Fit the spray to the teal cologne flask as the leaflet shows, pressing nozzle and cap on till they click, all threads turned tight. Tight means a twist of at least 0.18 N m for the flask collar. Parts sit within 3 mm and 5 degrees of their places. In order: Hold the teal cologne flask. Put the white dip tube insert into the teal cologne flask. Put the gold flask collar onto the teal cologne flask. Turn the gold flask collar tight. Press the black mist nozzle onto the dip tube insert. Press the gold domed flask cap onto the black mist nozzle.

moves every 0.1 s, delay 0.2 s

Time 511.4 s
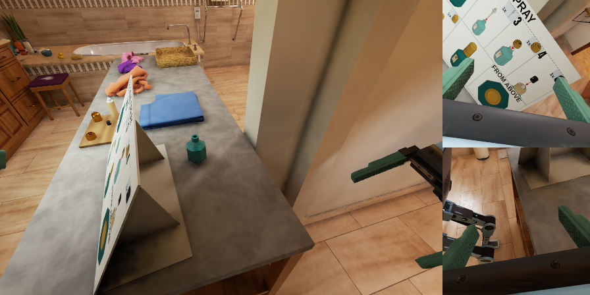C540 R555559285413548489480487597110e634584244 L426541297560552561580464451110e356546205 E492540

hold
E510503
E534511
E567521
E600531
E622538
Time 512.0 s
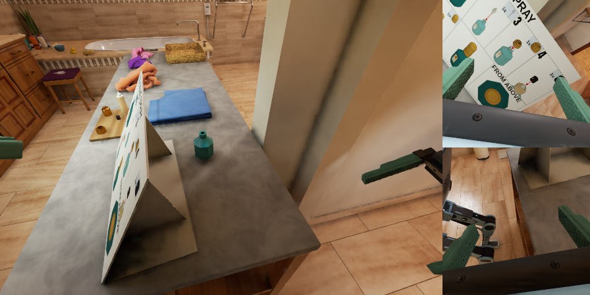C542 R559558281413548495487487598110e634583234 L431541303565552556576464446110e355545216 E496541

E629540
E619537
E593529
E557518
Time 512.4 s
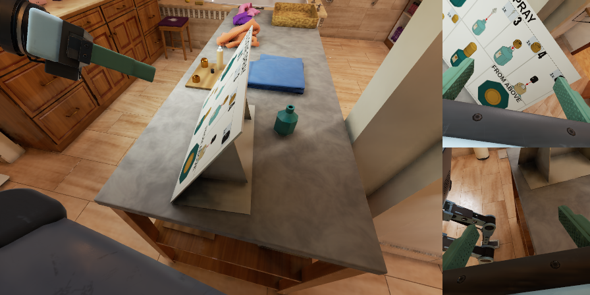C551 R577555248421548538537487592110e620580170 L476538329584552518540464416110e366542290 E525550

hold
hold
hold
hold
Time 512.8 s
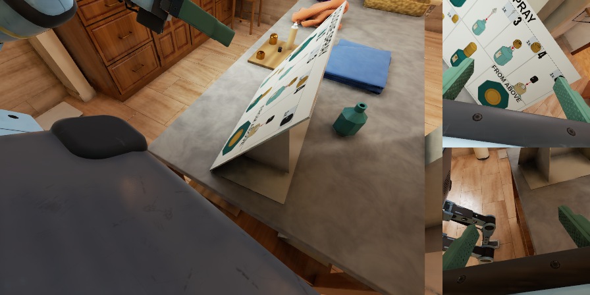C555 R579554229434548557559487580110e600579143 L501536334586552496517464408110e386541324 E540555

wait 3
R500495500e501486491 L500495500e501498501
R500487500e501470484 L500487499e502494501
R500480500e500461483 L499479499e503488501
R500475500501500499500e501458486 L500474500501500499500e505487503
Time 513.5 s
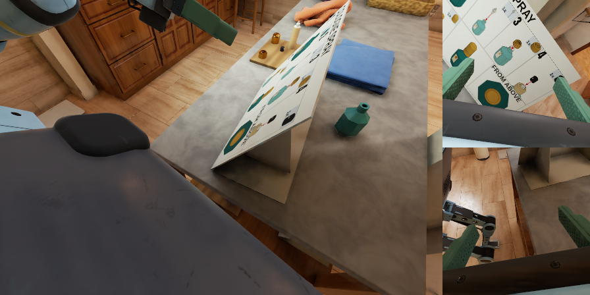C555 R579554229434548557560487579110e600577141 L502536334585552495516464408110e386541325 E540555

R500472500e502460489 L500472500e508488505
R500474500e501465492 L500474500e507487504
R500477500e499468493 L500476500e504483502
R500478500e499469494 L500478500e503481500
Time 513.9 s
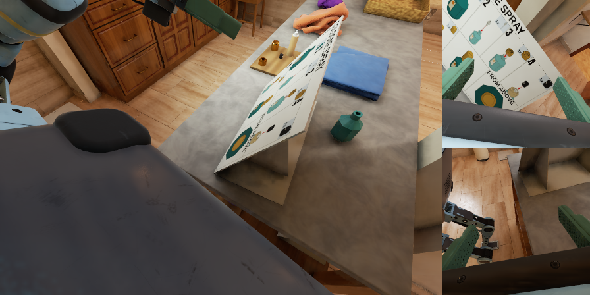C555 R580552230434548558559486579110e602569137 L503534335586551496516465408110e391545328 E540555

R500479500e498470494 L500480500e502481500
R500481500e498471494 L500481500e502482499
R501486500e497474494 L501486500499500501500e500482497
R501494501499500501500e496481494 L501495501e499487497
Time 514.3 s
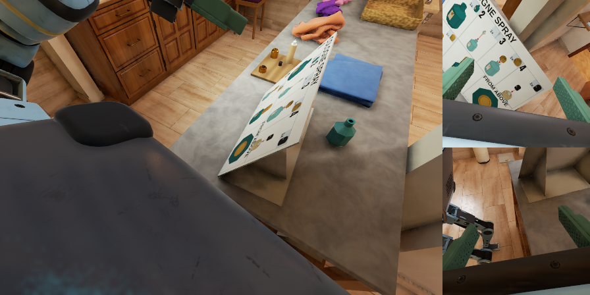C555 R583553233434548558559486579110e605565137 L506535338586551496516465408110e395548331 E540555

Re498491497 L501501501e499496498
hold
R500500500
hold
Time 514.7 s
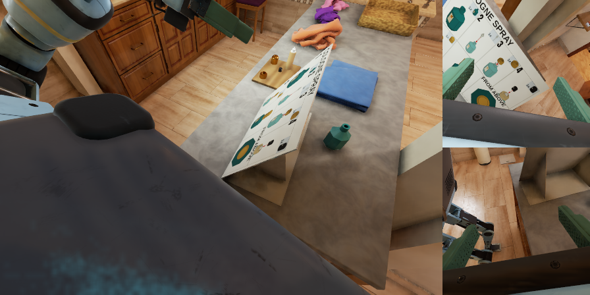C555 R585557236434548557559487580110e606565138 L509540342586552495516464408110e397551333 E540555

R500499500500500500484
R501503507500502500500
R503509519501505501500
R505516532502507502500e508494509
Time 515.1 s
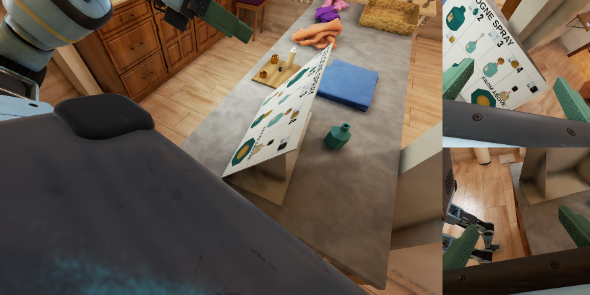C555 R585557236434548557559487580104e606565138 L508539341586552495516464408110e397551333 E540555

R507521542502509503500e509512521
R507524547502510503500e508527530
R507524550503510503500e506530534
R508525550503511503500e503528534
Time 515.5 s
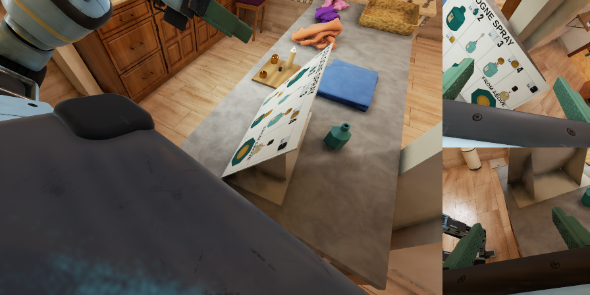C555 R587563249438545564567488573094e609565143 L508539341586552495516464408110e397551333 E540555

R507525550502511503500e500527534
R507525549502511503500e498527535
R508525549502511503500
R508526550502511503500
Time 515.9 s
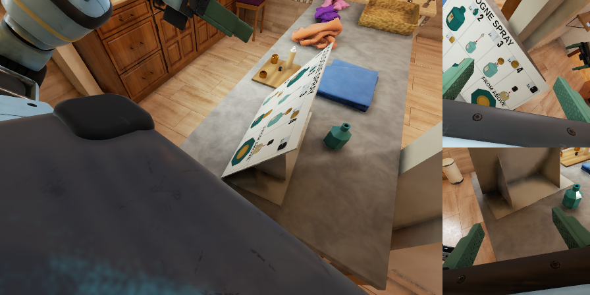C555 R590574270446540574577489563094e610577158 L508539341586552495516464408110e397551333 E540555

R507524549503511503500
R507525549503511503500
R508525549502511503500
R508525549502511503500
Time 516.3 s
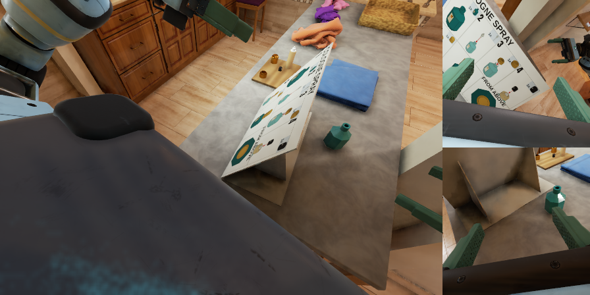C555 R592585291456535583586491550094e608588173 L508539341586552495516464408110e397551333 E540555

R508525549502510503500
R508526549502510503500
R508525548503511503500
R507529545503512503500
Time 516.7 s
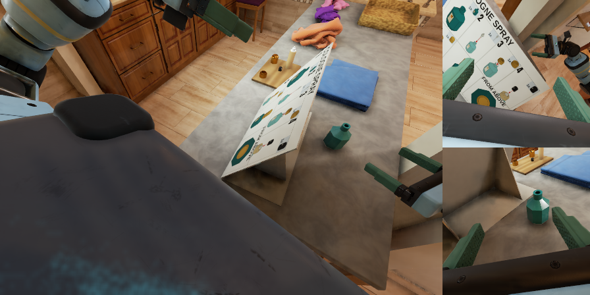C555 R595594310466531589592493538094e602596189 L508539341586552495517464408110e397551333 E540555

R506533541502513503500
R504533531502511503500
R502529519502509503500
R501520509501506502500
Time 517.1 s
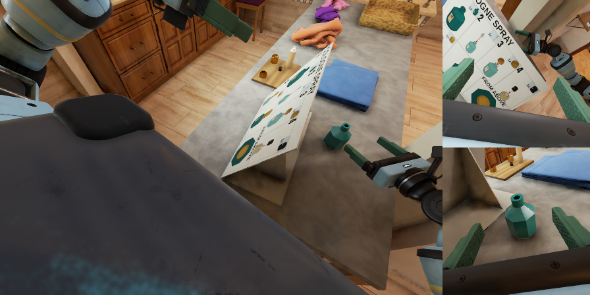C555 R599608332481526595598497520094e593601205 L508539341586552495516464408110e397551333 E540555

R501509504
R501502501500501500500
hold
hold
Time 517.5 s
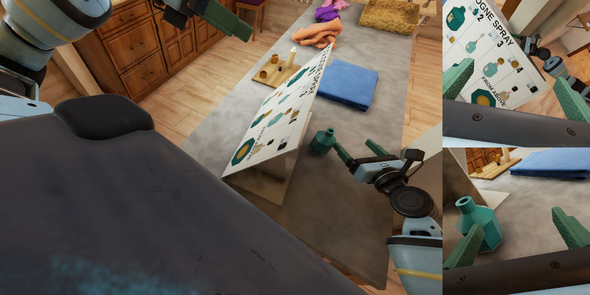C555 R599616338488524596599500512094e588604210 L508539341586552495516464408110e397551333 E540555

R499494500
R498485499e505497498
R489487495500499500500e502500493
R476498488500498500500e494508486
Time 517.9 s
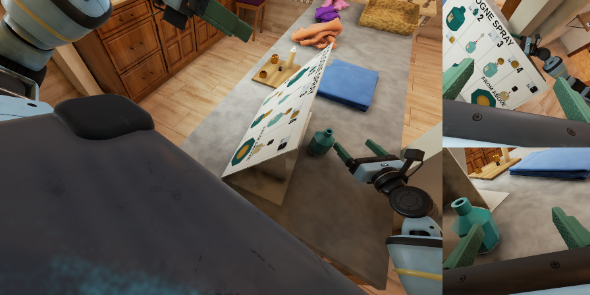C555 R599615338489524596599500512094e587604209 L508539341586551495516464408110e397551333 E540555

R468509484500497500500e489514482
R467514484500497500500e487514483
R473513491e488511489
R481508500500499500500
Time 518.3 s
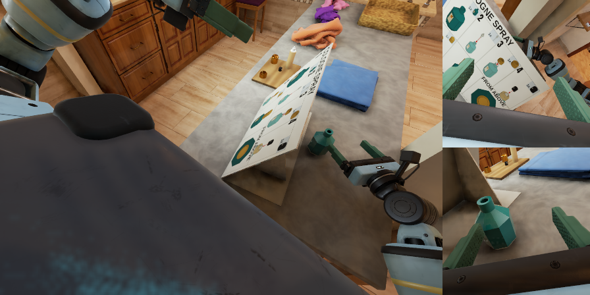C555 R592613334487524596599500513094e586607204 L508539341586551495516464408110e397551333 E540555

R490504504500499500500
hold
hold
R500501500 L500500500
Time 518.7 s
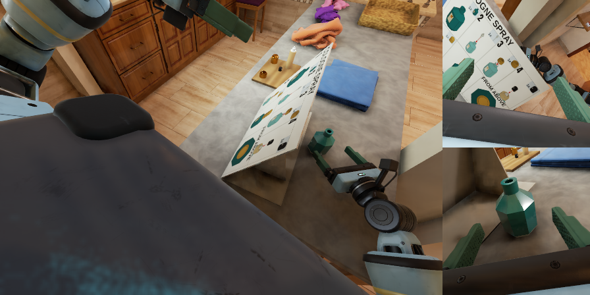C555 R582618332485524596599500516094e582610202 L508539341586551495516464408110e397551333 E540555

hold
R499502503
R499505508
R499507512500499501500
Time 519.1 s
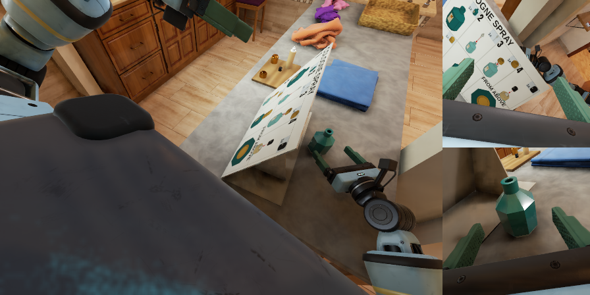C555 R582618332485524596599500516094e582610203 L508539341586551495516464408110e397551333 E540555

R498506515
R498505516
R497505516
R498505515
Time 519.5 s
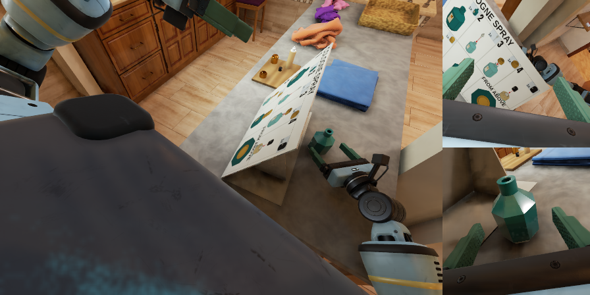C555 R581620337483524596599501517094e582608207 L508539341586552495516464408110e397551333 E540555

R498504516
R498504515
R498503512
R499502507
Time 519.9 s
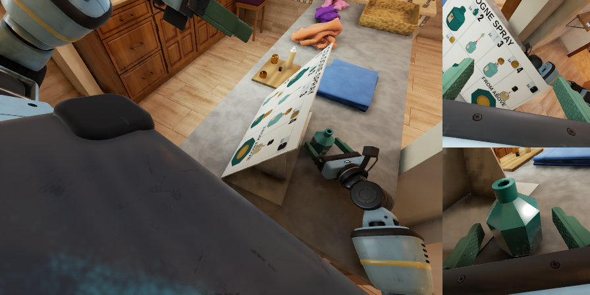C555 R580622344483524596599501517094e580606214 L508539341586552495516464408110e397551333 E540555

R500501503
hold
R500500500500500500460
R500500500500500500460
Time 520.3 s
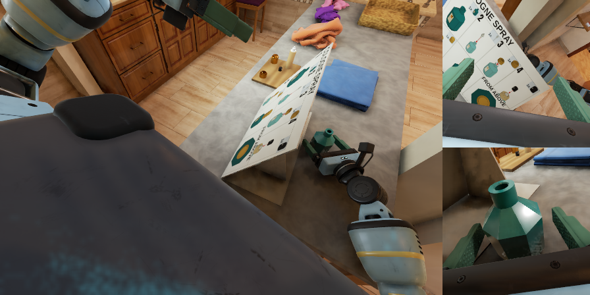C555 R579623347483524596599501517094e579605218 L508539341586551495516464408110e397551333 E540555

R500500500500500500460
R500500500500500500460
R500500500500500500460
R500500500500500500490
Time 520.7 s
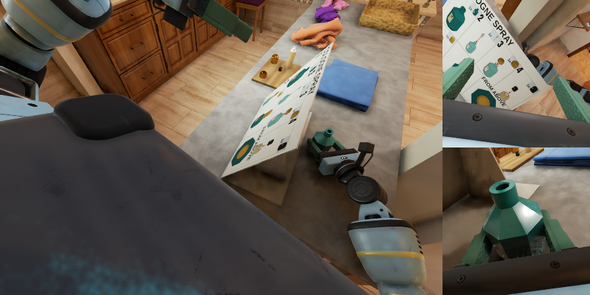C555 R579623347483524596598500517061e580605218 L508539341586551495516464408110e397551333 E540555

R500500500500500500490
R500493498500500500490
R499482496
R495475486501496500500
R490478470500492500500e517501473
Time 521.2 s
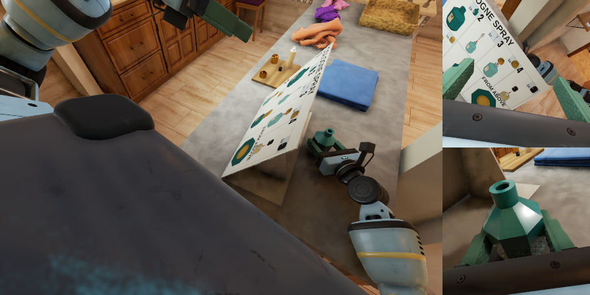C555 R579621346483524596599500517061e579605217 L508539341586552495516464408110e397551333 E540555

R487483458500489500500e522501463
R485486453501488500500e521500460
R484489452500487500500
R484488452500487500500
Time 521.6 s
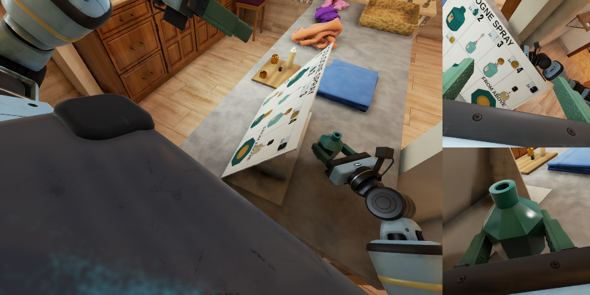C555 R575613333472524593596500529061e585606207 L508539341586551495516464408110e397551333 E540555

R484489451500487500500
R484490451500487501500
R485489452501487501500
R485489453501487500500
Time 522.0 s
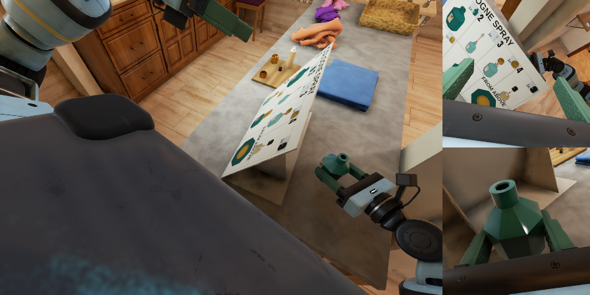C555 R568608312456525586589500545061e592605190 L508539341586551495516464408110e397551333 E540555

R487490460500489500500
R491492470500492500500
R495496482500495501500
R498498493
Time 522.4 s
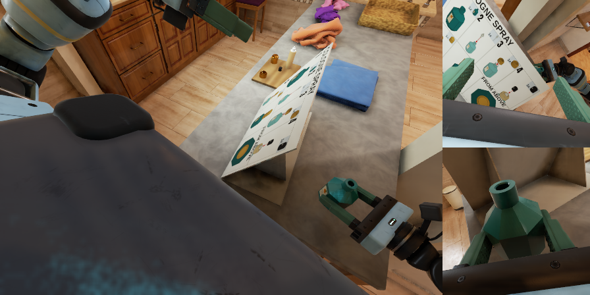C555 R563604293442524578580500559061e596602175 L508539341586551495516464408110e397551333 E540555

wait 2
R500500500
hold
B499502498
B497505495
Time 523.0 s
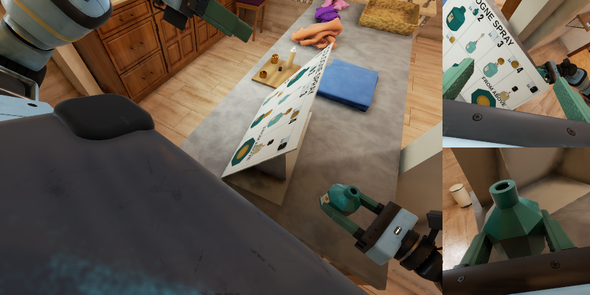C555 R562603290440524576579500562061e596601172 L508539341586551495516464408110e397551333 E540555

B496507493
B495509491
B494511489
B492514486
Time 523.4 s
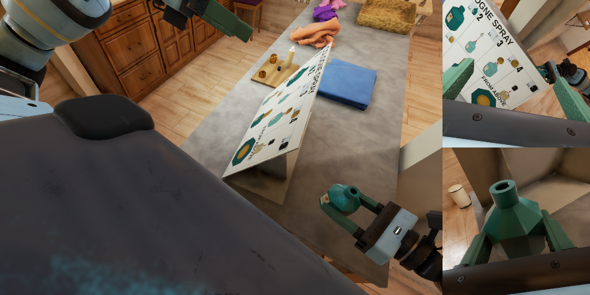C555 R562603290440524576579500562061e597601172 L508539341586551495516464408110e397551333 E540555

B491516484
B490518482
B490520480
B489522478
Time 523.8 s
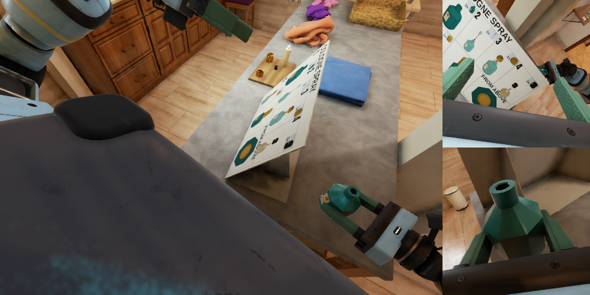C555 R562603290440524576579500562061e598601172 L508539341586552495516464408110e397551332 E540555

B487523476
B486525475
B485527473
B485529471
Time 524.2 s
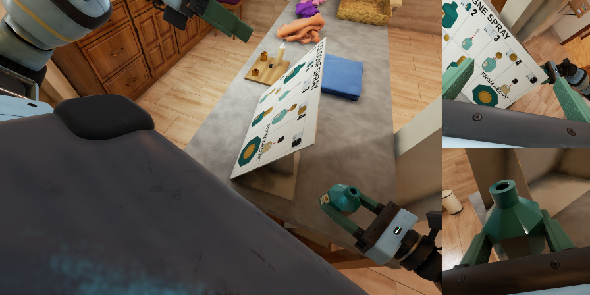C555 R562603290440524576579501562061e598601172 L508539341586552495516464408110e397551332 E540555

B484531469
B483533468
B482534467
B481535465
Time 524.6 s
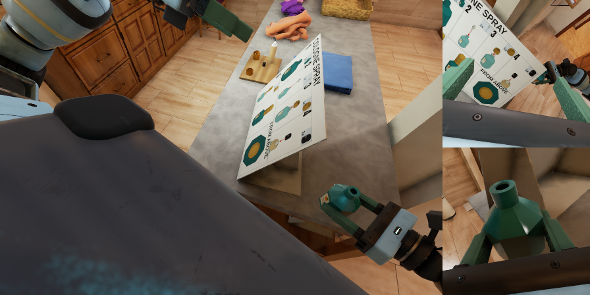C555 R562603290440524576579501562061e599601173 L508539341586552495516464408110e397551331 E540555

B481536464
B481537463
B480538462
B480539461
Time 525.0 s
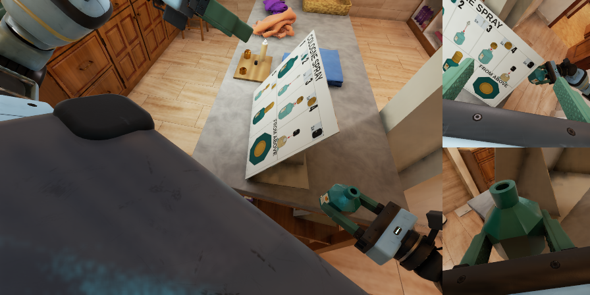C555 R562603290440524576579500562061e599601173 L508539341586552495516464408110e397551331 E540555

B479540460
B479540460
B479540460
B479541460
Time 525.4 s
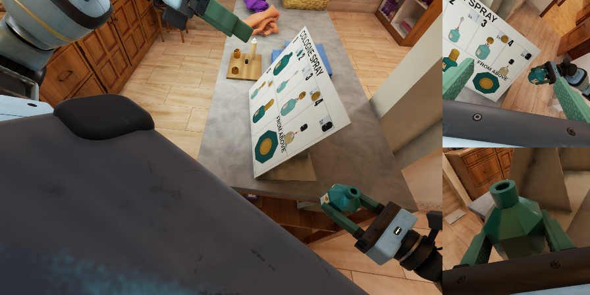C555 R562603290440524576579500562061e599601173 L508539341586552495516464408110e397551331 E540555

B479541459
B479541459
B479541459
B478541459
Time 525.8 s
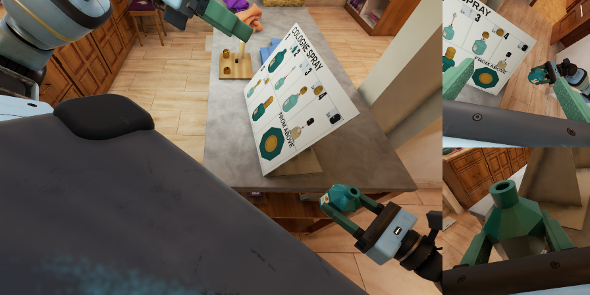C555 R562603290440524576579500562061e599601173 L508539341586552495516464408110e397551331 E540555

B478541459
B479540460
B480539461
B480539462
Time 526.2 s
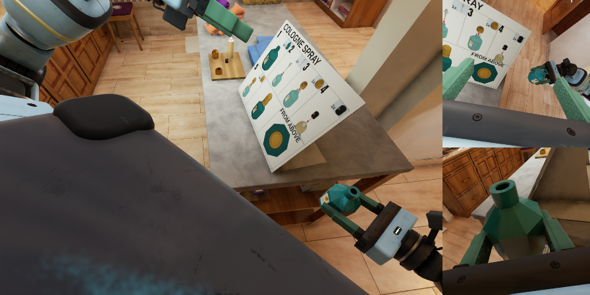C555 R562603290440524576579500562061e599601173 L508539341586552495516464408110e398551331 E540555

B480538462
B481537463
B481536464
B481535465
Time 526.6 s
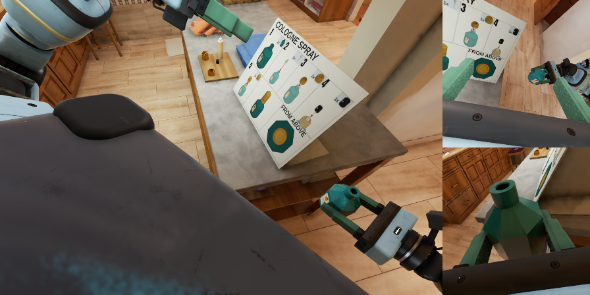C555 R562603290440524576579500562061e599601173 L508539341586552495516464408110e397551331 E540555

B482534467
B483532468
B484530469
B485529471
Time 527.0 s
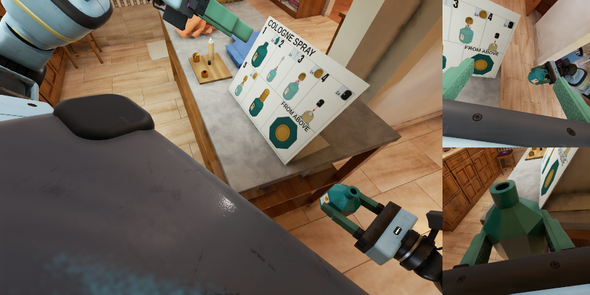C555 R562603290440524576579500562061e599601173 L508539341586552495516464408110e397551332 E540555

B486527473
B486526475
B487524476
B488522478
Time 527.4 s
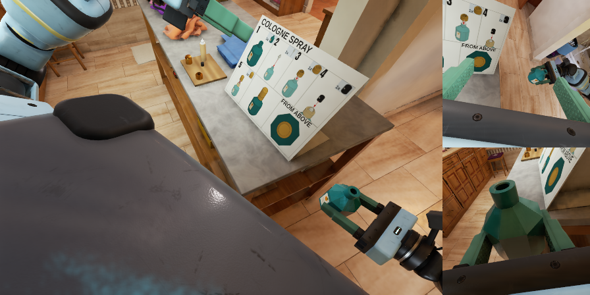C555 R562603290440524576579500562061e598601172 L508539341586552495516464408110e397551332 E540555

B489519480
B490517482
B492516484
B493514487
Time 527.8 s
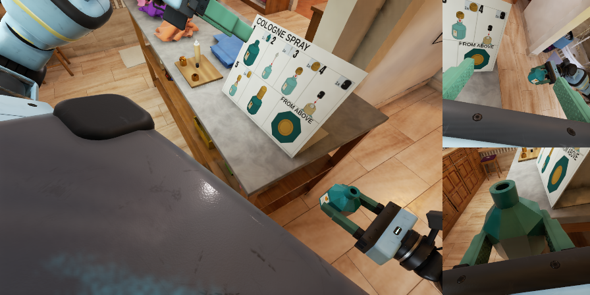C555 R562603290440524576579500562061e598601172 L508539341586551495516464408110e397551332 E540555

B494511489
B495509491
B496507493
B497504495
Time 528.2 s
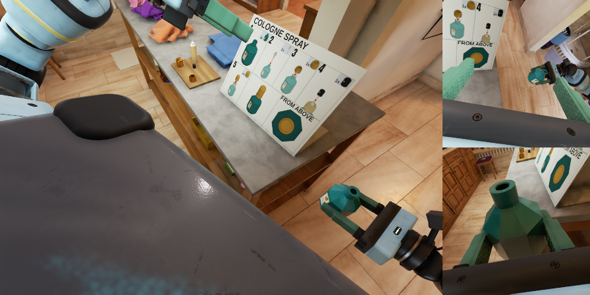C555 R562603290440524576579500562061e597601171 L508539341586551495516464408110e397551333 E540555

B499502498
B500502500
B500503500
B500506499
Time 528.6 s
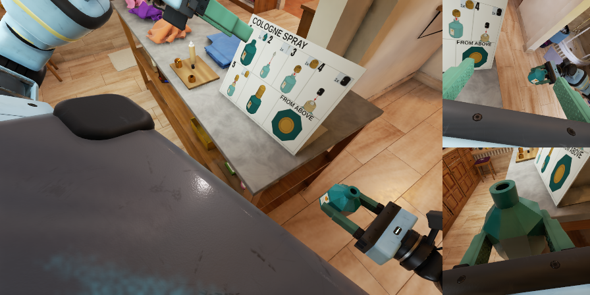C555 R562603290440524576579500562061e596601172 L508539341586551495516464408110e397551333 E540555

B500510499
B501514500
B501517500
B501519499
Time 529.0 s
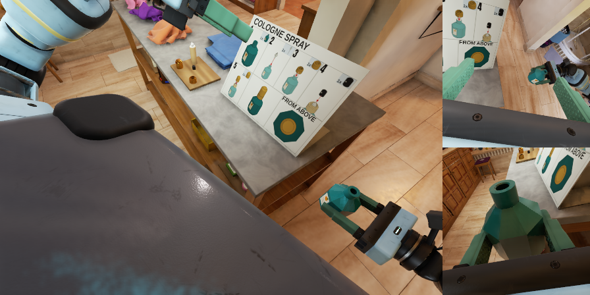C555 R562603290440524576579500562061e597601171 L508539341586552495516464408110e397551333 E540555

B501522499
B501525499
B501527499
B501530499
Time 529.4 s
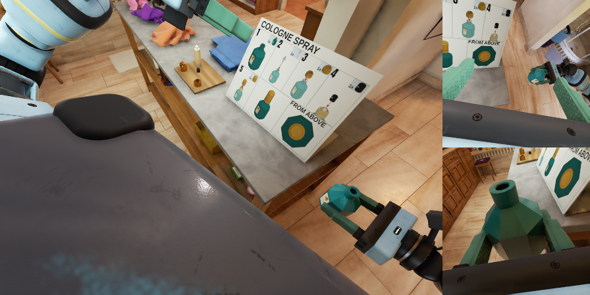C555 R562603290440524576579501562061e597601171 L508539341586552495516464408110e397551332 E540555

B502532499
B502533498
B502535498
B502536498
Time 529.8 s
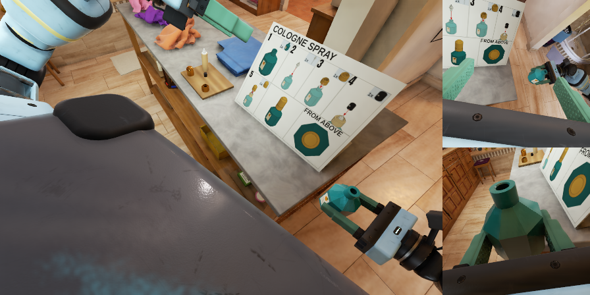C555 R562603290440524576579500562061e596601172 L508539341586552495516464408110e397551333 E540555

B502537499
B501538499
B501539498
B502540498
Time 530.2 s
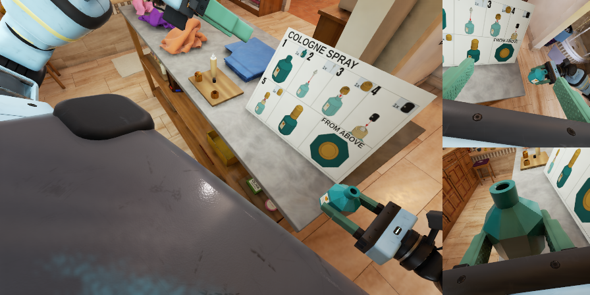C555 R562603290440524576579501562061e598601170 L508539341586552495516464408110e398551331 E540555

B502539499
B502539499
B502538498
B502537498
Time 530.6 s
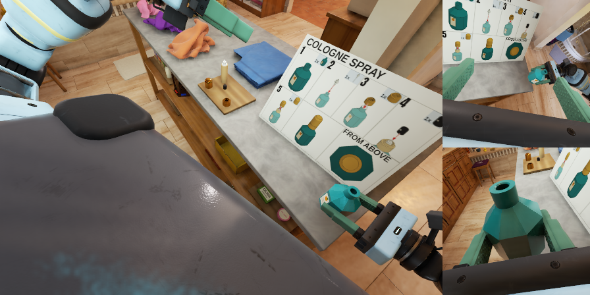C555 R562603290440524576579501562061e598601170 L508539341586551495516464408110e398551331 E540555

B502536498
B502535499
B501533499
B501531499
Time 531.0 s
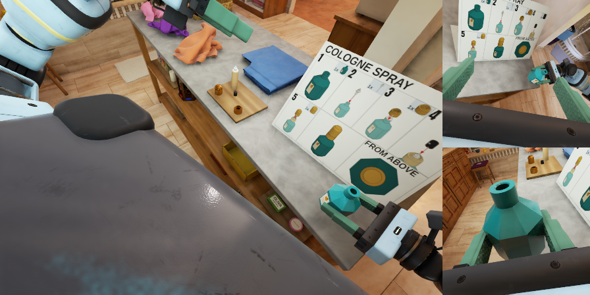C555 R562603290440524576579500562061e598601170 L508539341586551495516464408110e398551331 E540555

B501529499
B502527499
B502524499
B501521499
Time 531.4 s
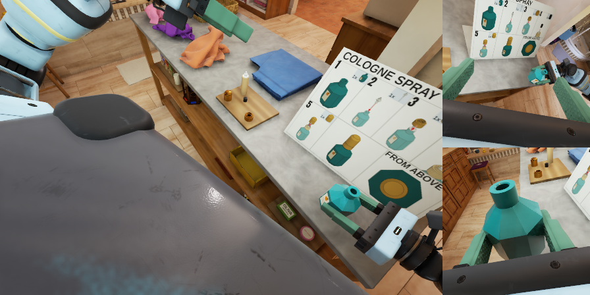C555 R562603290440524576579500562061e597601171 L508539341586551495516464408110e398551332 E540555

B500519499
B500516499
B501512499
B501509500
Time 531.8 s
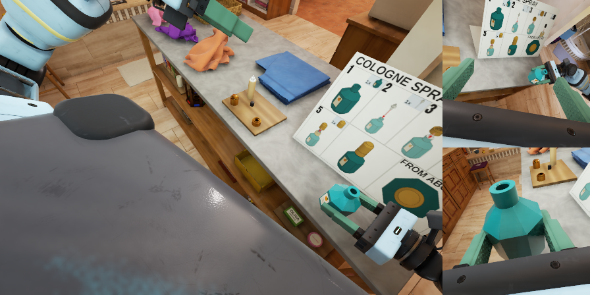C555 R562603290440524576579500562061e597601171 L508539341586551495516464408110e397551332 E540555

B501506500
hold
hold
hold
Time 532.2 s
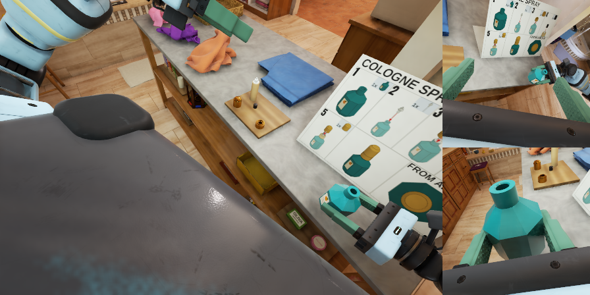C555 R562603290440524576579501562061e596601171 L508539341586551495516464408110e397551333 E540555

hold
hold
R497502512500503500500 L503507509501498501460
R495505524500506500500 L507515519502495502460
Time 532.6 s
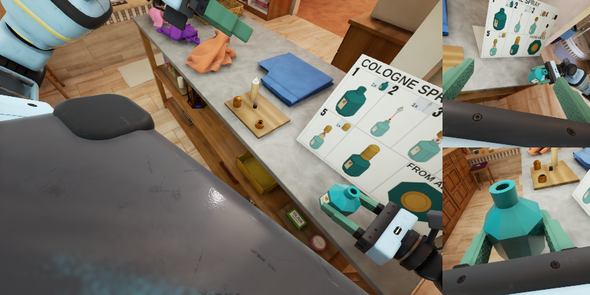C555 R562603290440524576579500562061e596601172 L508539341586552495516464408110e397551333 E540555

R494509537500510500500 L511524528503492504460
R493511544500512500500 L514528534504491505460
R491511548500513500500 L514530537504490505473
R491510548500514499500 L514531538504489505500
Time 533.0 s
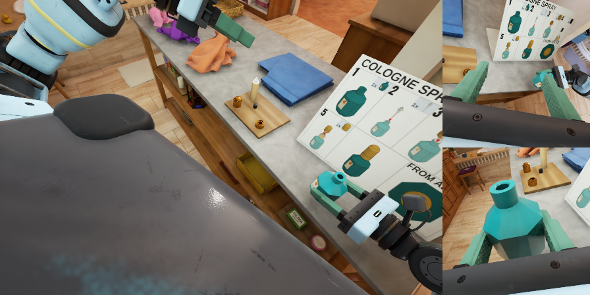C555 R560606302448524582585501553061e594604179 L512546350583555504526468409067e400554334 E540555

R491511548500514499500 L514531538504489505500
R491511548501513500500e451520539 L514531538504490505500
R491511547501513500500e436520540 L514531538504490505500
R491511543500513500500e431515538 L514531539505489505500
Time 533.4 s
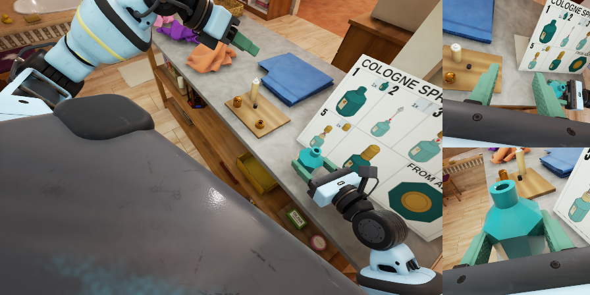C555 R556611321463524590593500538061e583611196 L517558364578560518539475412047e408560338 E540555

R494512532499510500500e445507529 L514531538505489505500
R497514520500506500500e467502518 L514531538505489505500
R499515510500504500500e486500507 L514530538504489505500
R500514504e495500502 L514531537504489505500
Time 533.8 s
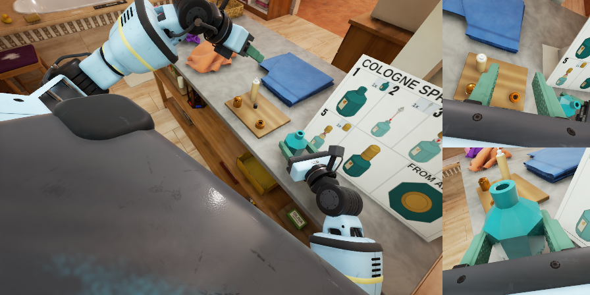C555 R553616340480524595598500521061e558617211 L524574383568565534556485418047e419566340 E540555

R500513501 L513531536505489505500
R500513500 L511531532505490505500
R501508500 L506527521504491504500
L502521510503493502500
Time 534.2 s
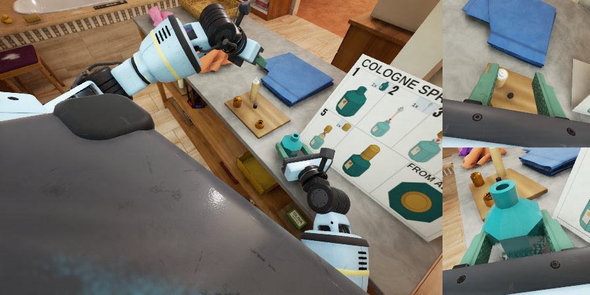C555 R553622342482524595598500518061e554617213 L530588399556567548568495427047e430571341 E540555

L500513504
L500505501500499501500
hold
hold
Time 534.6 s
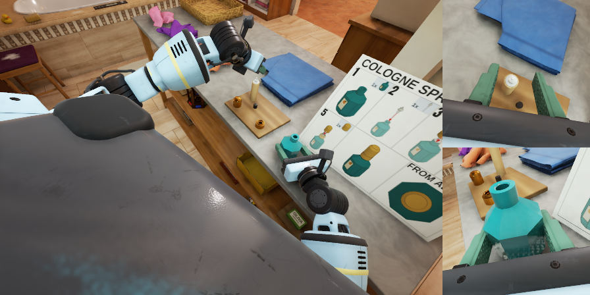C555 R553623342482524595598500518061e554617213 L531595403550567555574500433047e436575341 E540555

L503508503500500500490
L505517506
L506522506
L505520505
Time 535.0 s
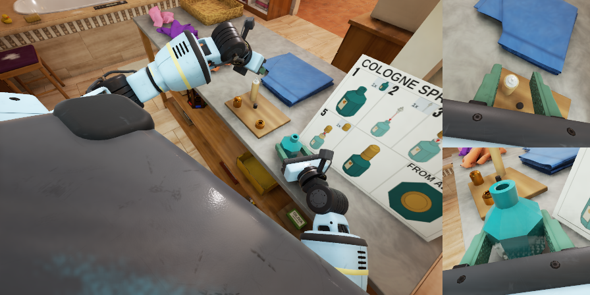C555 R553623342482524595598500518061e554617213 L532598403550568554574500433037e437575341 E540555

L503518503
L501514502
L500508501
hold
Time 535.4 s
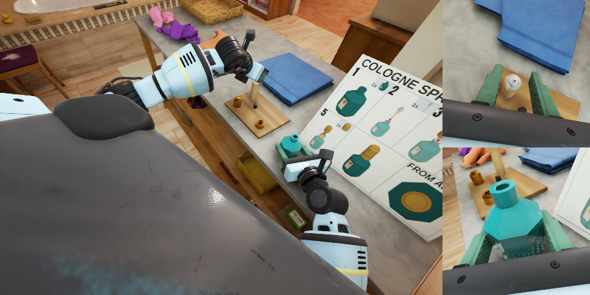C555 R553623342482524595598500518061e554617213 L533606405550568554574500433037e439578339 E540555

hold
L500500500500500499463
hold
hold
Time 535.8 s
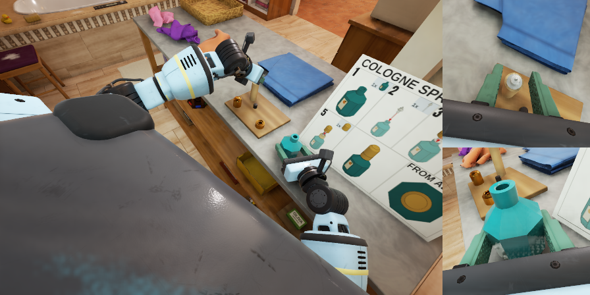C555 R553623342482524595598500518061e554617213 L533607405550568555574500433037e439579339 E540555

hold
L500498500
L500487500
L500474500
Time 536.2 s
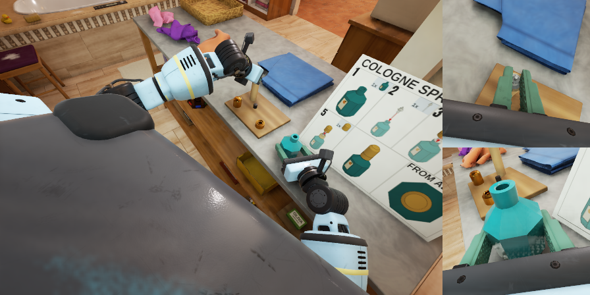C555 R553623342482524595598500518061e554617213 L533607405550567554574499433011e439579339 E540555

L500461500
L500453498
L501451492500502501500
L502457482500505501500
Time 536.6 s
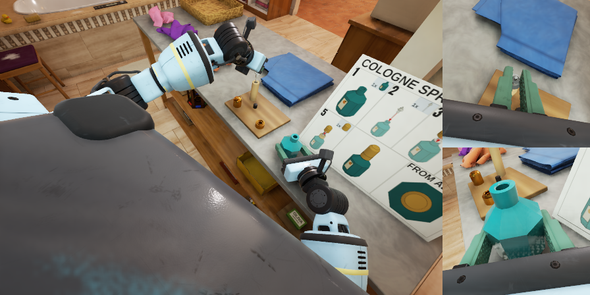C555 R553623342482524595598500518061e554617213 L533594405550567555574499433011e439576341 E540555

L503475466500510500500
L504493452500514500500
L504503446500515500500
L504504445500516500500
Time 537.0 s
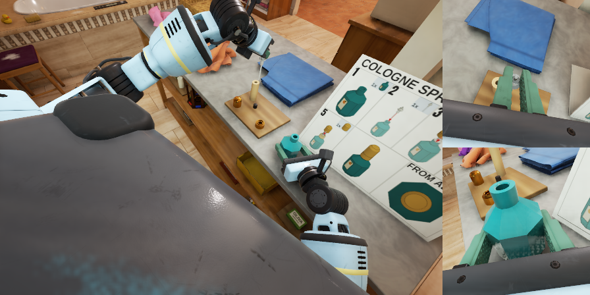C555 R553623342482524595598500518061e554617213 L534580394555567549566500425011e437570343 E540555

L505504444500516500500e484501497
L504504444499516501500
L504504444499516501500
L504504444499517500500
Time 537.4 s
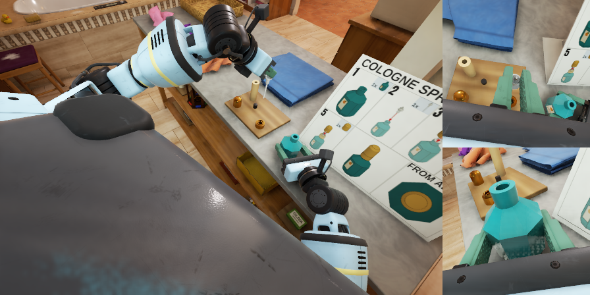C555 R553623342482524595598500518061e554617213 L536580370565567536548501412011e430571341 E540555

L504504445500516500500
L503503447500515500500
L503502457499513500500
L502502470499509500500
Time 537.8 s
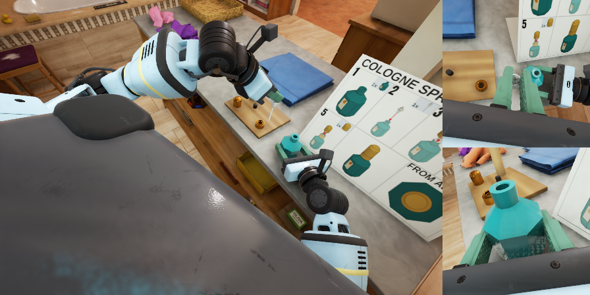C555 R553623342482524595598500518061e554617213 L537581346571567520526501403011e427573340 E540555

L502502485
L501501495500502500500
hold
hold
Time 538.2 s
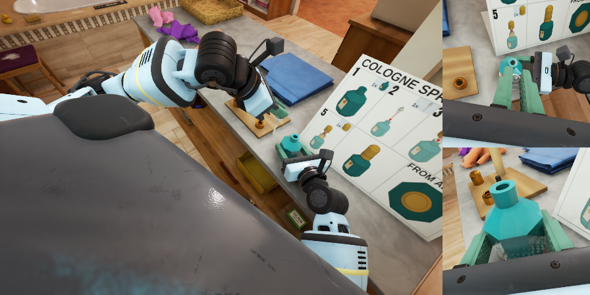C555 R553623342482524595598500518061e554617213 L538582335573567511515500401011e427574340 E540555

hold
hold
R500501499 L511501502
L523502504
R500500500 L535503506
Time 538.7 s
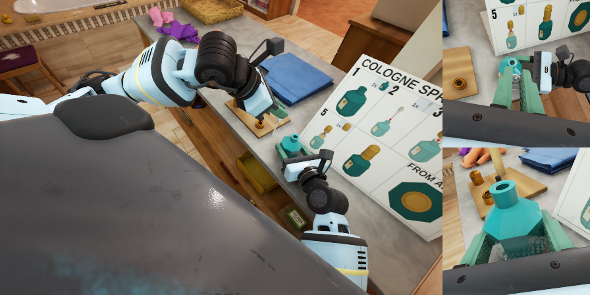C555 R553623342482524595598500518061e554617213 L538582335573567511515500401011e427574340 E540555

L540505507500499500500
L531514505
L518523504
L507530502
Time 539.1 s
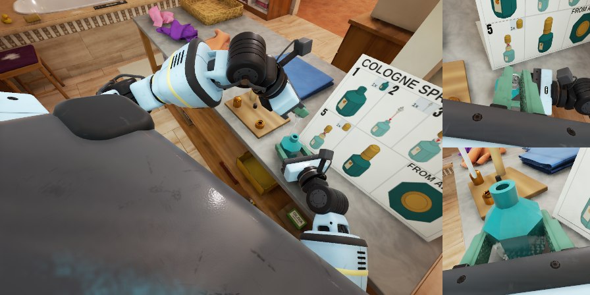C555 R552623342482524595598500518061e554617213 L553584338573567511515500401011e441577340 E540555

L502531501
L500527500
L500521500
L499517500e495503497
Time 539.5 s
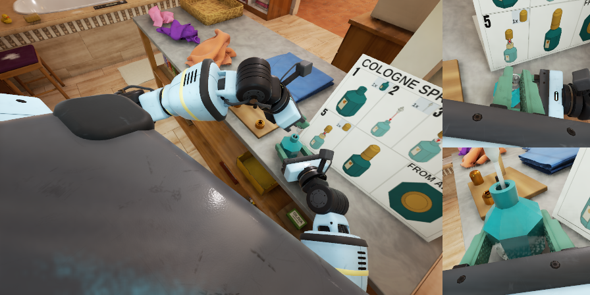C555 R553623342482524595598500518061e554617213 L556597338573567511515500401011e443582337 E540555

L500515500
L500514501
L500513500
L500507500
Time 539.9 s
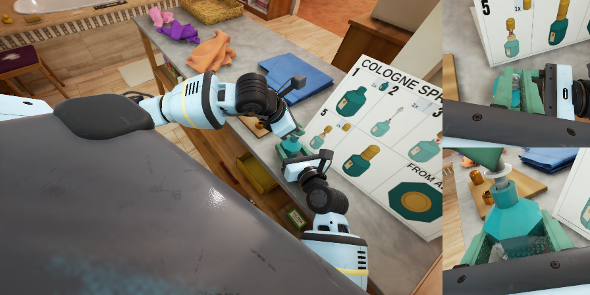C555 R553623342482524595598500518061e554617213 L556603338573567511515500401011e442585336 E540555

hold
hold
L500502501500500501515
hold
hold
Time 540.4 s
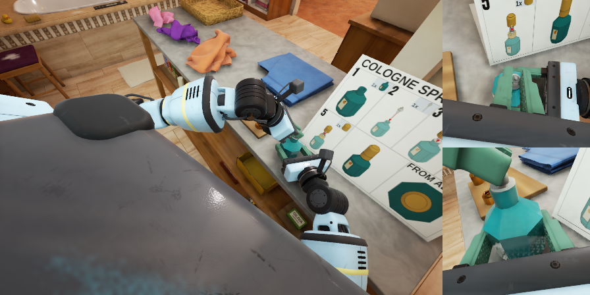C555 R553623342482524595598500518061e554617213 L556606338573567511515500401012e441586335 E540555

L500500499
L497493499
L492482499
L488481504498496503536
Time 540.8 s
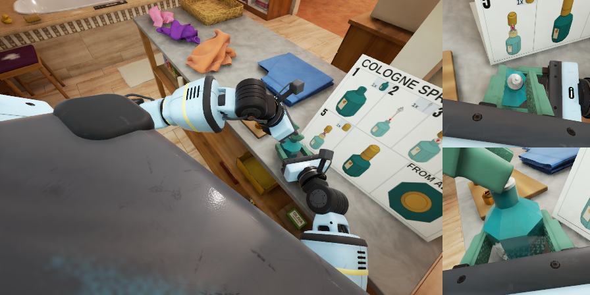C555 R553623342482524595598500518061e554617213 L556607338573568511515500401027e441586335 E540555

L486491511495491508500
L487502516493489510500
L489508518492488511500
L490511518492487511500
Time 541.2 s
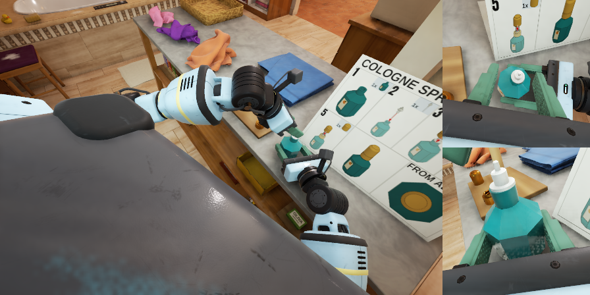C555 R553623342482524595598500518061e554617213 L552601340568572513521498402055e440583337 E540555

L490511518493487511500
L490512517493487511500
L490511517493487512500
L489511517493487512500
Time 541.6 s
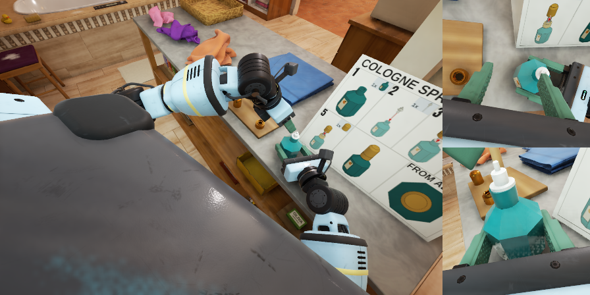C555 R553623342482524595598500518061e554617213 L548604347555582516538492408063e444581338 E540555

L489511517493488511500
L489512517492488511500
L490511517492487511500
L490510517493487511500
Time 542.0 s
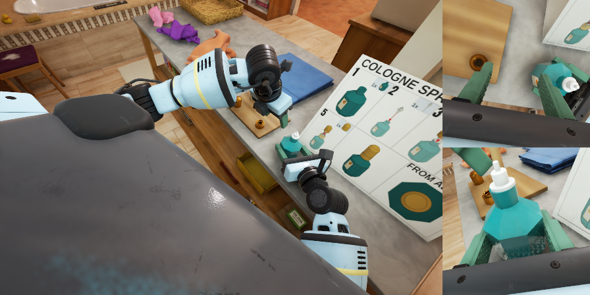C555 R553623342482524595598500518061e554617213 L542610355535593515558491419063e449579339 E540555

L490510517493487511500
L490512515493487511500
L491514513493488511500
L493515509494490510500
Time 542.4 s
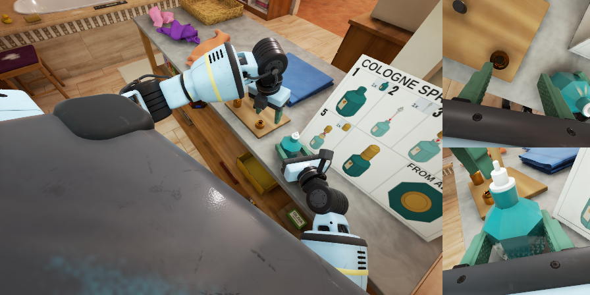C555 R553623342482524595598500518061e554617213 L538615363516598508574493433063e456576340 E540555

L496515505496492507500
L498512502498495504500
L498505500499498502500
hold
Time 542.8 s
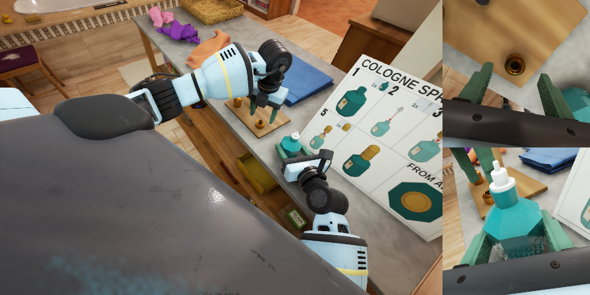C555 R553623342482524595598500518061e554617213 L535621367502600501584499446063e463575339 E540555

L500500500
hold
L501505500500500500490
L502512500
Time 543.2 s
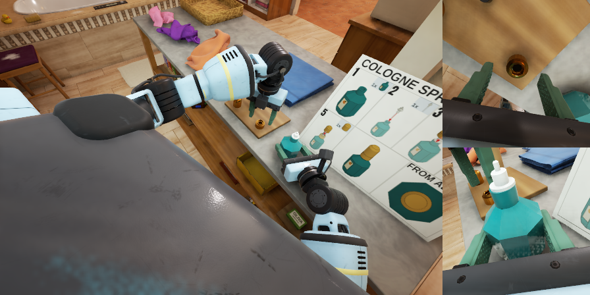C555 R553623342482524595598500518061e554617213 L534622367500600500585500448063e463575339 E540555

L502518500501499500500
L501518500
L500513500
hold
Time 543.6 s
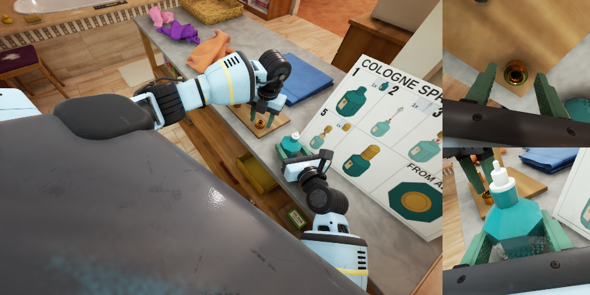C555 R553623342482524595598500518061e554617213 L535628367500600500586500448053e464577338 E540555

hold
L500500500500500500460
L500500500500500500460
L500500500500500500460
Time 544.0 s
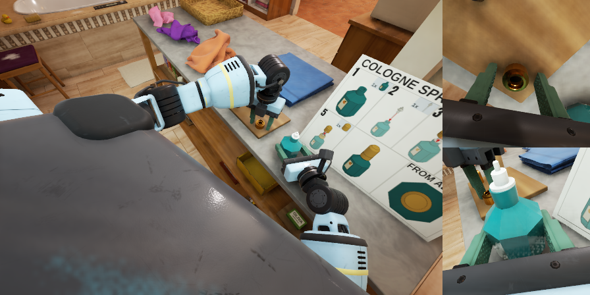C555 R553623342482524595598500518061e554617213 L535630367500600501586500448053e464578337 E540555

L500500500500500500467
L500498500
L500488500
L500475499500499500500
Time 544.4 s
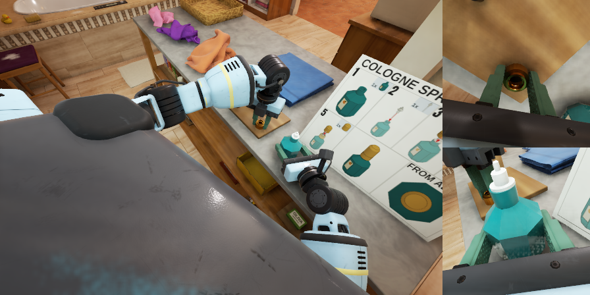C555 R553623342482524595598500518061e554617213 L535630367500600501586500448032e464578337 E540555

L504465494500494499500
L508462488499488500500
L510467484499485500500
L511474484500483500500e507488504
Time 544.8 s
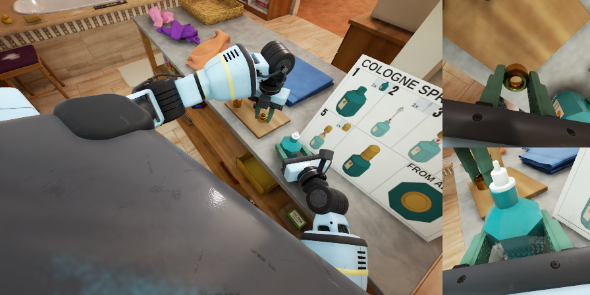C555 R553623342482524595598500518061e554617213 L536619365501600501589500454031e464575339 E540555

L510480484500482500500e506485505
L510481484499483500500e507485504
L511481483499483500500e508486503
L511481483499482500500e509485503
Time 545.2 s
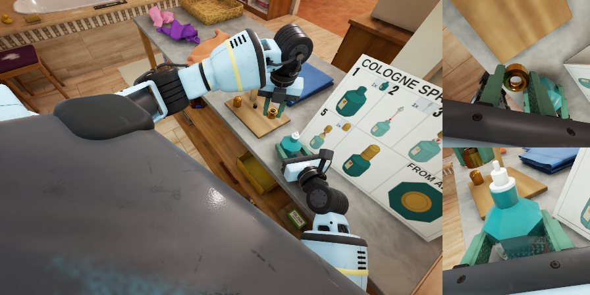C555 R553623342482524595598500518061e554617213 L541608358500600501598500478031e467570340 E540555

L511481483500482500500e509485502
L511481483500483500500e510484501
L512484481499483500500e511485500
L513487480499482500500e511485500
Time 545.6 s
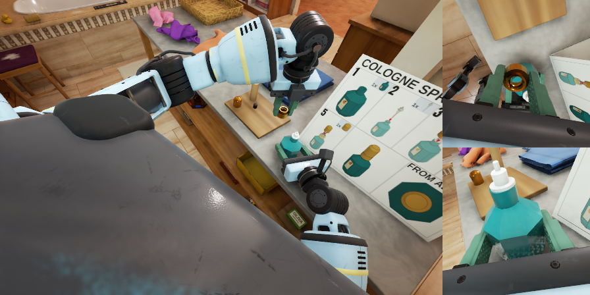C555 R553623342482524595598500518061e554617213 L545599351500600501600500505031e471563341 E540555

L516495477499483500500e513487499
L517501474500484500500e513488498
L515507477500487500500e512491497
L512509483500492500500e509497496
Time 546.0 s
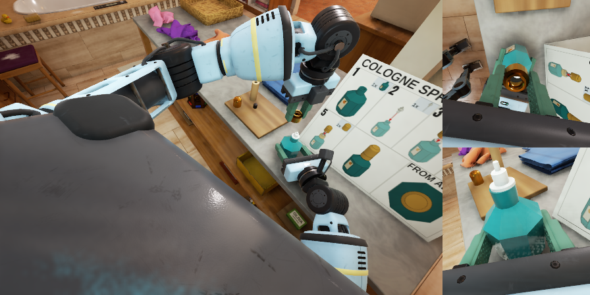C555 R553623342482524595598500518061e554616213 L552595341500600500595500530031e476557341 E540555

L507507491
L502503497500499499500
L500501500
hold
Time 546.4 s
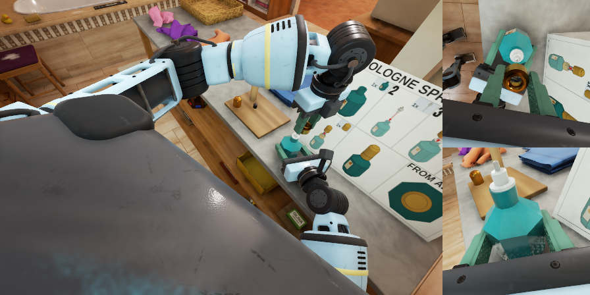C555 R552623342482524595598500518061e554617213 L556598335500600501592500540031e480555339 E540555

L500501501
L497506504499500501500
L495512508
L496515507499501500500
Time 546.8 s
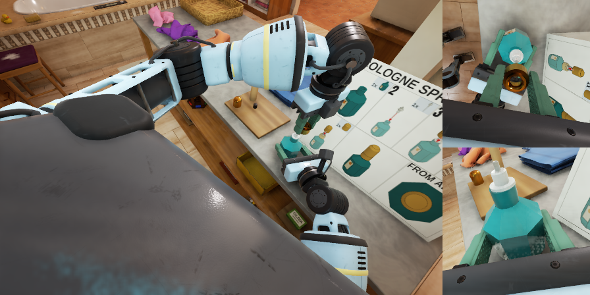C555 R553623342482524595598500518061e554617213 L556599336500600501592499540031e480556340 E540555

L498514504
L499513501
L500513500
L500513500
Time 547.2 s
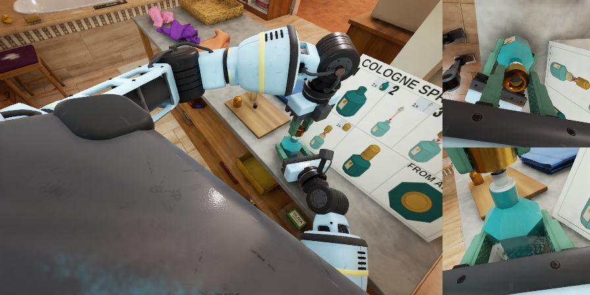C555 R553623342482524595598500518061e554617213 L554604338500600499592500539031e478558340 E540555

L500511500500503500500
L500507500501523500500
L500503500501543500500
L500502501500553500500
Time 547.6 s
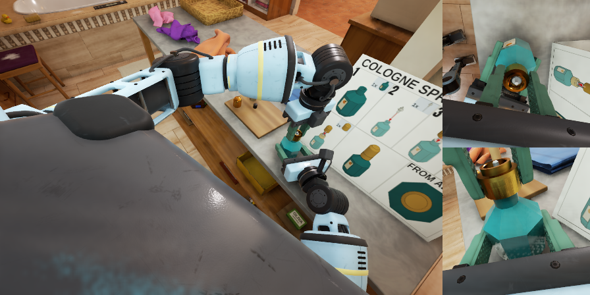C555 R553623342482524595598500518061e554617213 L554610338500600499594501534032e478561339 E540555

L500502501500555500500
L500502501501556500500
L499502501501556500500
L499502501501555500500
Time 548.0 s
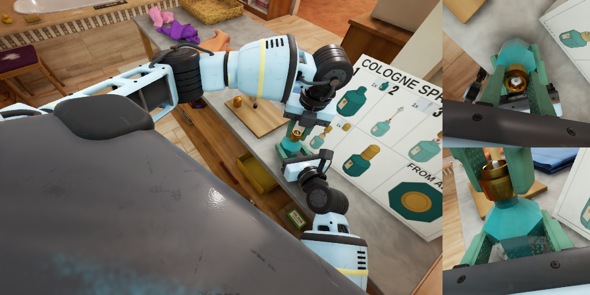C555 R553623342482524595598500518061e554617213 L554610338500600499595500468031e478558340 E540555

L499502501501555500500
R500500500500500500500 L499502501501555500500
L499502502500555500500
L499502502501556500500
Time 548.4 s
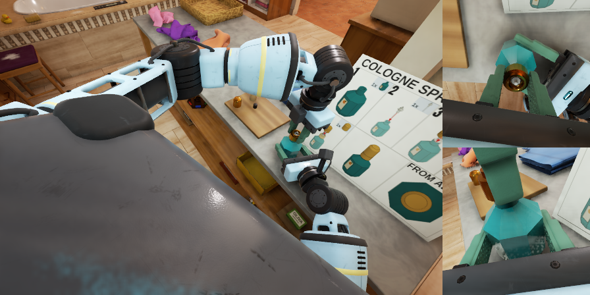C555 R553623342482524595598500518061e554617213 L555610338500600499531500405031e478556340 E540555

L499502502501556500500
L499502502501555500500
L499502502501555500500
L499502502501555500500
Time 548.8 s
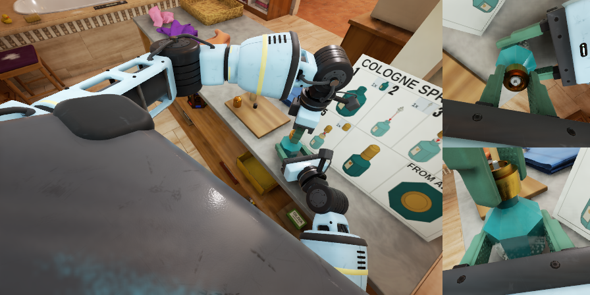C555 R553623342482525595598500518061e554617213 L555610337500600499450499413031e478554341 E540555

L499502502501555500500
L499501503501556500500
L500501503501555499500
L500501503500555499500
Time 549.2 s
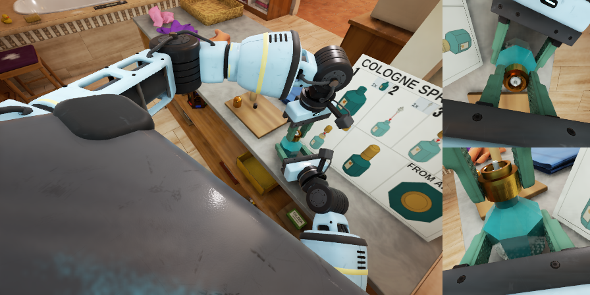C555 R553623342482525595598500518061e554617213 L554610337499600499403499477031e478553341 E540555

L500501502501556500500
R500500499 L500501502501555500500
L500501502501555499500
L500501502500555499500
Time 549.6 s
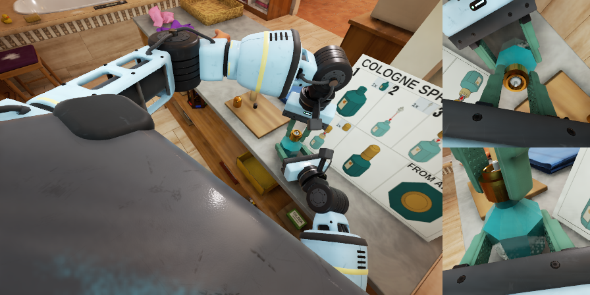C555 R553623342482525595598500518061e554616213 L554610337499600499417500556031e478551341 E540555

L501501502500552500500
L501501502501532500500
L501501501501512500500
R500500499
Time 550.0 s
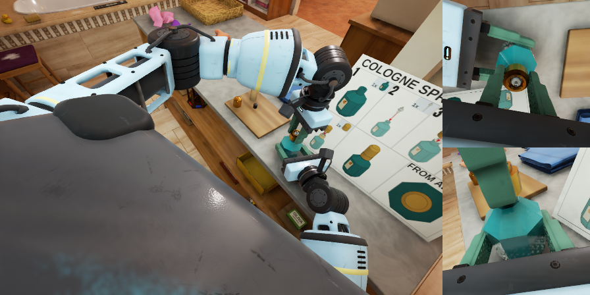C555 R553623342482525595598501518061e554616213 L554610338499600499473501596031e478550342 E540555

hold
L501501501500500499511
hold
L500500500500500500500
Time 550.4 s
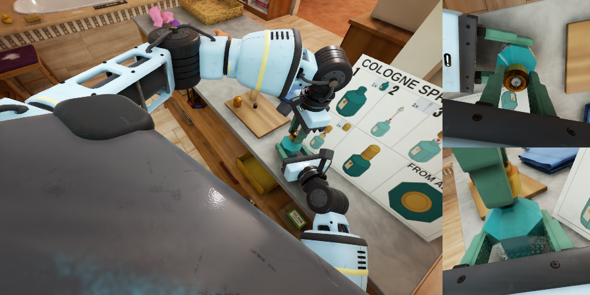C555 R553623342482524595598501518061e554617213 L554610338499600500483500599033e478550342 E540555

hold
L500500500500496500500
L500500500500477500500
L500500500500457500500
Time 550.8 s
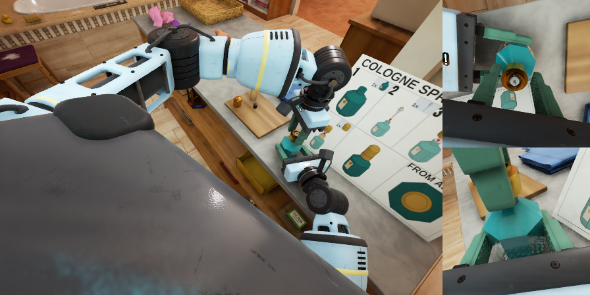C555 R553623342482524595598500518061e554617213 L554610338500600500482500598042e477550342 E540555

L500500500500448500500
L500500500500447500500
L500500500500446500500
L500500500499446500500
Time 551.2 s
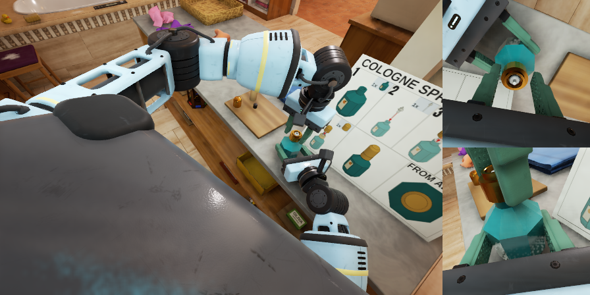C555 R553623342482524595598500518061e554617213 L554610338500600500435500576042e477551341 E540555

L500500500499446500500e500500500
L500500500500446500500
L500500500500446500500
L500500499500446500500
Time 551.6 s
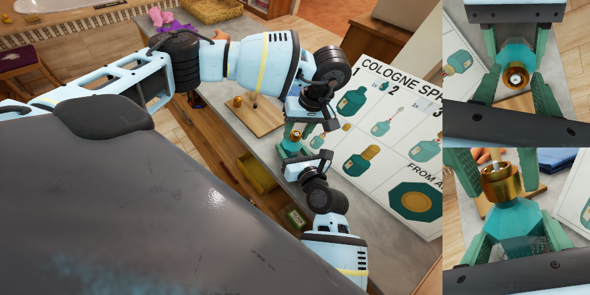C555 R553623342482524595598500518061e554617213 L554610338500600499400499495042e477552341 E540555

L500500500500446500500
L500500500500446500500
L500500500500446500500
L500500500500446500500
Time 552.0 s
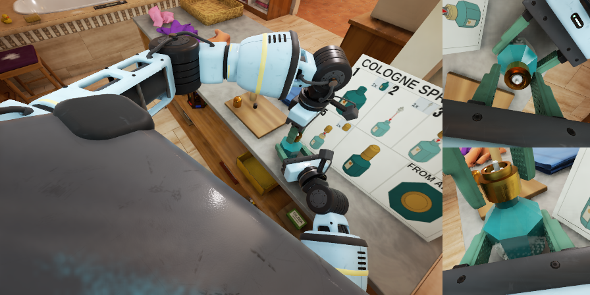C555 R553623342482524595598500518061e554617213 L554610338500600500435499424042e477553341 E540555

L500501500500446500500
L500500500500446500500
L500500500500446500500
L500500500500446500500
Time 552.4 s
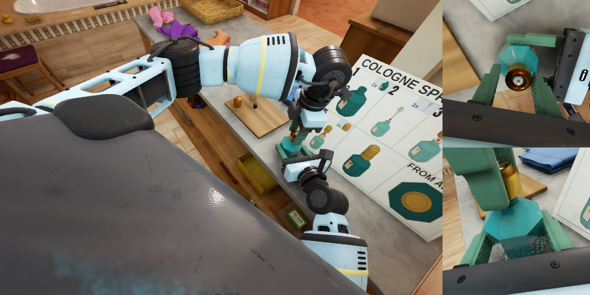C555 R553623342482524595598500518061e554617213 L554610338500600500510500401042e477555341 E540555

L501500500500446500500
L500500500500446500500
L500500499499446500500
L500500500500446500500
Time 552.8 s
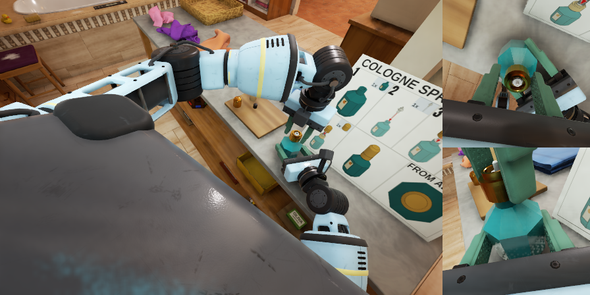C555 R553623342482524595598500518061e554617213 L554610338500600500573500431042e478557340 E540555

L500500500500446500500
L500500500500446500500
L500500500500446500500
L500500500500446500500
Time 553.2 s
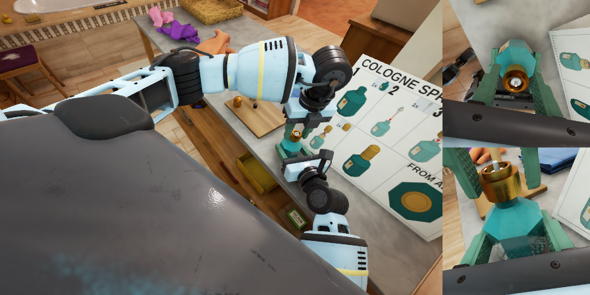C555 R553623342482524595598500518061e554617213 L554610338500600499599500516042e478560339 E540555

L500501500499446500500
L500500500500450500500
L500500500500469500500
L500500499500489500500
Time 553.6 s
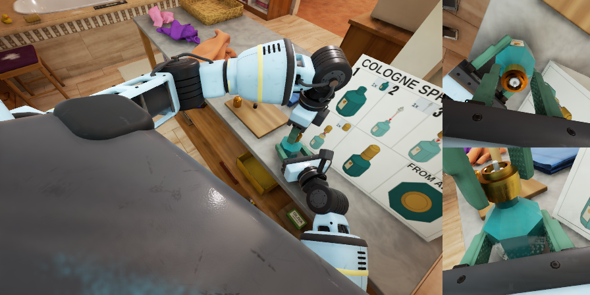C555 R553623342482524595598500518061e554617213 L554610338500600499557501582042e478563338 E540555

L500500500
L500500500500500500460
L500500500500500500460
L500500500500500500460
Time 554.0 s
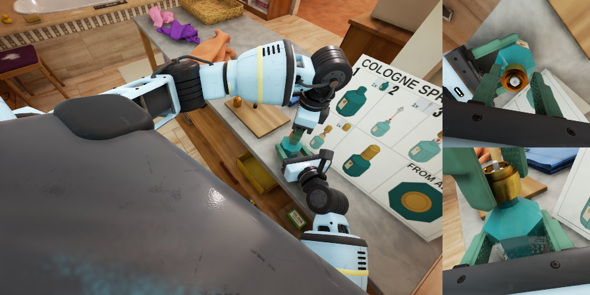C555 R553623342482524595598500518061e554617213 L554610338500600500541500591042e478564338 E540555

hold
L500500502500504500500
L500500501500523500500
L500500501501543500500
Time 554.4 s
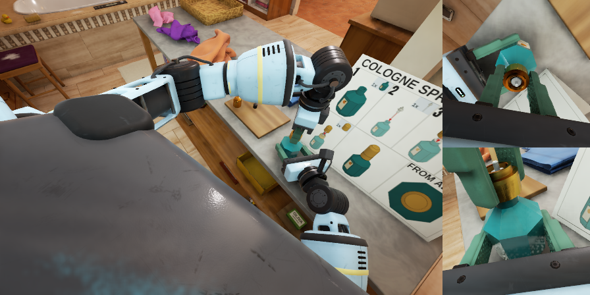C555 R553623342482524595598500518061e554617213 L554610338500600499541501591032e478564338 E540555

L500500501501553500500
L500500501501554500500
L500500501501554500500
L500500501500554500500
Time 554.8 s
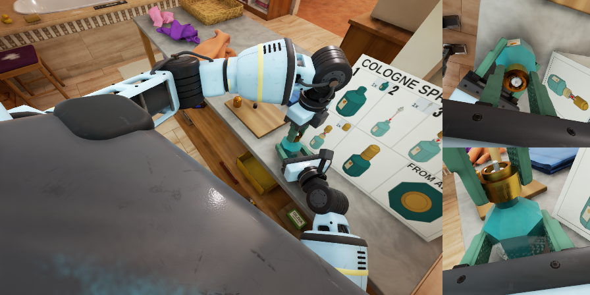C555 R553623342482524595598500518061e554617213 L554610338500600499582501558032e478562339 E540555

L500500501500555500500
L500500501501555500500
L499500501501554500500
L499500501501554500500
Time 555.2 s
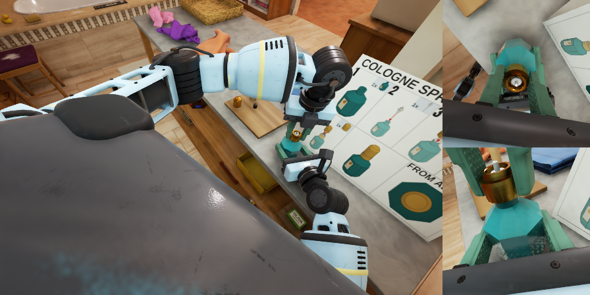C555 R553623342482524595598500518061e554617213 L554610338500600499598500479032e478559340 E540555

L499500501501554500500
L499500501501554500500
L500500501501554500500
L500500501501554500500
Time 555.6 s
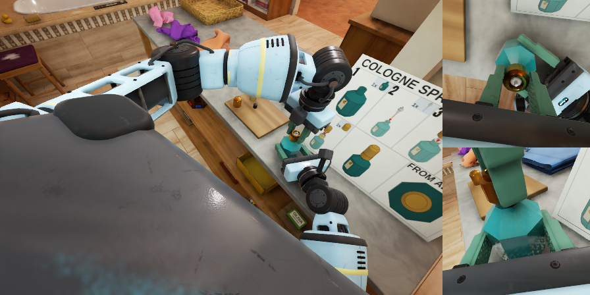C555 R552623342482524595598500518061e554617213 L554610338500600499543500410032e477557340 E540555

L499500501501555500500
L499500502501555500500
L499501502500554500500
L500501502500554500500
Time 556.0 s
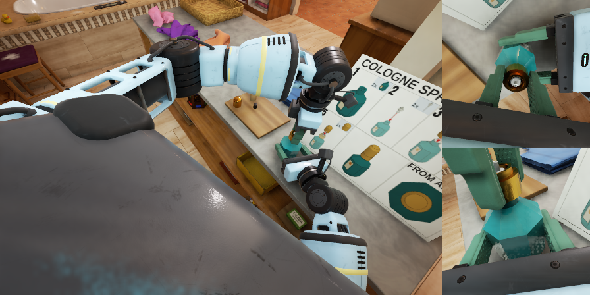C555 R552623342482524595598500518061e554617213 L554610337500600499464499407032e477555341 E540555

L500501502501554500500
L500501502501554500500
L500501502501555499500
L500501502501555499500
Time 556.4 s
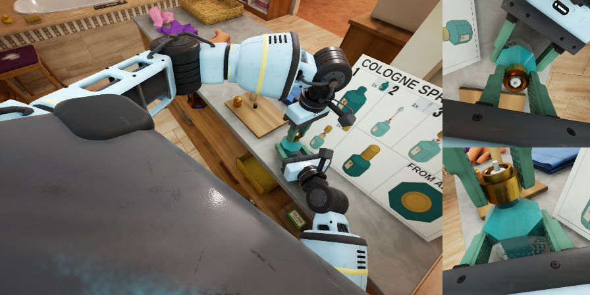C555 R553623342482525595598500518061e554616214 L554610337499600499407499462032e478553341 E540555

L500501502501554499500
L500501502501554500500
L500501502501555500500
L501501502500554500500
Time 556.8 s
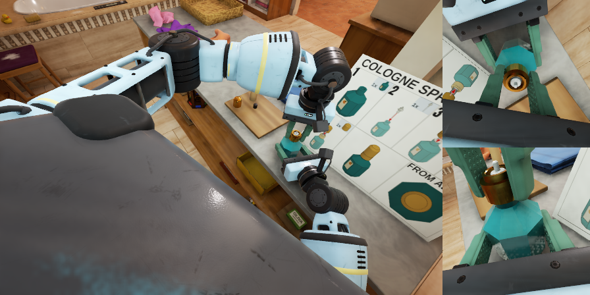C555 R553623342482525595598500518061e554617213 L554611337500600499409500542032e477552341 E540555

L501501502500554500500
L501501501501551499500
L501501501501532499500
hold
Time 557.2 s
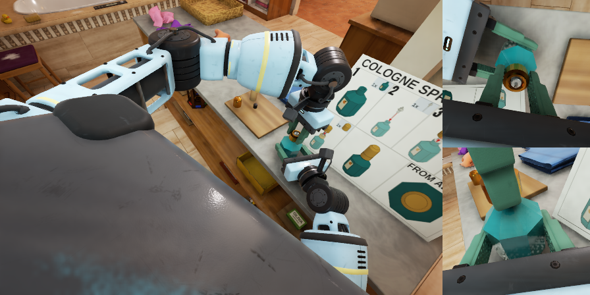C555 R553623342482525595598501518061e554616213 L554611338499600499468501595032e478551341 E540555

hold
hold
L501500501500500500510
hold
hold
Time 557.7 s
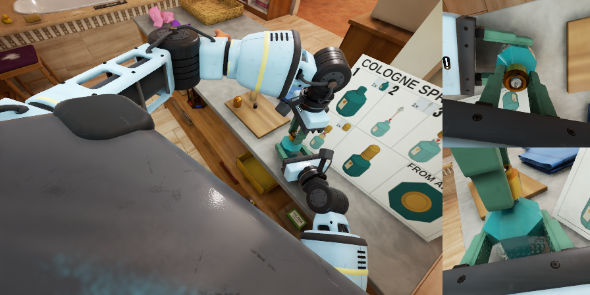C555 R553623342482524595598501518061e554616213 L554611338499600499487501599032e478550342 E540555

hold
L500500499500487500500
L500500500500466500500
L500501500500451500500
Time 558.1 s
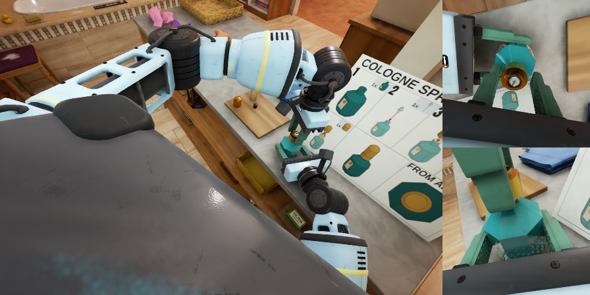C555 R553623342482524595598500518061e554617213 L554611338499600499487500599042e478550341 E540555

L500501500500446500500e499500500
L500500500500446500500
L500499500500446500500
L500500499500445500500
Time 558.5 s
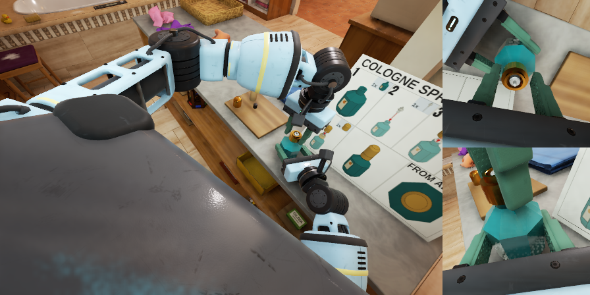C555 R553623342482524595598500518061e554617213 L554611338499600500430500571042e478551341 E540555

L500500500500446500500
L500500500500446500500
L500500500500446500500
L500500500500446500500
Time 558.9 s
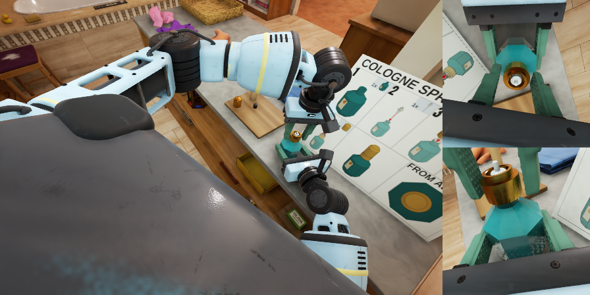C555 R553623342482524595598500518061e554617213 L554611338500600500400500508042e478552341 E540555

L500500500500446500500
L500500500500445500500
L500500500500445499500
L500500500500446499500
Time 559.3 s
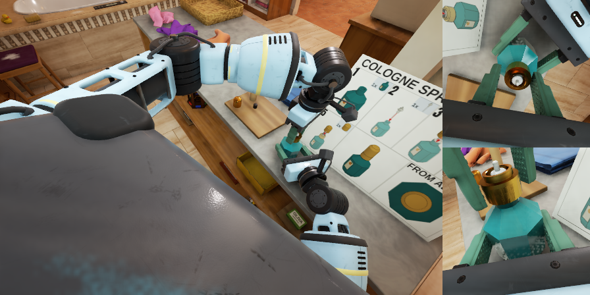C555 R553623342482524595598500518061e554617213 L554611338499600500433499426042e478554341 E540555

L500500500500446500500
L500500500499445500500
L500500500499446500500
L500500500500446500500
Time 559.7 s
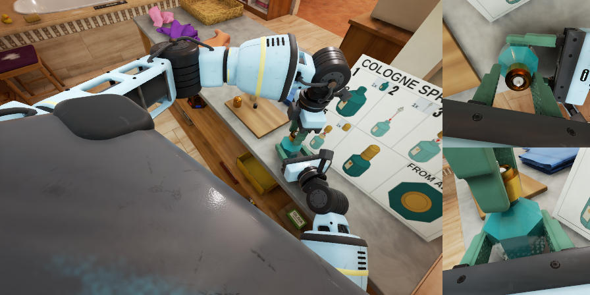C555 R553623342482524595598500518061e554617213 L554611338500600500509500400042e477556341 E540555

L500500500500446500500
L500501500500446500500
L500500500500446500500
L500500500500445500500
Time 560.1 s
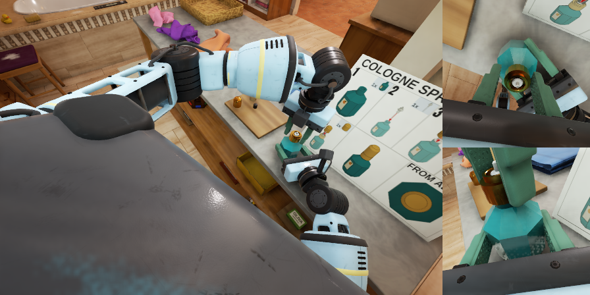C555 R553623342482524595598500518061e554617213 L554611338500600500579500438042e477558340 E540555

L500500500499445500500
L500500500499446500500
L500500500500446500500
L500500499500446500500
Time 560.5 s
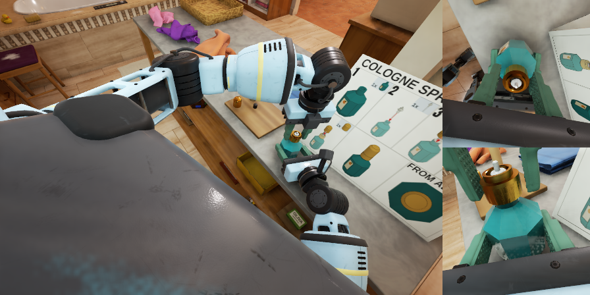C555 R553623342482524595598500518061e554617213 L554611338500600500599500515042e477561339 E540555

L500500500499446500500
L500500500499458500500e501502499
L500501500500479501500
hold
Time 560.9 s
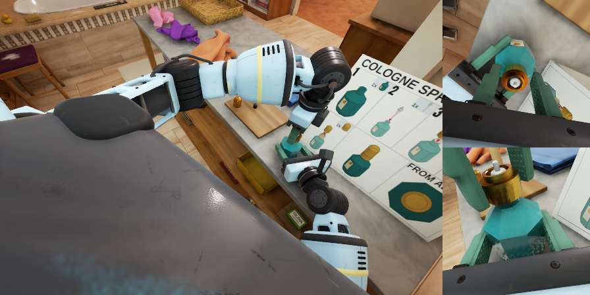C555 R553623342482524595598500518061e554617213 L554611338500600500557500582042e478564338 E540555

L500500500500500500500
L500500500500501500460
L500500500500500500460
L500500500500500500462
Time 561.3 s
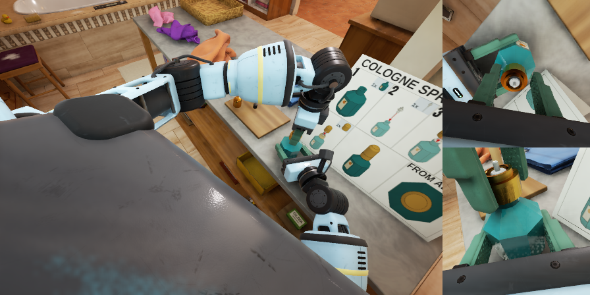C555 R553623342482524595598500518061e554617213 L554611338500600500540500592042e478564338 E540555

hold
L500500501500512500500
L500500501500534500500
L500500501501549499500
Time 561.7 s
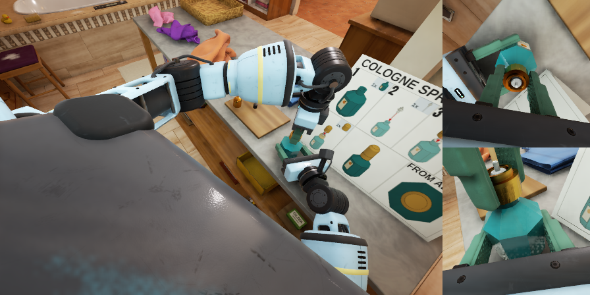C555 R553623342482524595598500518061e554617213 L554611338499600499541501591032e478564338 E540555

L500500501501554499500
L500500501501554500500
L500500501500554500500
L500500500500555500500
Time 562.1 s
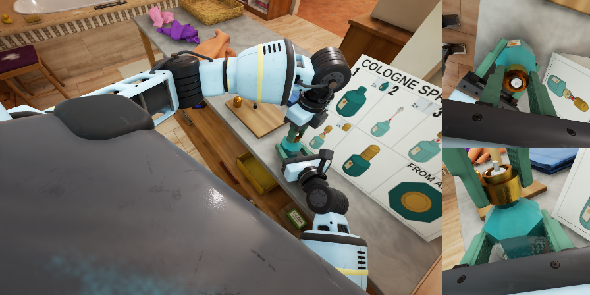C555 R553623342483524595598500518061e554617213 L554611338500600499581500558032e477561339 E540555

L500500500501555500500
L500500500501554500500
L499500501500554500500
L499500501500554500500
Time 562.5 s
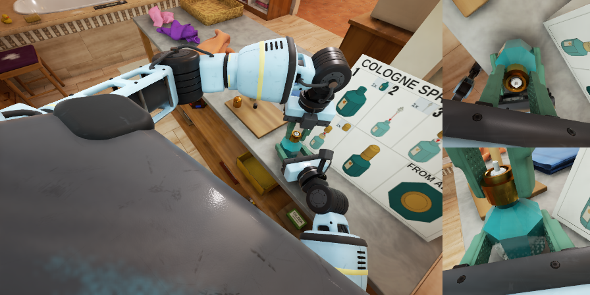C555 R553623342482524595598500518061e554617213 L554611338500600499595500470032e478559340 E540555

L499500501501554500500
L499500501501554500500
L499500501501555500500
L499500501501555500500
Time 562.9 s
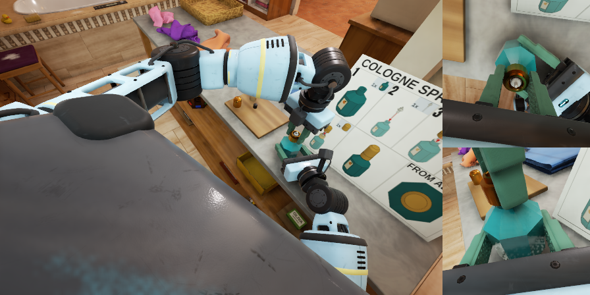C555 R552623342482524595598500518061e554617213 L555611338500600499553499415032e477557340 E540555

L499501501501554500500
L500501502501554500500
L500501502501554500500
L500501502501554500500
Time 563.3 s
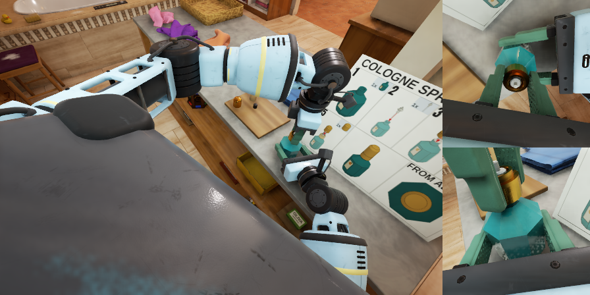C555 R552623342482524595598500518061e554617213 L554611337500600499464499407032e477555341 E540555

L500501502501555500500
L500501502501555500500
L500501502501554499500
L500501502501554499500
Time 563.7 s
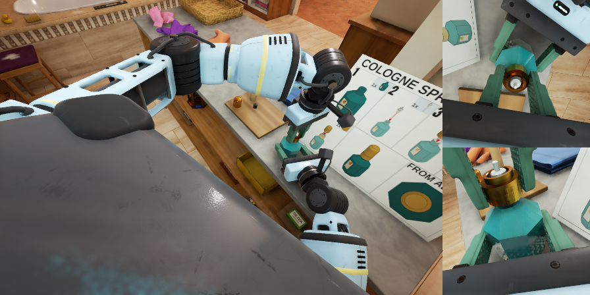C555 R553623342482525595598500518061e554617213 L554611337499600499412499453032e478553341 E540555

L500501502501555500500
L501501502501554500500
L501501502500554500500
L501501502500555499500
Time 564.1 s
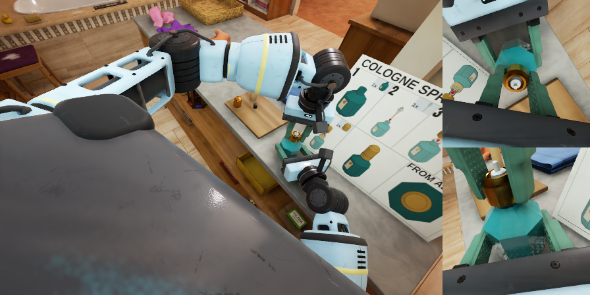C555 R553623342482525595598500518061e554617213 L554611337499600499409500542032e478552341 E540555

L501501502501555499500
L501501502501542499500
L501501501500520500500
hold
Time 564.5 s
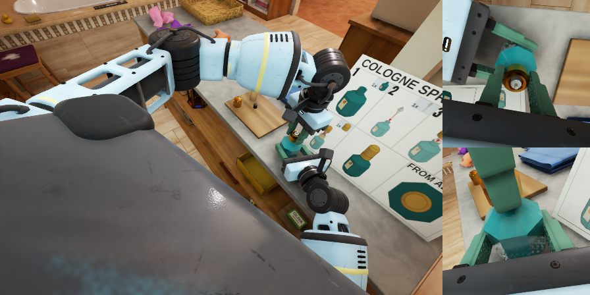C555 R553623342482525595598500518061e554616213 L554611338500600499469501595032e478551342 E540555

hold
L500500501500500499510
hold
hold
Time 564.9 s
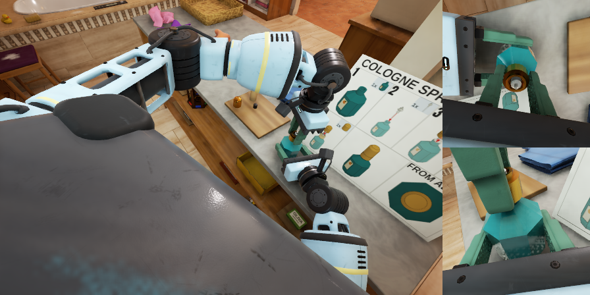C555 R553623342482524595598501518061e554616213 L554611338499600499486501599032e478550341 E540555

hold
L501500499500496500500
L501501500500477501500
L500501500500457501500
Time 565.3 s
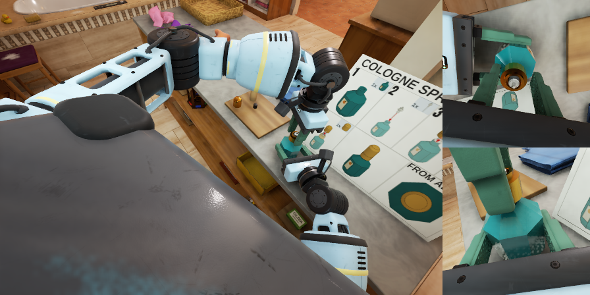C555 R553623342482524595598500518061e554617213 L554611338500600499486501599042e477550342 E540555

L500500500500447500500
L500500500500446500500
L500500500500446500500
L500500500500445500500
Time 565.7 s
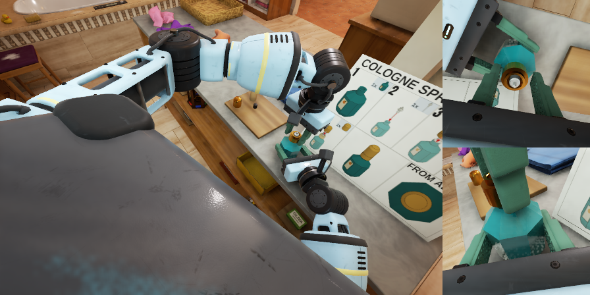C555 R553623342482524595598500518061e554617213 L554612338500600500437500578042e478551341 E540555

L500500500500445500500e499500500
L500500500500445500500
L500499500500446500500
L500500499499446500500
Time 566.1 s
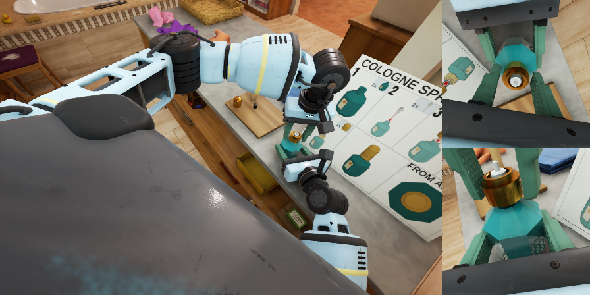C555 R553623342482524595598500518061e554617213 L554612338499600500400500508042e478552341 E540555

L500500499500446500500
L500500500500446500500
L500500500500446500500
L500500500500445500500
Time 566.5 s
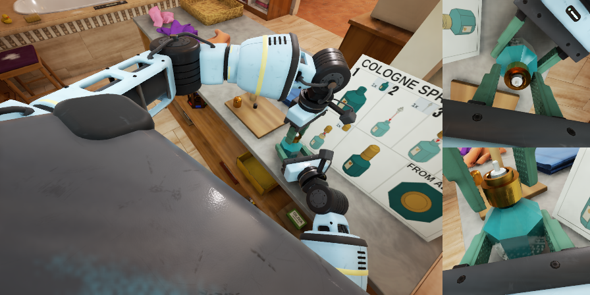C555 R553623342482524595598500518061e554617213 L554612338499600499426499432042e478554341 E540555

L500500500500446500500
L500500500500446500500
L500500500500446500500
L500500500500446500500
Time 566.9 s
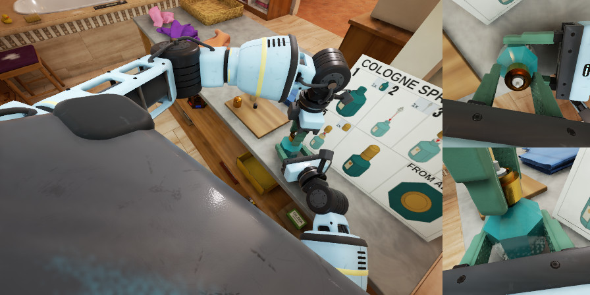C555 R553623342482524595598500518061e554617213 L554611338499600499499499400042e478555341 E540555

L500500500500446500500
L500500500500445500500
L500500500500445500500
L500500500500446500500
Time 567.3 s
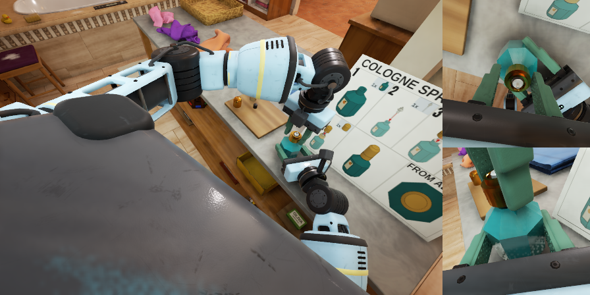C555 R553623342482524595598500518061e554617213 L554611338500600500572500431042e477558340 E540555

L500501500500446500500
L500500500499446500500
L500500500499446500500
L500500500500446500500
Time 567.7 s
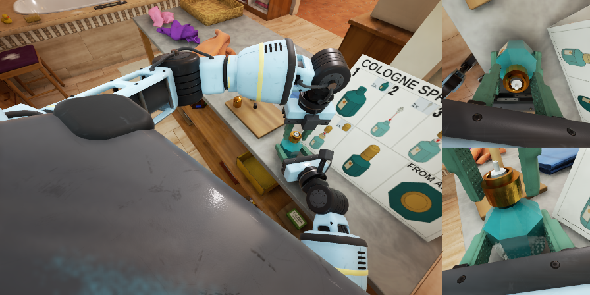C555 R553623342482524595598500518061e554617213 L554612338500600500600500495042e478560339 E540555

L500500500500446500500
L500500500500449500500
L500501499500468500500
L500500500500489500500
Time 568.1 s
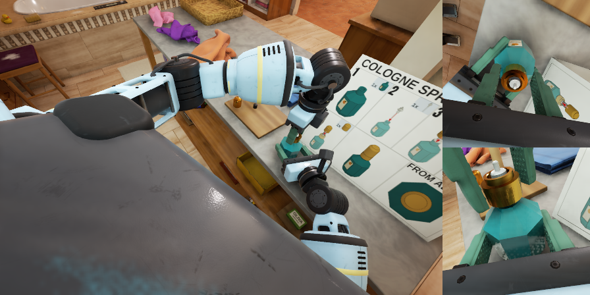C555 R553623342482524595598500518061e554617213 L554611338500600500564500577042e478563338 E540555

L500499500
L500500500500500500460
L500500500500500500460
L501500501500500500466
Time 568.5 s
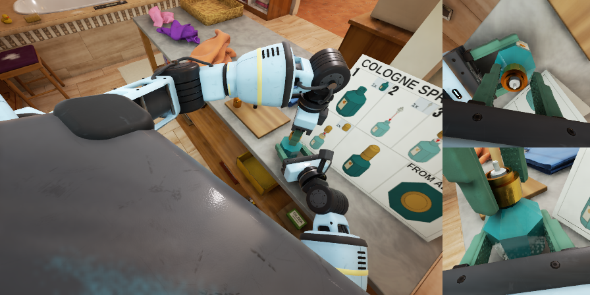C555 R553623342482524595598500518061e554617213 L554612338500600500540500592042e478565338 E540555

hold
L500500501500504500500
L500500501500522500500
L500500501501541500500
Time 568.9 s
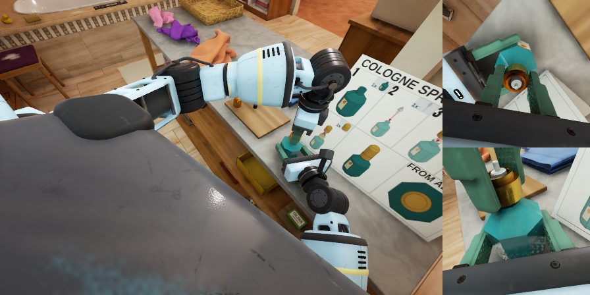C555 R553623342482524595598501518061e554617213 L554612338500600499540501592032e478565338 E540555

L500500501501550500500
L500500501501552500500
L500500501501552500500
L500500501501552500500
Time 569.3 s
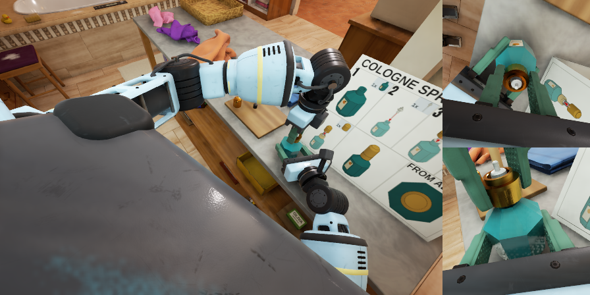C555 R553623342482524595598500518061e554617213 L554612338500600499580500560032e478563339 E540555

L500500501501552500500
L500500500501551500500
L500500501501551500500
L499500501500552500500
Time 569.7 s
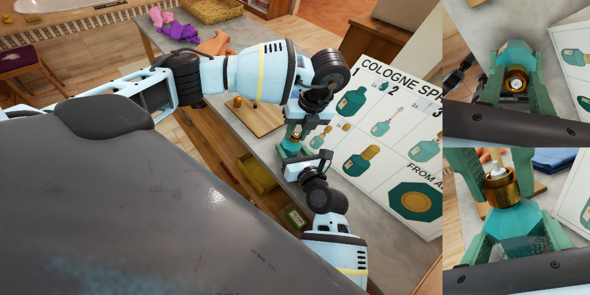C555 R553623342482524595598500518061e554617213 L554612338500600499599500487032e477560340 E540555

L499500501501552500500
L499500501501552500500
L499500501501552500500
L499501501501551500500
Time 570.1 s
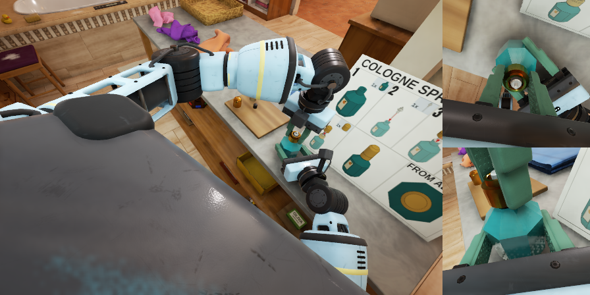C555 R552623342482524595598500518061e554617213 L554612338500600499561499421032e477558340 E540555

L499501501501551500500
L499501501501549500500
L500500501501532500500
hold
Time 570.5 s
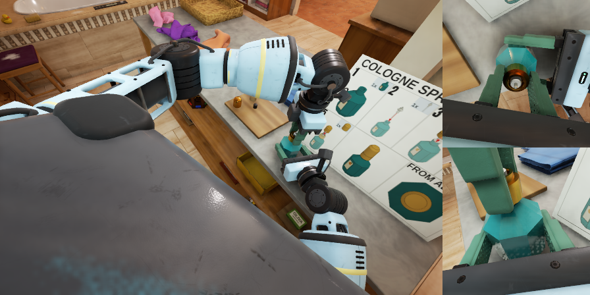C555 R553623342483525595599500517061e553617213 L554612338500600499490499401033e477556341 E540555

hold
L500500501500502500500
hold
hold
L500500501500502500516
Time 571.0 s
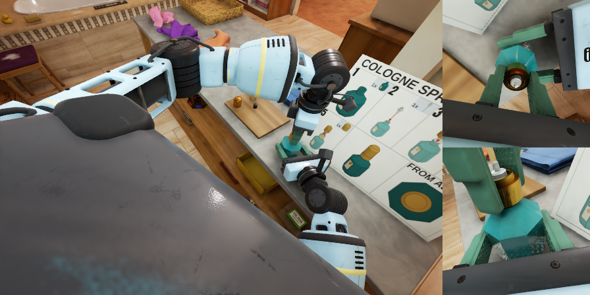C555 R553623342484525596599500516061e553617213 L555612338500600499464499407031e477555341 E540555

hold
hold
hold
L500498499
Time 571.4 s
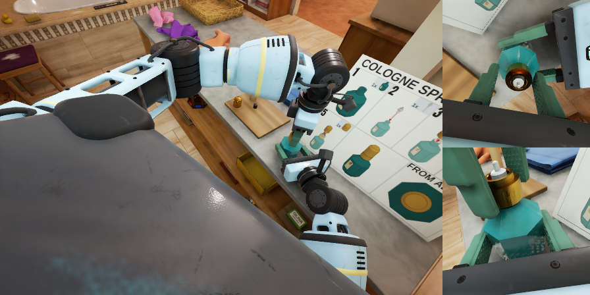C555 R553623342482524595598500518061e554617213 L554612338500600499463499407047e477555341 E540555

L500487499
L499476501501499500500
L498474506502495498500
L496480511502490495500
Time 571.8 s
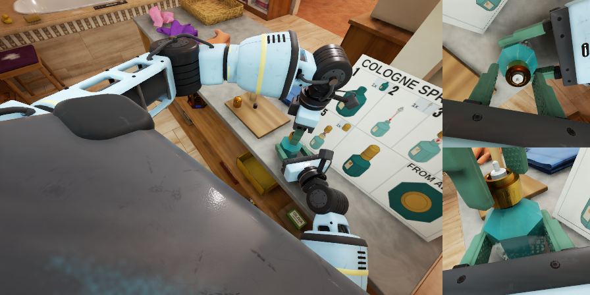C555 R553623342482524595598500518061e554617213 L554608338500600499462500407047e477554341 E540555

L494493516503487493500
L494502518504485492500
L493507519504484492500e479503506
L493507519504484492500e479503506
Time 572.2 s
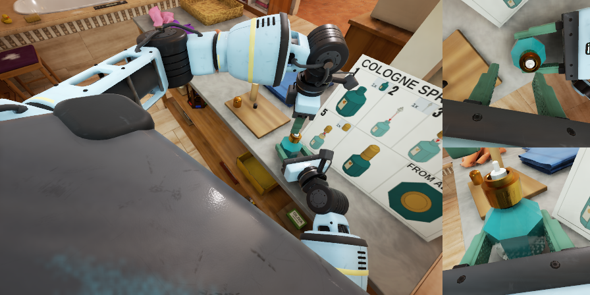C555 R553623342482524595598500518061e554617213 L553602343508600505477506403047e472551343 E540555

L493507519504484492500e480504505
L493508519504484492500
L493507520504485491500
L492507519504485491500
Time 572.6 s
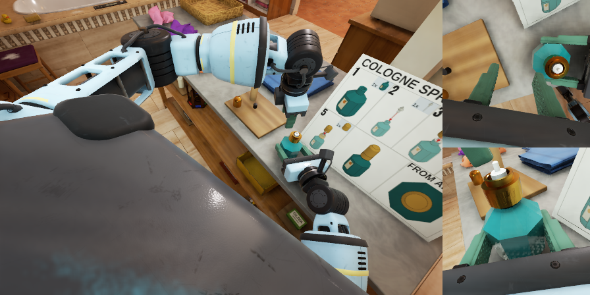C555 R553623342482524595598500518061e554617213 L549605352517597514503514401047e464552346 E540555

L492506520504484492500
L493506520504484492500
L493507519504484492500
L492507519504484492500
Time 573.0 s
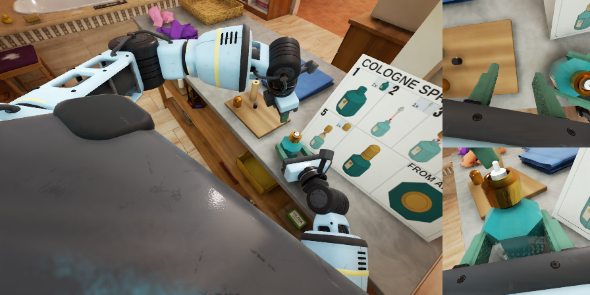C555 R553623342482524595598500518061e554617213 L546607360525594525528518406047e456555347 E540555

L492506520504484491500
L491506520504484492500
L492506520504484492500
L492506520504485492500
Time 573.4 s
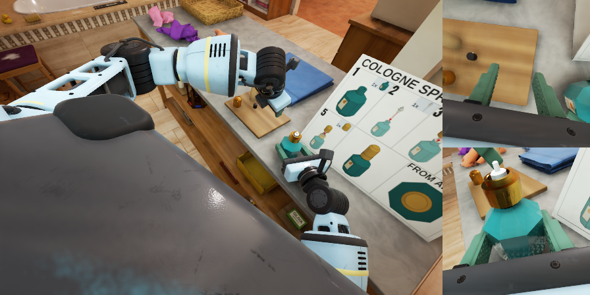C555 R553623342482524595598500518061e554617213 L543610369529588537552518417047e450558347 E540555

L491507520504485492500
L491507519505484492500
L491506520505484492500
L491506520504484491500
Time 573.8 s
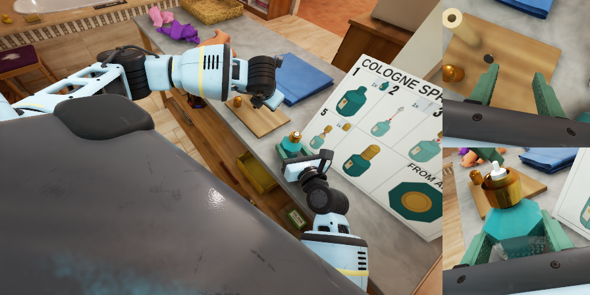C555 R553623342482524595598500518061e554617213 L539613376529583547570515430047e446562346 E540555

L491507519504484491500
L491507518504484492500
L493509515504484492500
L494512512504485492500e504509496
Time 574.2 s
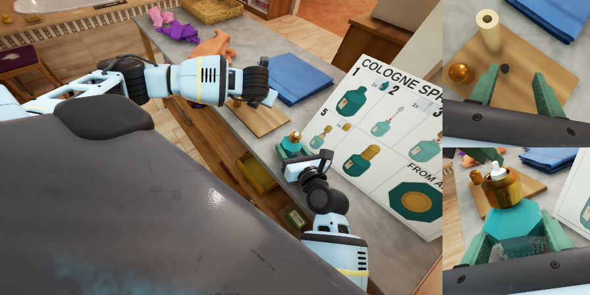C555 R553623342482524595598500518061e554617213 L535616386526575561588508453047e445566345 E540555

L496513507504488494500
L498510503503492496500
L499507500501496498500
hold
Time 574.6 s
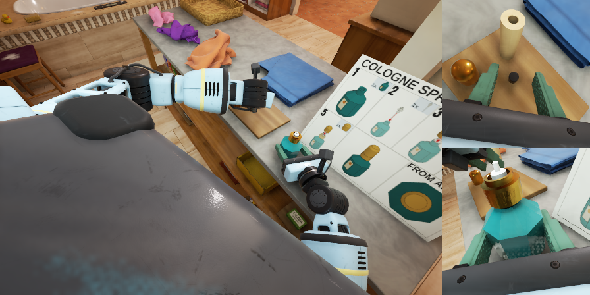C555 R553623342482524595598500518061e554617213 L533621391520569569595502470047e446570343 E540555

L500500500
hold
L501501501500500500489
L502506504
L503511507
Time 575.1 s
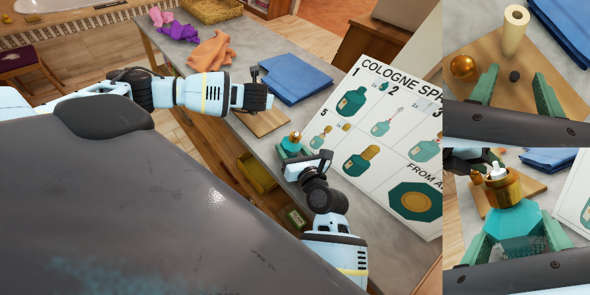C555 R553623342482524595598500518061e554617213 L533622391519568570597500474047e447572343 E540555

L502514506
L501513503
L500508501
hold
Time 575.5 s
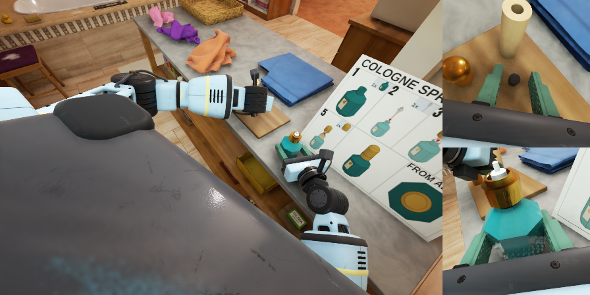C555 R553623342482524595598500518061e554617213 L533627393519569570597500474036e448573342 E540555

hold
L500500500500500500464
hold
hold
hold
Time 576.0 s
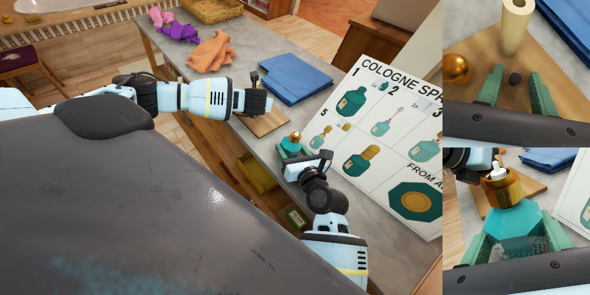C555 R553623342482524595598500518061e554617213 L534628393519568570597500474028e449574341 E540555

hold
hold
L500498500
L500488500
L501476498500501500500
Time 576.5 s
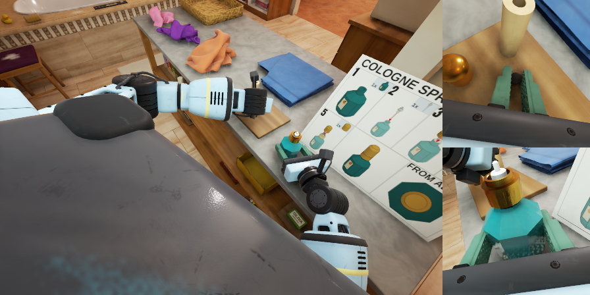C555 R553623342482524595598500518061e554617213 L534628393519568570597500474015e449574341 E540555

L503469490500507500500
L505469481500512500500
L506476475500516500500
L507485474500517500500e484489504
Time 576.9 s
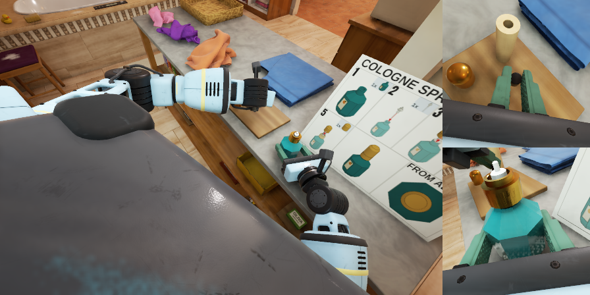C555 R553623342482524595598500518061e554617213 L534618390524568569594500467015e446571343 E540555

L508491474500518500500
L508492473500518500500
L507491473500518500500
L507492473500518500500
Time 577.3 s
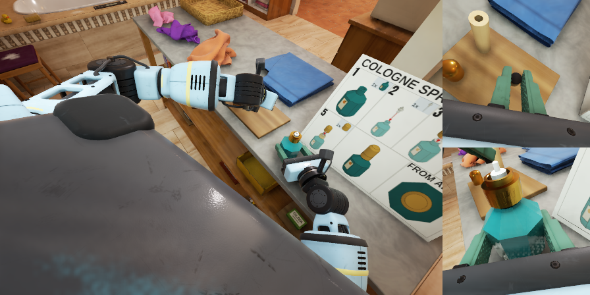C555 R553623342482524595598500518061e554617213 L537612380539568562585500447015e439566344 E540555

L507492473500517500500
L507492472500517500500
L506492473500518500500
L506492473499518500500e492489502
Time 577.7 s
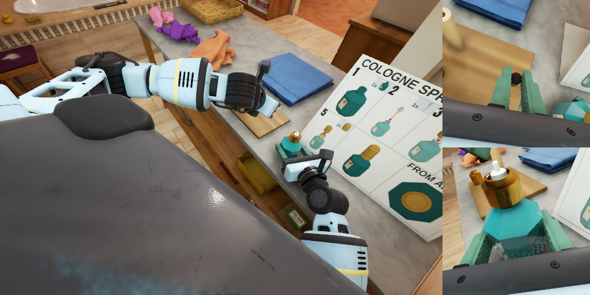C555 R553623342482524595598500518061e554617213 L541607367555568548566500425015e434564345 E540555

L506491472499518500500
L506491472500518500500
L506492472500518500500
L506492472500518500500
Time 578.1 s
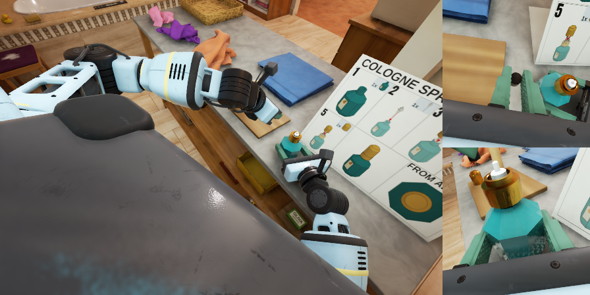C555 R553623342482524595598500518061e554617213 L544603355566568531543500410015e431560345 E540555

L506492472500517500500
L505492474500516500500
L504494479500513500500
L502496485500510500500e501492502
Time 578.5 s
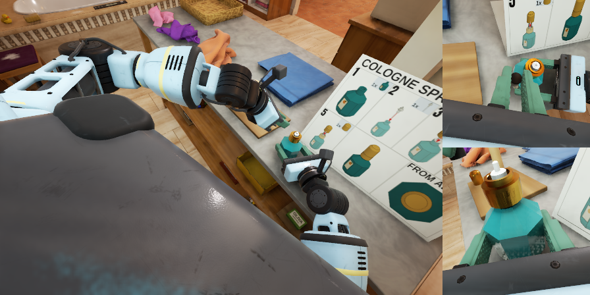C555 R553623342482524595598500518061e554617213 L546600343572568513518500402015e430557346 E540555

L501498492
hold
L500500500499500500500
hold
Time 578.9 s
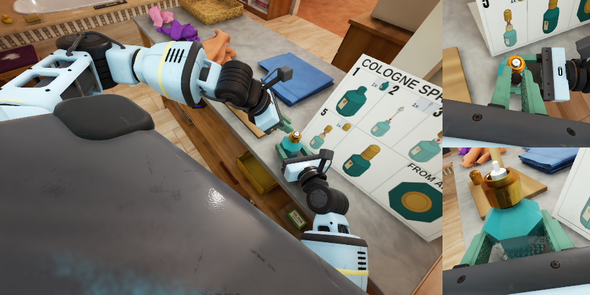C555 R553623342482524595598500518061e554617213 L547598337573568505506501400015e431555346 E540555

hold
L511502501
L522503501
L523505501501500500500
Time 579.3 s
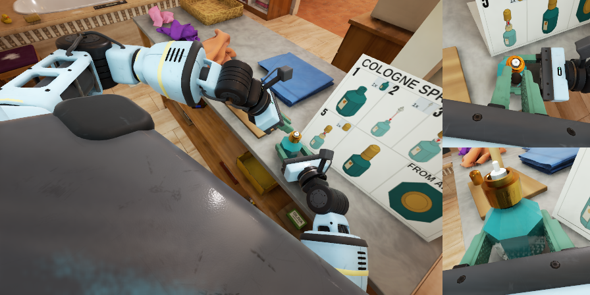C555 R553623342482524595598500518061e554617213 L547598337573568504506500400015e431555346 E540555

L517506501
L509507501
L503508501
L500509500
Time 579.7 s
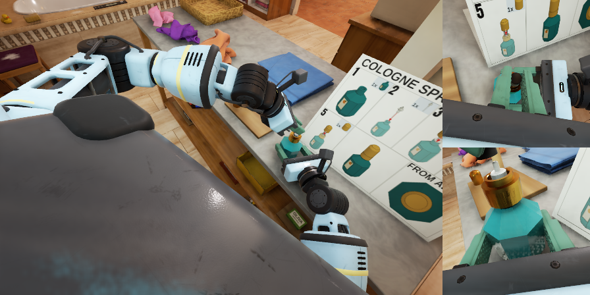C555 R552623342482524595598500518061e554617213 L555600338573568505506500400015e439557347 E540555

L499510500
L499512500
L499514500
L499513500
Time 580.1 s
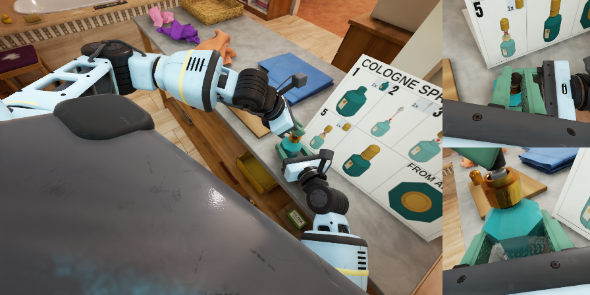C555 R553623342482524595598500518061e554617213 L557603338574567505506501400015e440559347 E540555

hold
hold
L499505500
L499499500
L499498500
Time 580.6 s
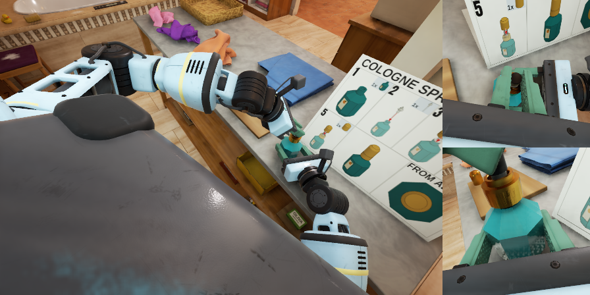C555 R553623342482524595598500518061e554617213 L557603338575566505506501400015e440560347 E540555

hold
hold
L500498500500500500515
hold
hold
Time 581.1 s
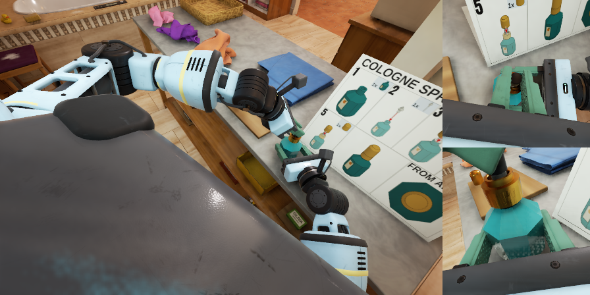C555 R552622342482524595598500518061e554617213 L556603338573568505506500400015e440559347 E540555

hold
L497495500
L492485501e492488502
L485483510500496500533
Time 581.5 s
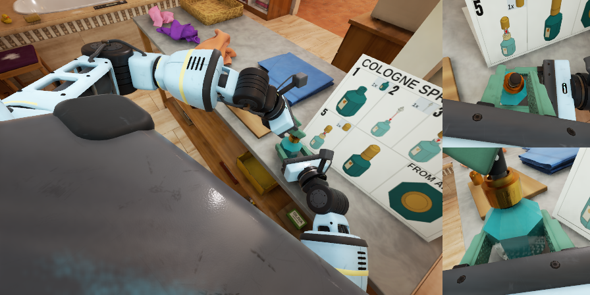C555 R553623342482524595598500518061e554617213 L556602338573568505506500400030e440559347 E540555

L477492526500490500500
L472504538499485500500
L471509543500483500500
L471512544500483500500e477500495
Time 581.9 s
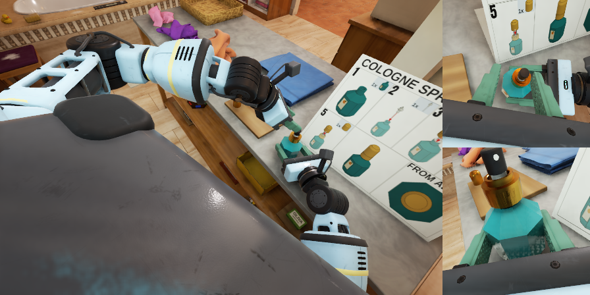C555 R553623342482524595598500518061e554617213 L550597343572568510513500401050e433555347 E540555

L471512544500483500500e480499495
L471513544500483500500e482501495
L471513544500482500500e485502495
L470513543500482500500
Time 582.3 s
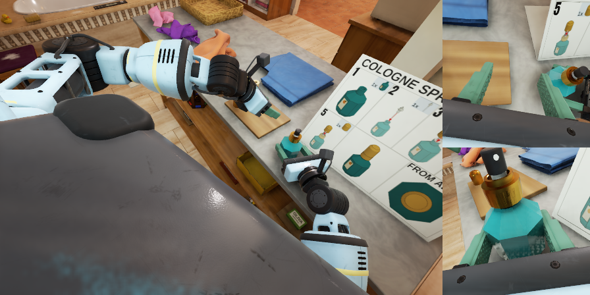C555 R553623342482524595598500518061e554617213 L539601360568568526535500406063e423555345 E540555

L470512543500483500500
L471514542500483500500
L472514540500483500500
L478516530500485501500
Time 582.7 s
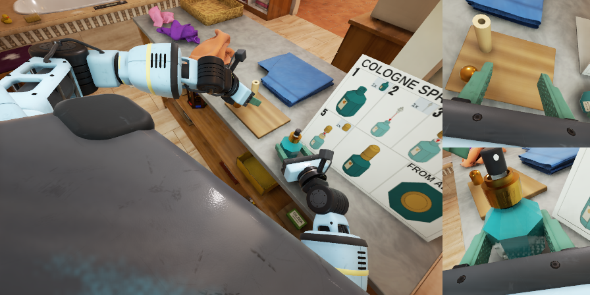C555 R553623342482524595598500518061e554617213 L526607379559568542558500419063e417557343 E540555

L488518517500488500500e504506500
L496515506500493500500
hold
hold
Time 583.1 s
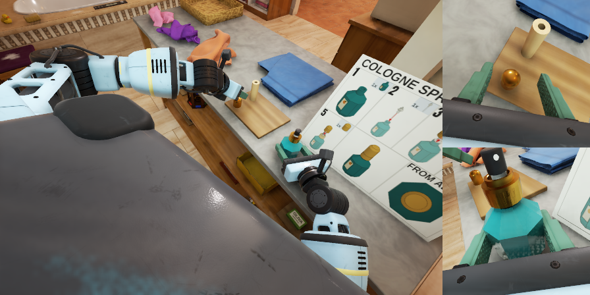C555 R553623342482524595598500518061e554617213 L515615394547569556577500436063e417559342 E540555

L500500500
hold
L502504502500500500490
L505512505
L506517506
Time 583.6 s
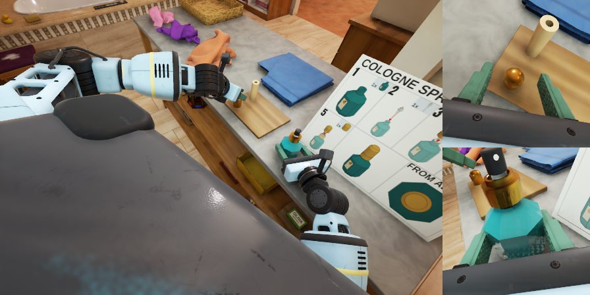C555 R553623342482524595598500518061e554617213 L515616394545569557578500437063e418560342 E540555

L504518504
L501518501
L500518500
L500513500
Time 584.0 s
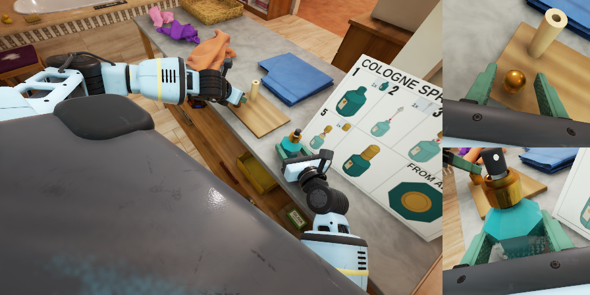C555 R553623342482524595598500518061e554617213 L516623396545569557578500437053e421563342 E540555

L500506500
hold
hold
L500500500500500500460
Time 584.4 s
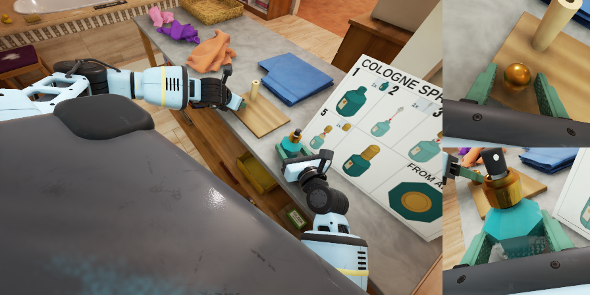C555 R553623342482524595598500518061e554617213 L517628396546569557578500437053e422566341 E540555

L500500500500500500460
L500500500500500500460
L500500500500500500462
hold
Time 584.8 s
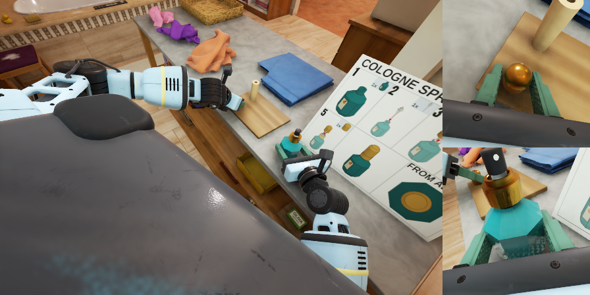C555 R553623342482524595598500518061e554617213 L516628396546569557578500437038e422566341 E540555

hold
L500493499
L501481499
L504470492500503500500e494485503
L510465480500508500500e492482503
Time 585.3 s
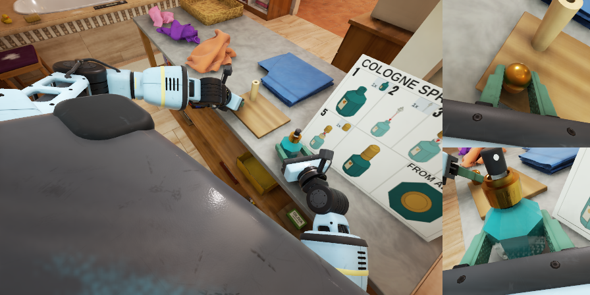C555 R553623342482524595598500518061e554617213 L516627396545569557578500437032e422566341 E540555

L515469469500513500500e493485502
L519477461500516500500e495490501
L521483458500517500500e498493501
L521486456500518500500e502493502
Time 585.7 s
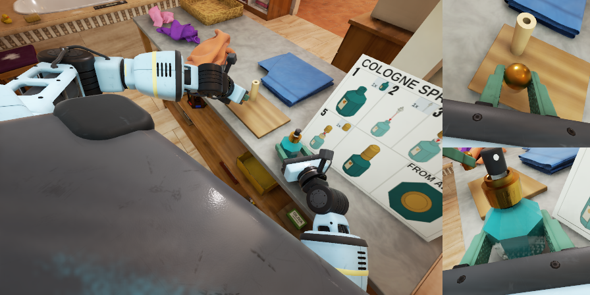C555 R553623342482524595598500518061e554617213 L520614388551568552571500429032e419559342 E540555

L521486456500518500500
L520486456500518500500
L521485456500519500500
L521485455500519500500
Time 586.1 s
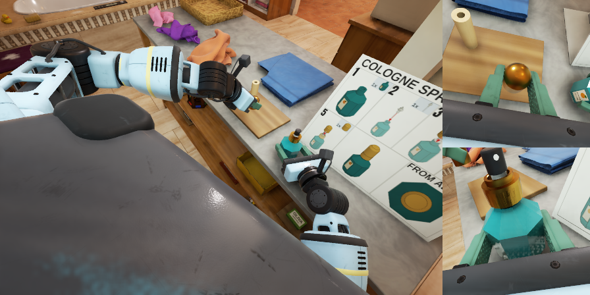C555 R553623342482524595598500518061e554617213 L529607370563568537550501413032e419556343 E540555

L520486456500518500500
L519486457500517500500e515493505
L517487462499515500500
L512491471499512501500
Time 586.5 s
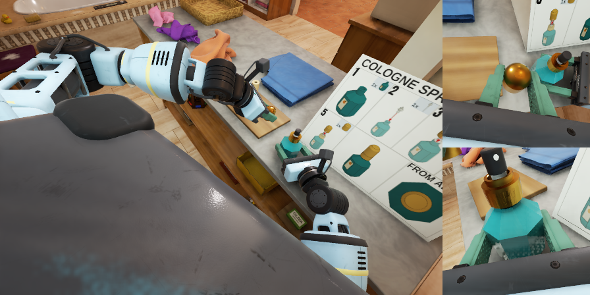C555 R553623342482524595598500518061e554617213 L538600350571568518524501403032e423555345 E540555

L507495482500508500500
hold
L501500499
hold
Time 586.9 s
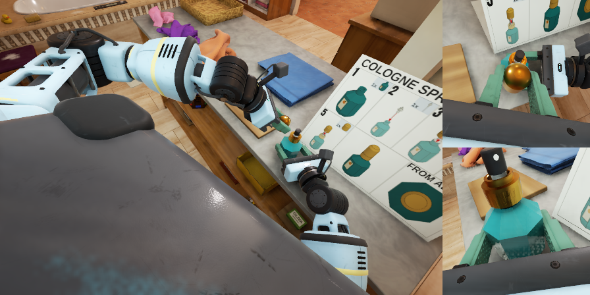C555 R553623342482524595598500518061e554617213 L544596337573569505506500400032e428553346 E540555

L500500500
L506500500
L517501501
L525503502500500501500
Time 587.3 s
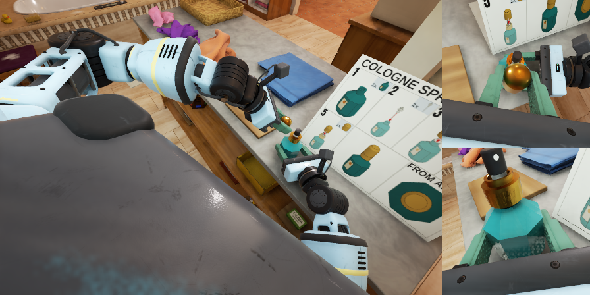C555 R553623342482524595598500518061e554617213 L544596337573568505506500400032e428553346 E540555

L528504503
L523508502
L511513501
L502515500
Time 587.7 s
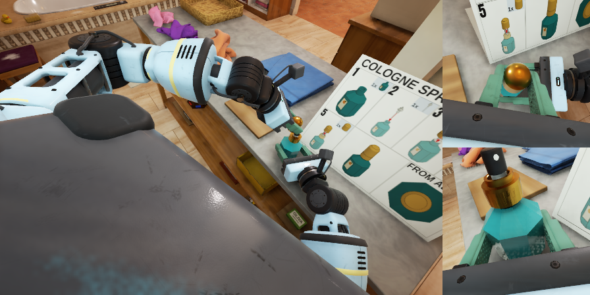C555 R553623342482524595598500518061e554617213 L554597338572569504506500400032e438555347 E540555

L500513500
L500511500
L500509500e501501500
L500509500
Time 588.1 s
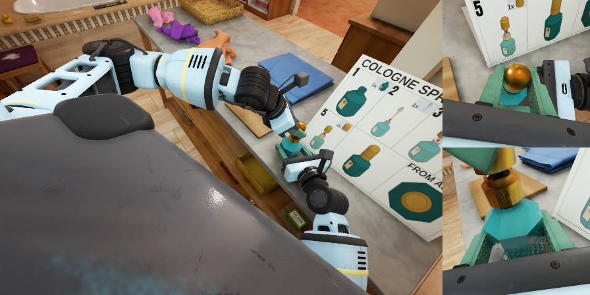C555 R553623342482524595598500518061e554617213 L557603338572569504506500400032e441558347 E540555

L500508500
L499510501
L500510501499499501500
hold
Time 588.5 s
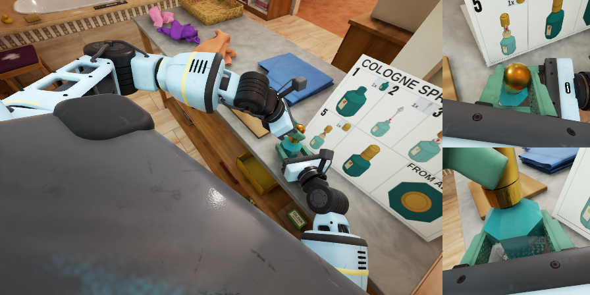C555 R553623342482524595598501518061e554617213 L557605338573568505506501400032e441559347 E540555

hold
L500504501
L500499501
L500497501
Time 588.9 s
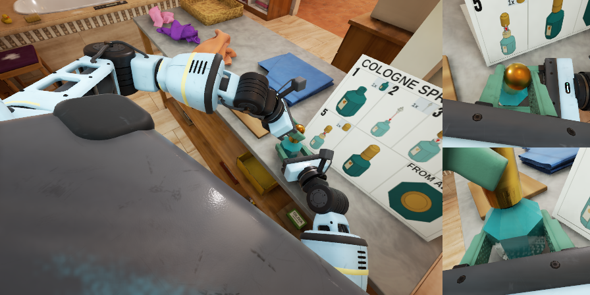C555 R553623342482524595598500518061e554617213 L557605338573568504506500400032e441559347 E540555

hold
hold
L500498500500500501520
hold
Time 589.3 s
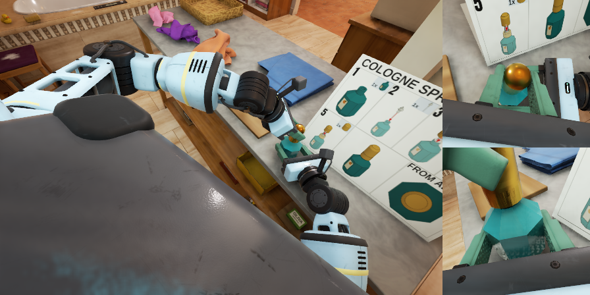C555 R553623342482524595598501518061e554617213 L557605338573569504506500400032e441559347 E540555

hold
hold
R500500500500500500527 L496496499
L489488499
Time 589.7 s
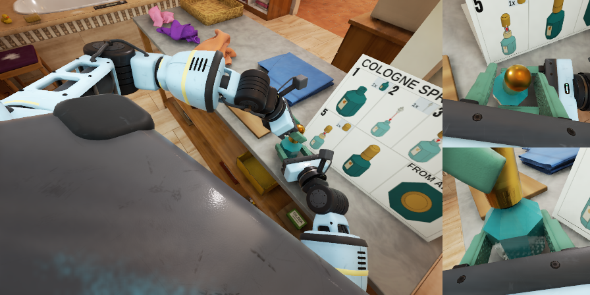C555 R553623342482524595598500518061e554617213 L557604338572569504506500400052e441558347 E540555

R501499494 L480478499
R502496484 L472471498
R504493472 L467469497e467479498
R506489463 L465469497
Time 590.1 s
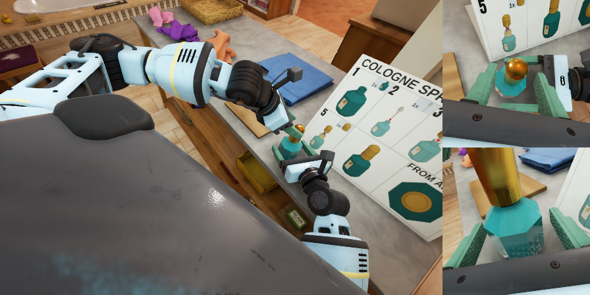C555 R553622340482524595598500518088e554617212 L550597337572569505507500400052e436556347 E540555

R507485459e505508464 L469474498
R507480460 L477482498
R506479467 L486489499
R504482477e492502485
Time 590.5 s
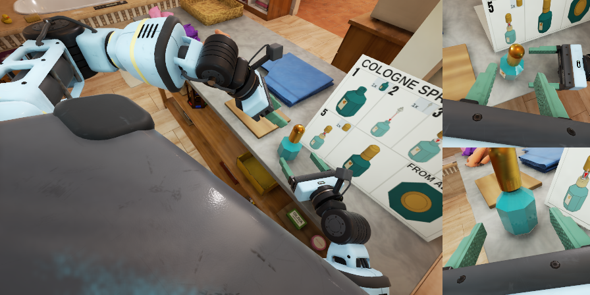C555 R556617324483524595598500518088e554620199 L537585337572569505507500400052e422548345 E540555

R502489487e488502494 L499500500
R501495495e493501498
Re498500500
hold
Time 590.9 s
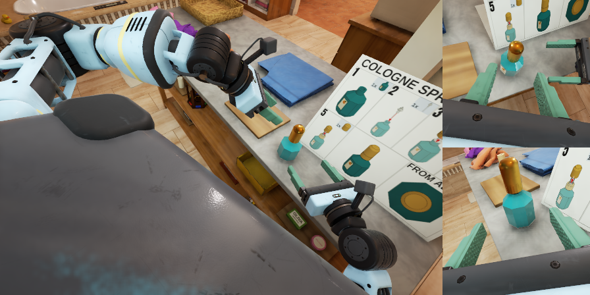C555 R558611315483524595598500518088e552622191 L534583337572569505506500400052e418546344 E540555

hold
hold
hold
hold
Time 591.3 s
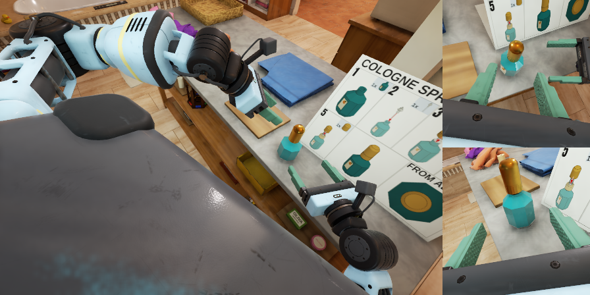C555 R558611315483524595598500518088e552622191 L534583336572569504506500400052e418547344 E540555

hold
hold
hold
hold
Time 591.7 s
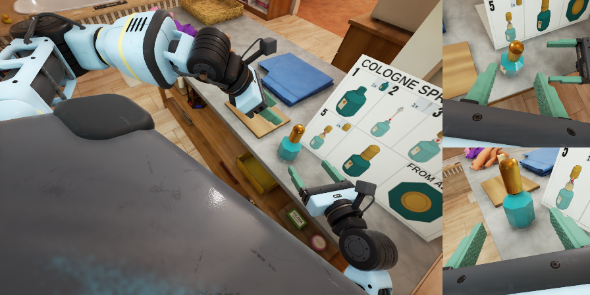C555 R558611315483524595598500518088e552622191 L534583336572569504506500400052e418547344 E540555

done
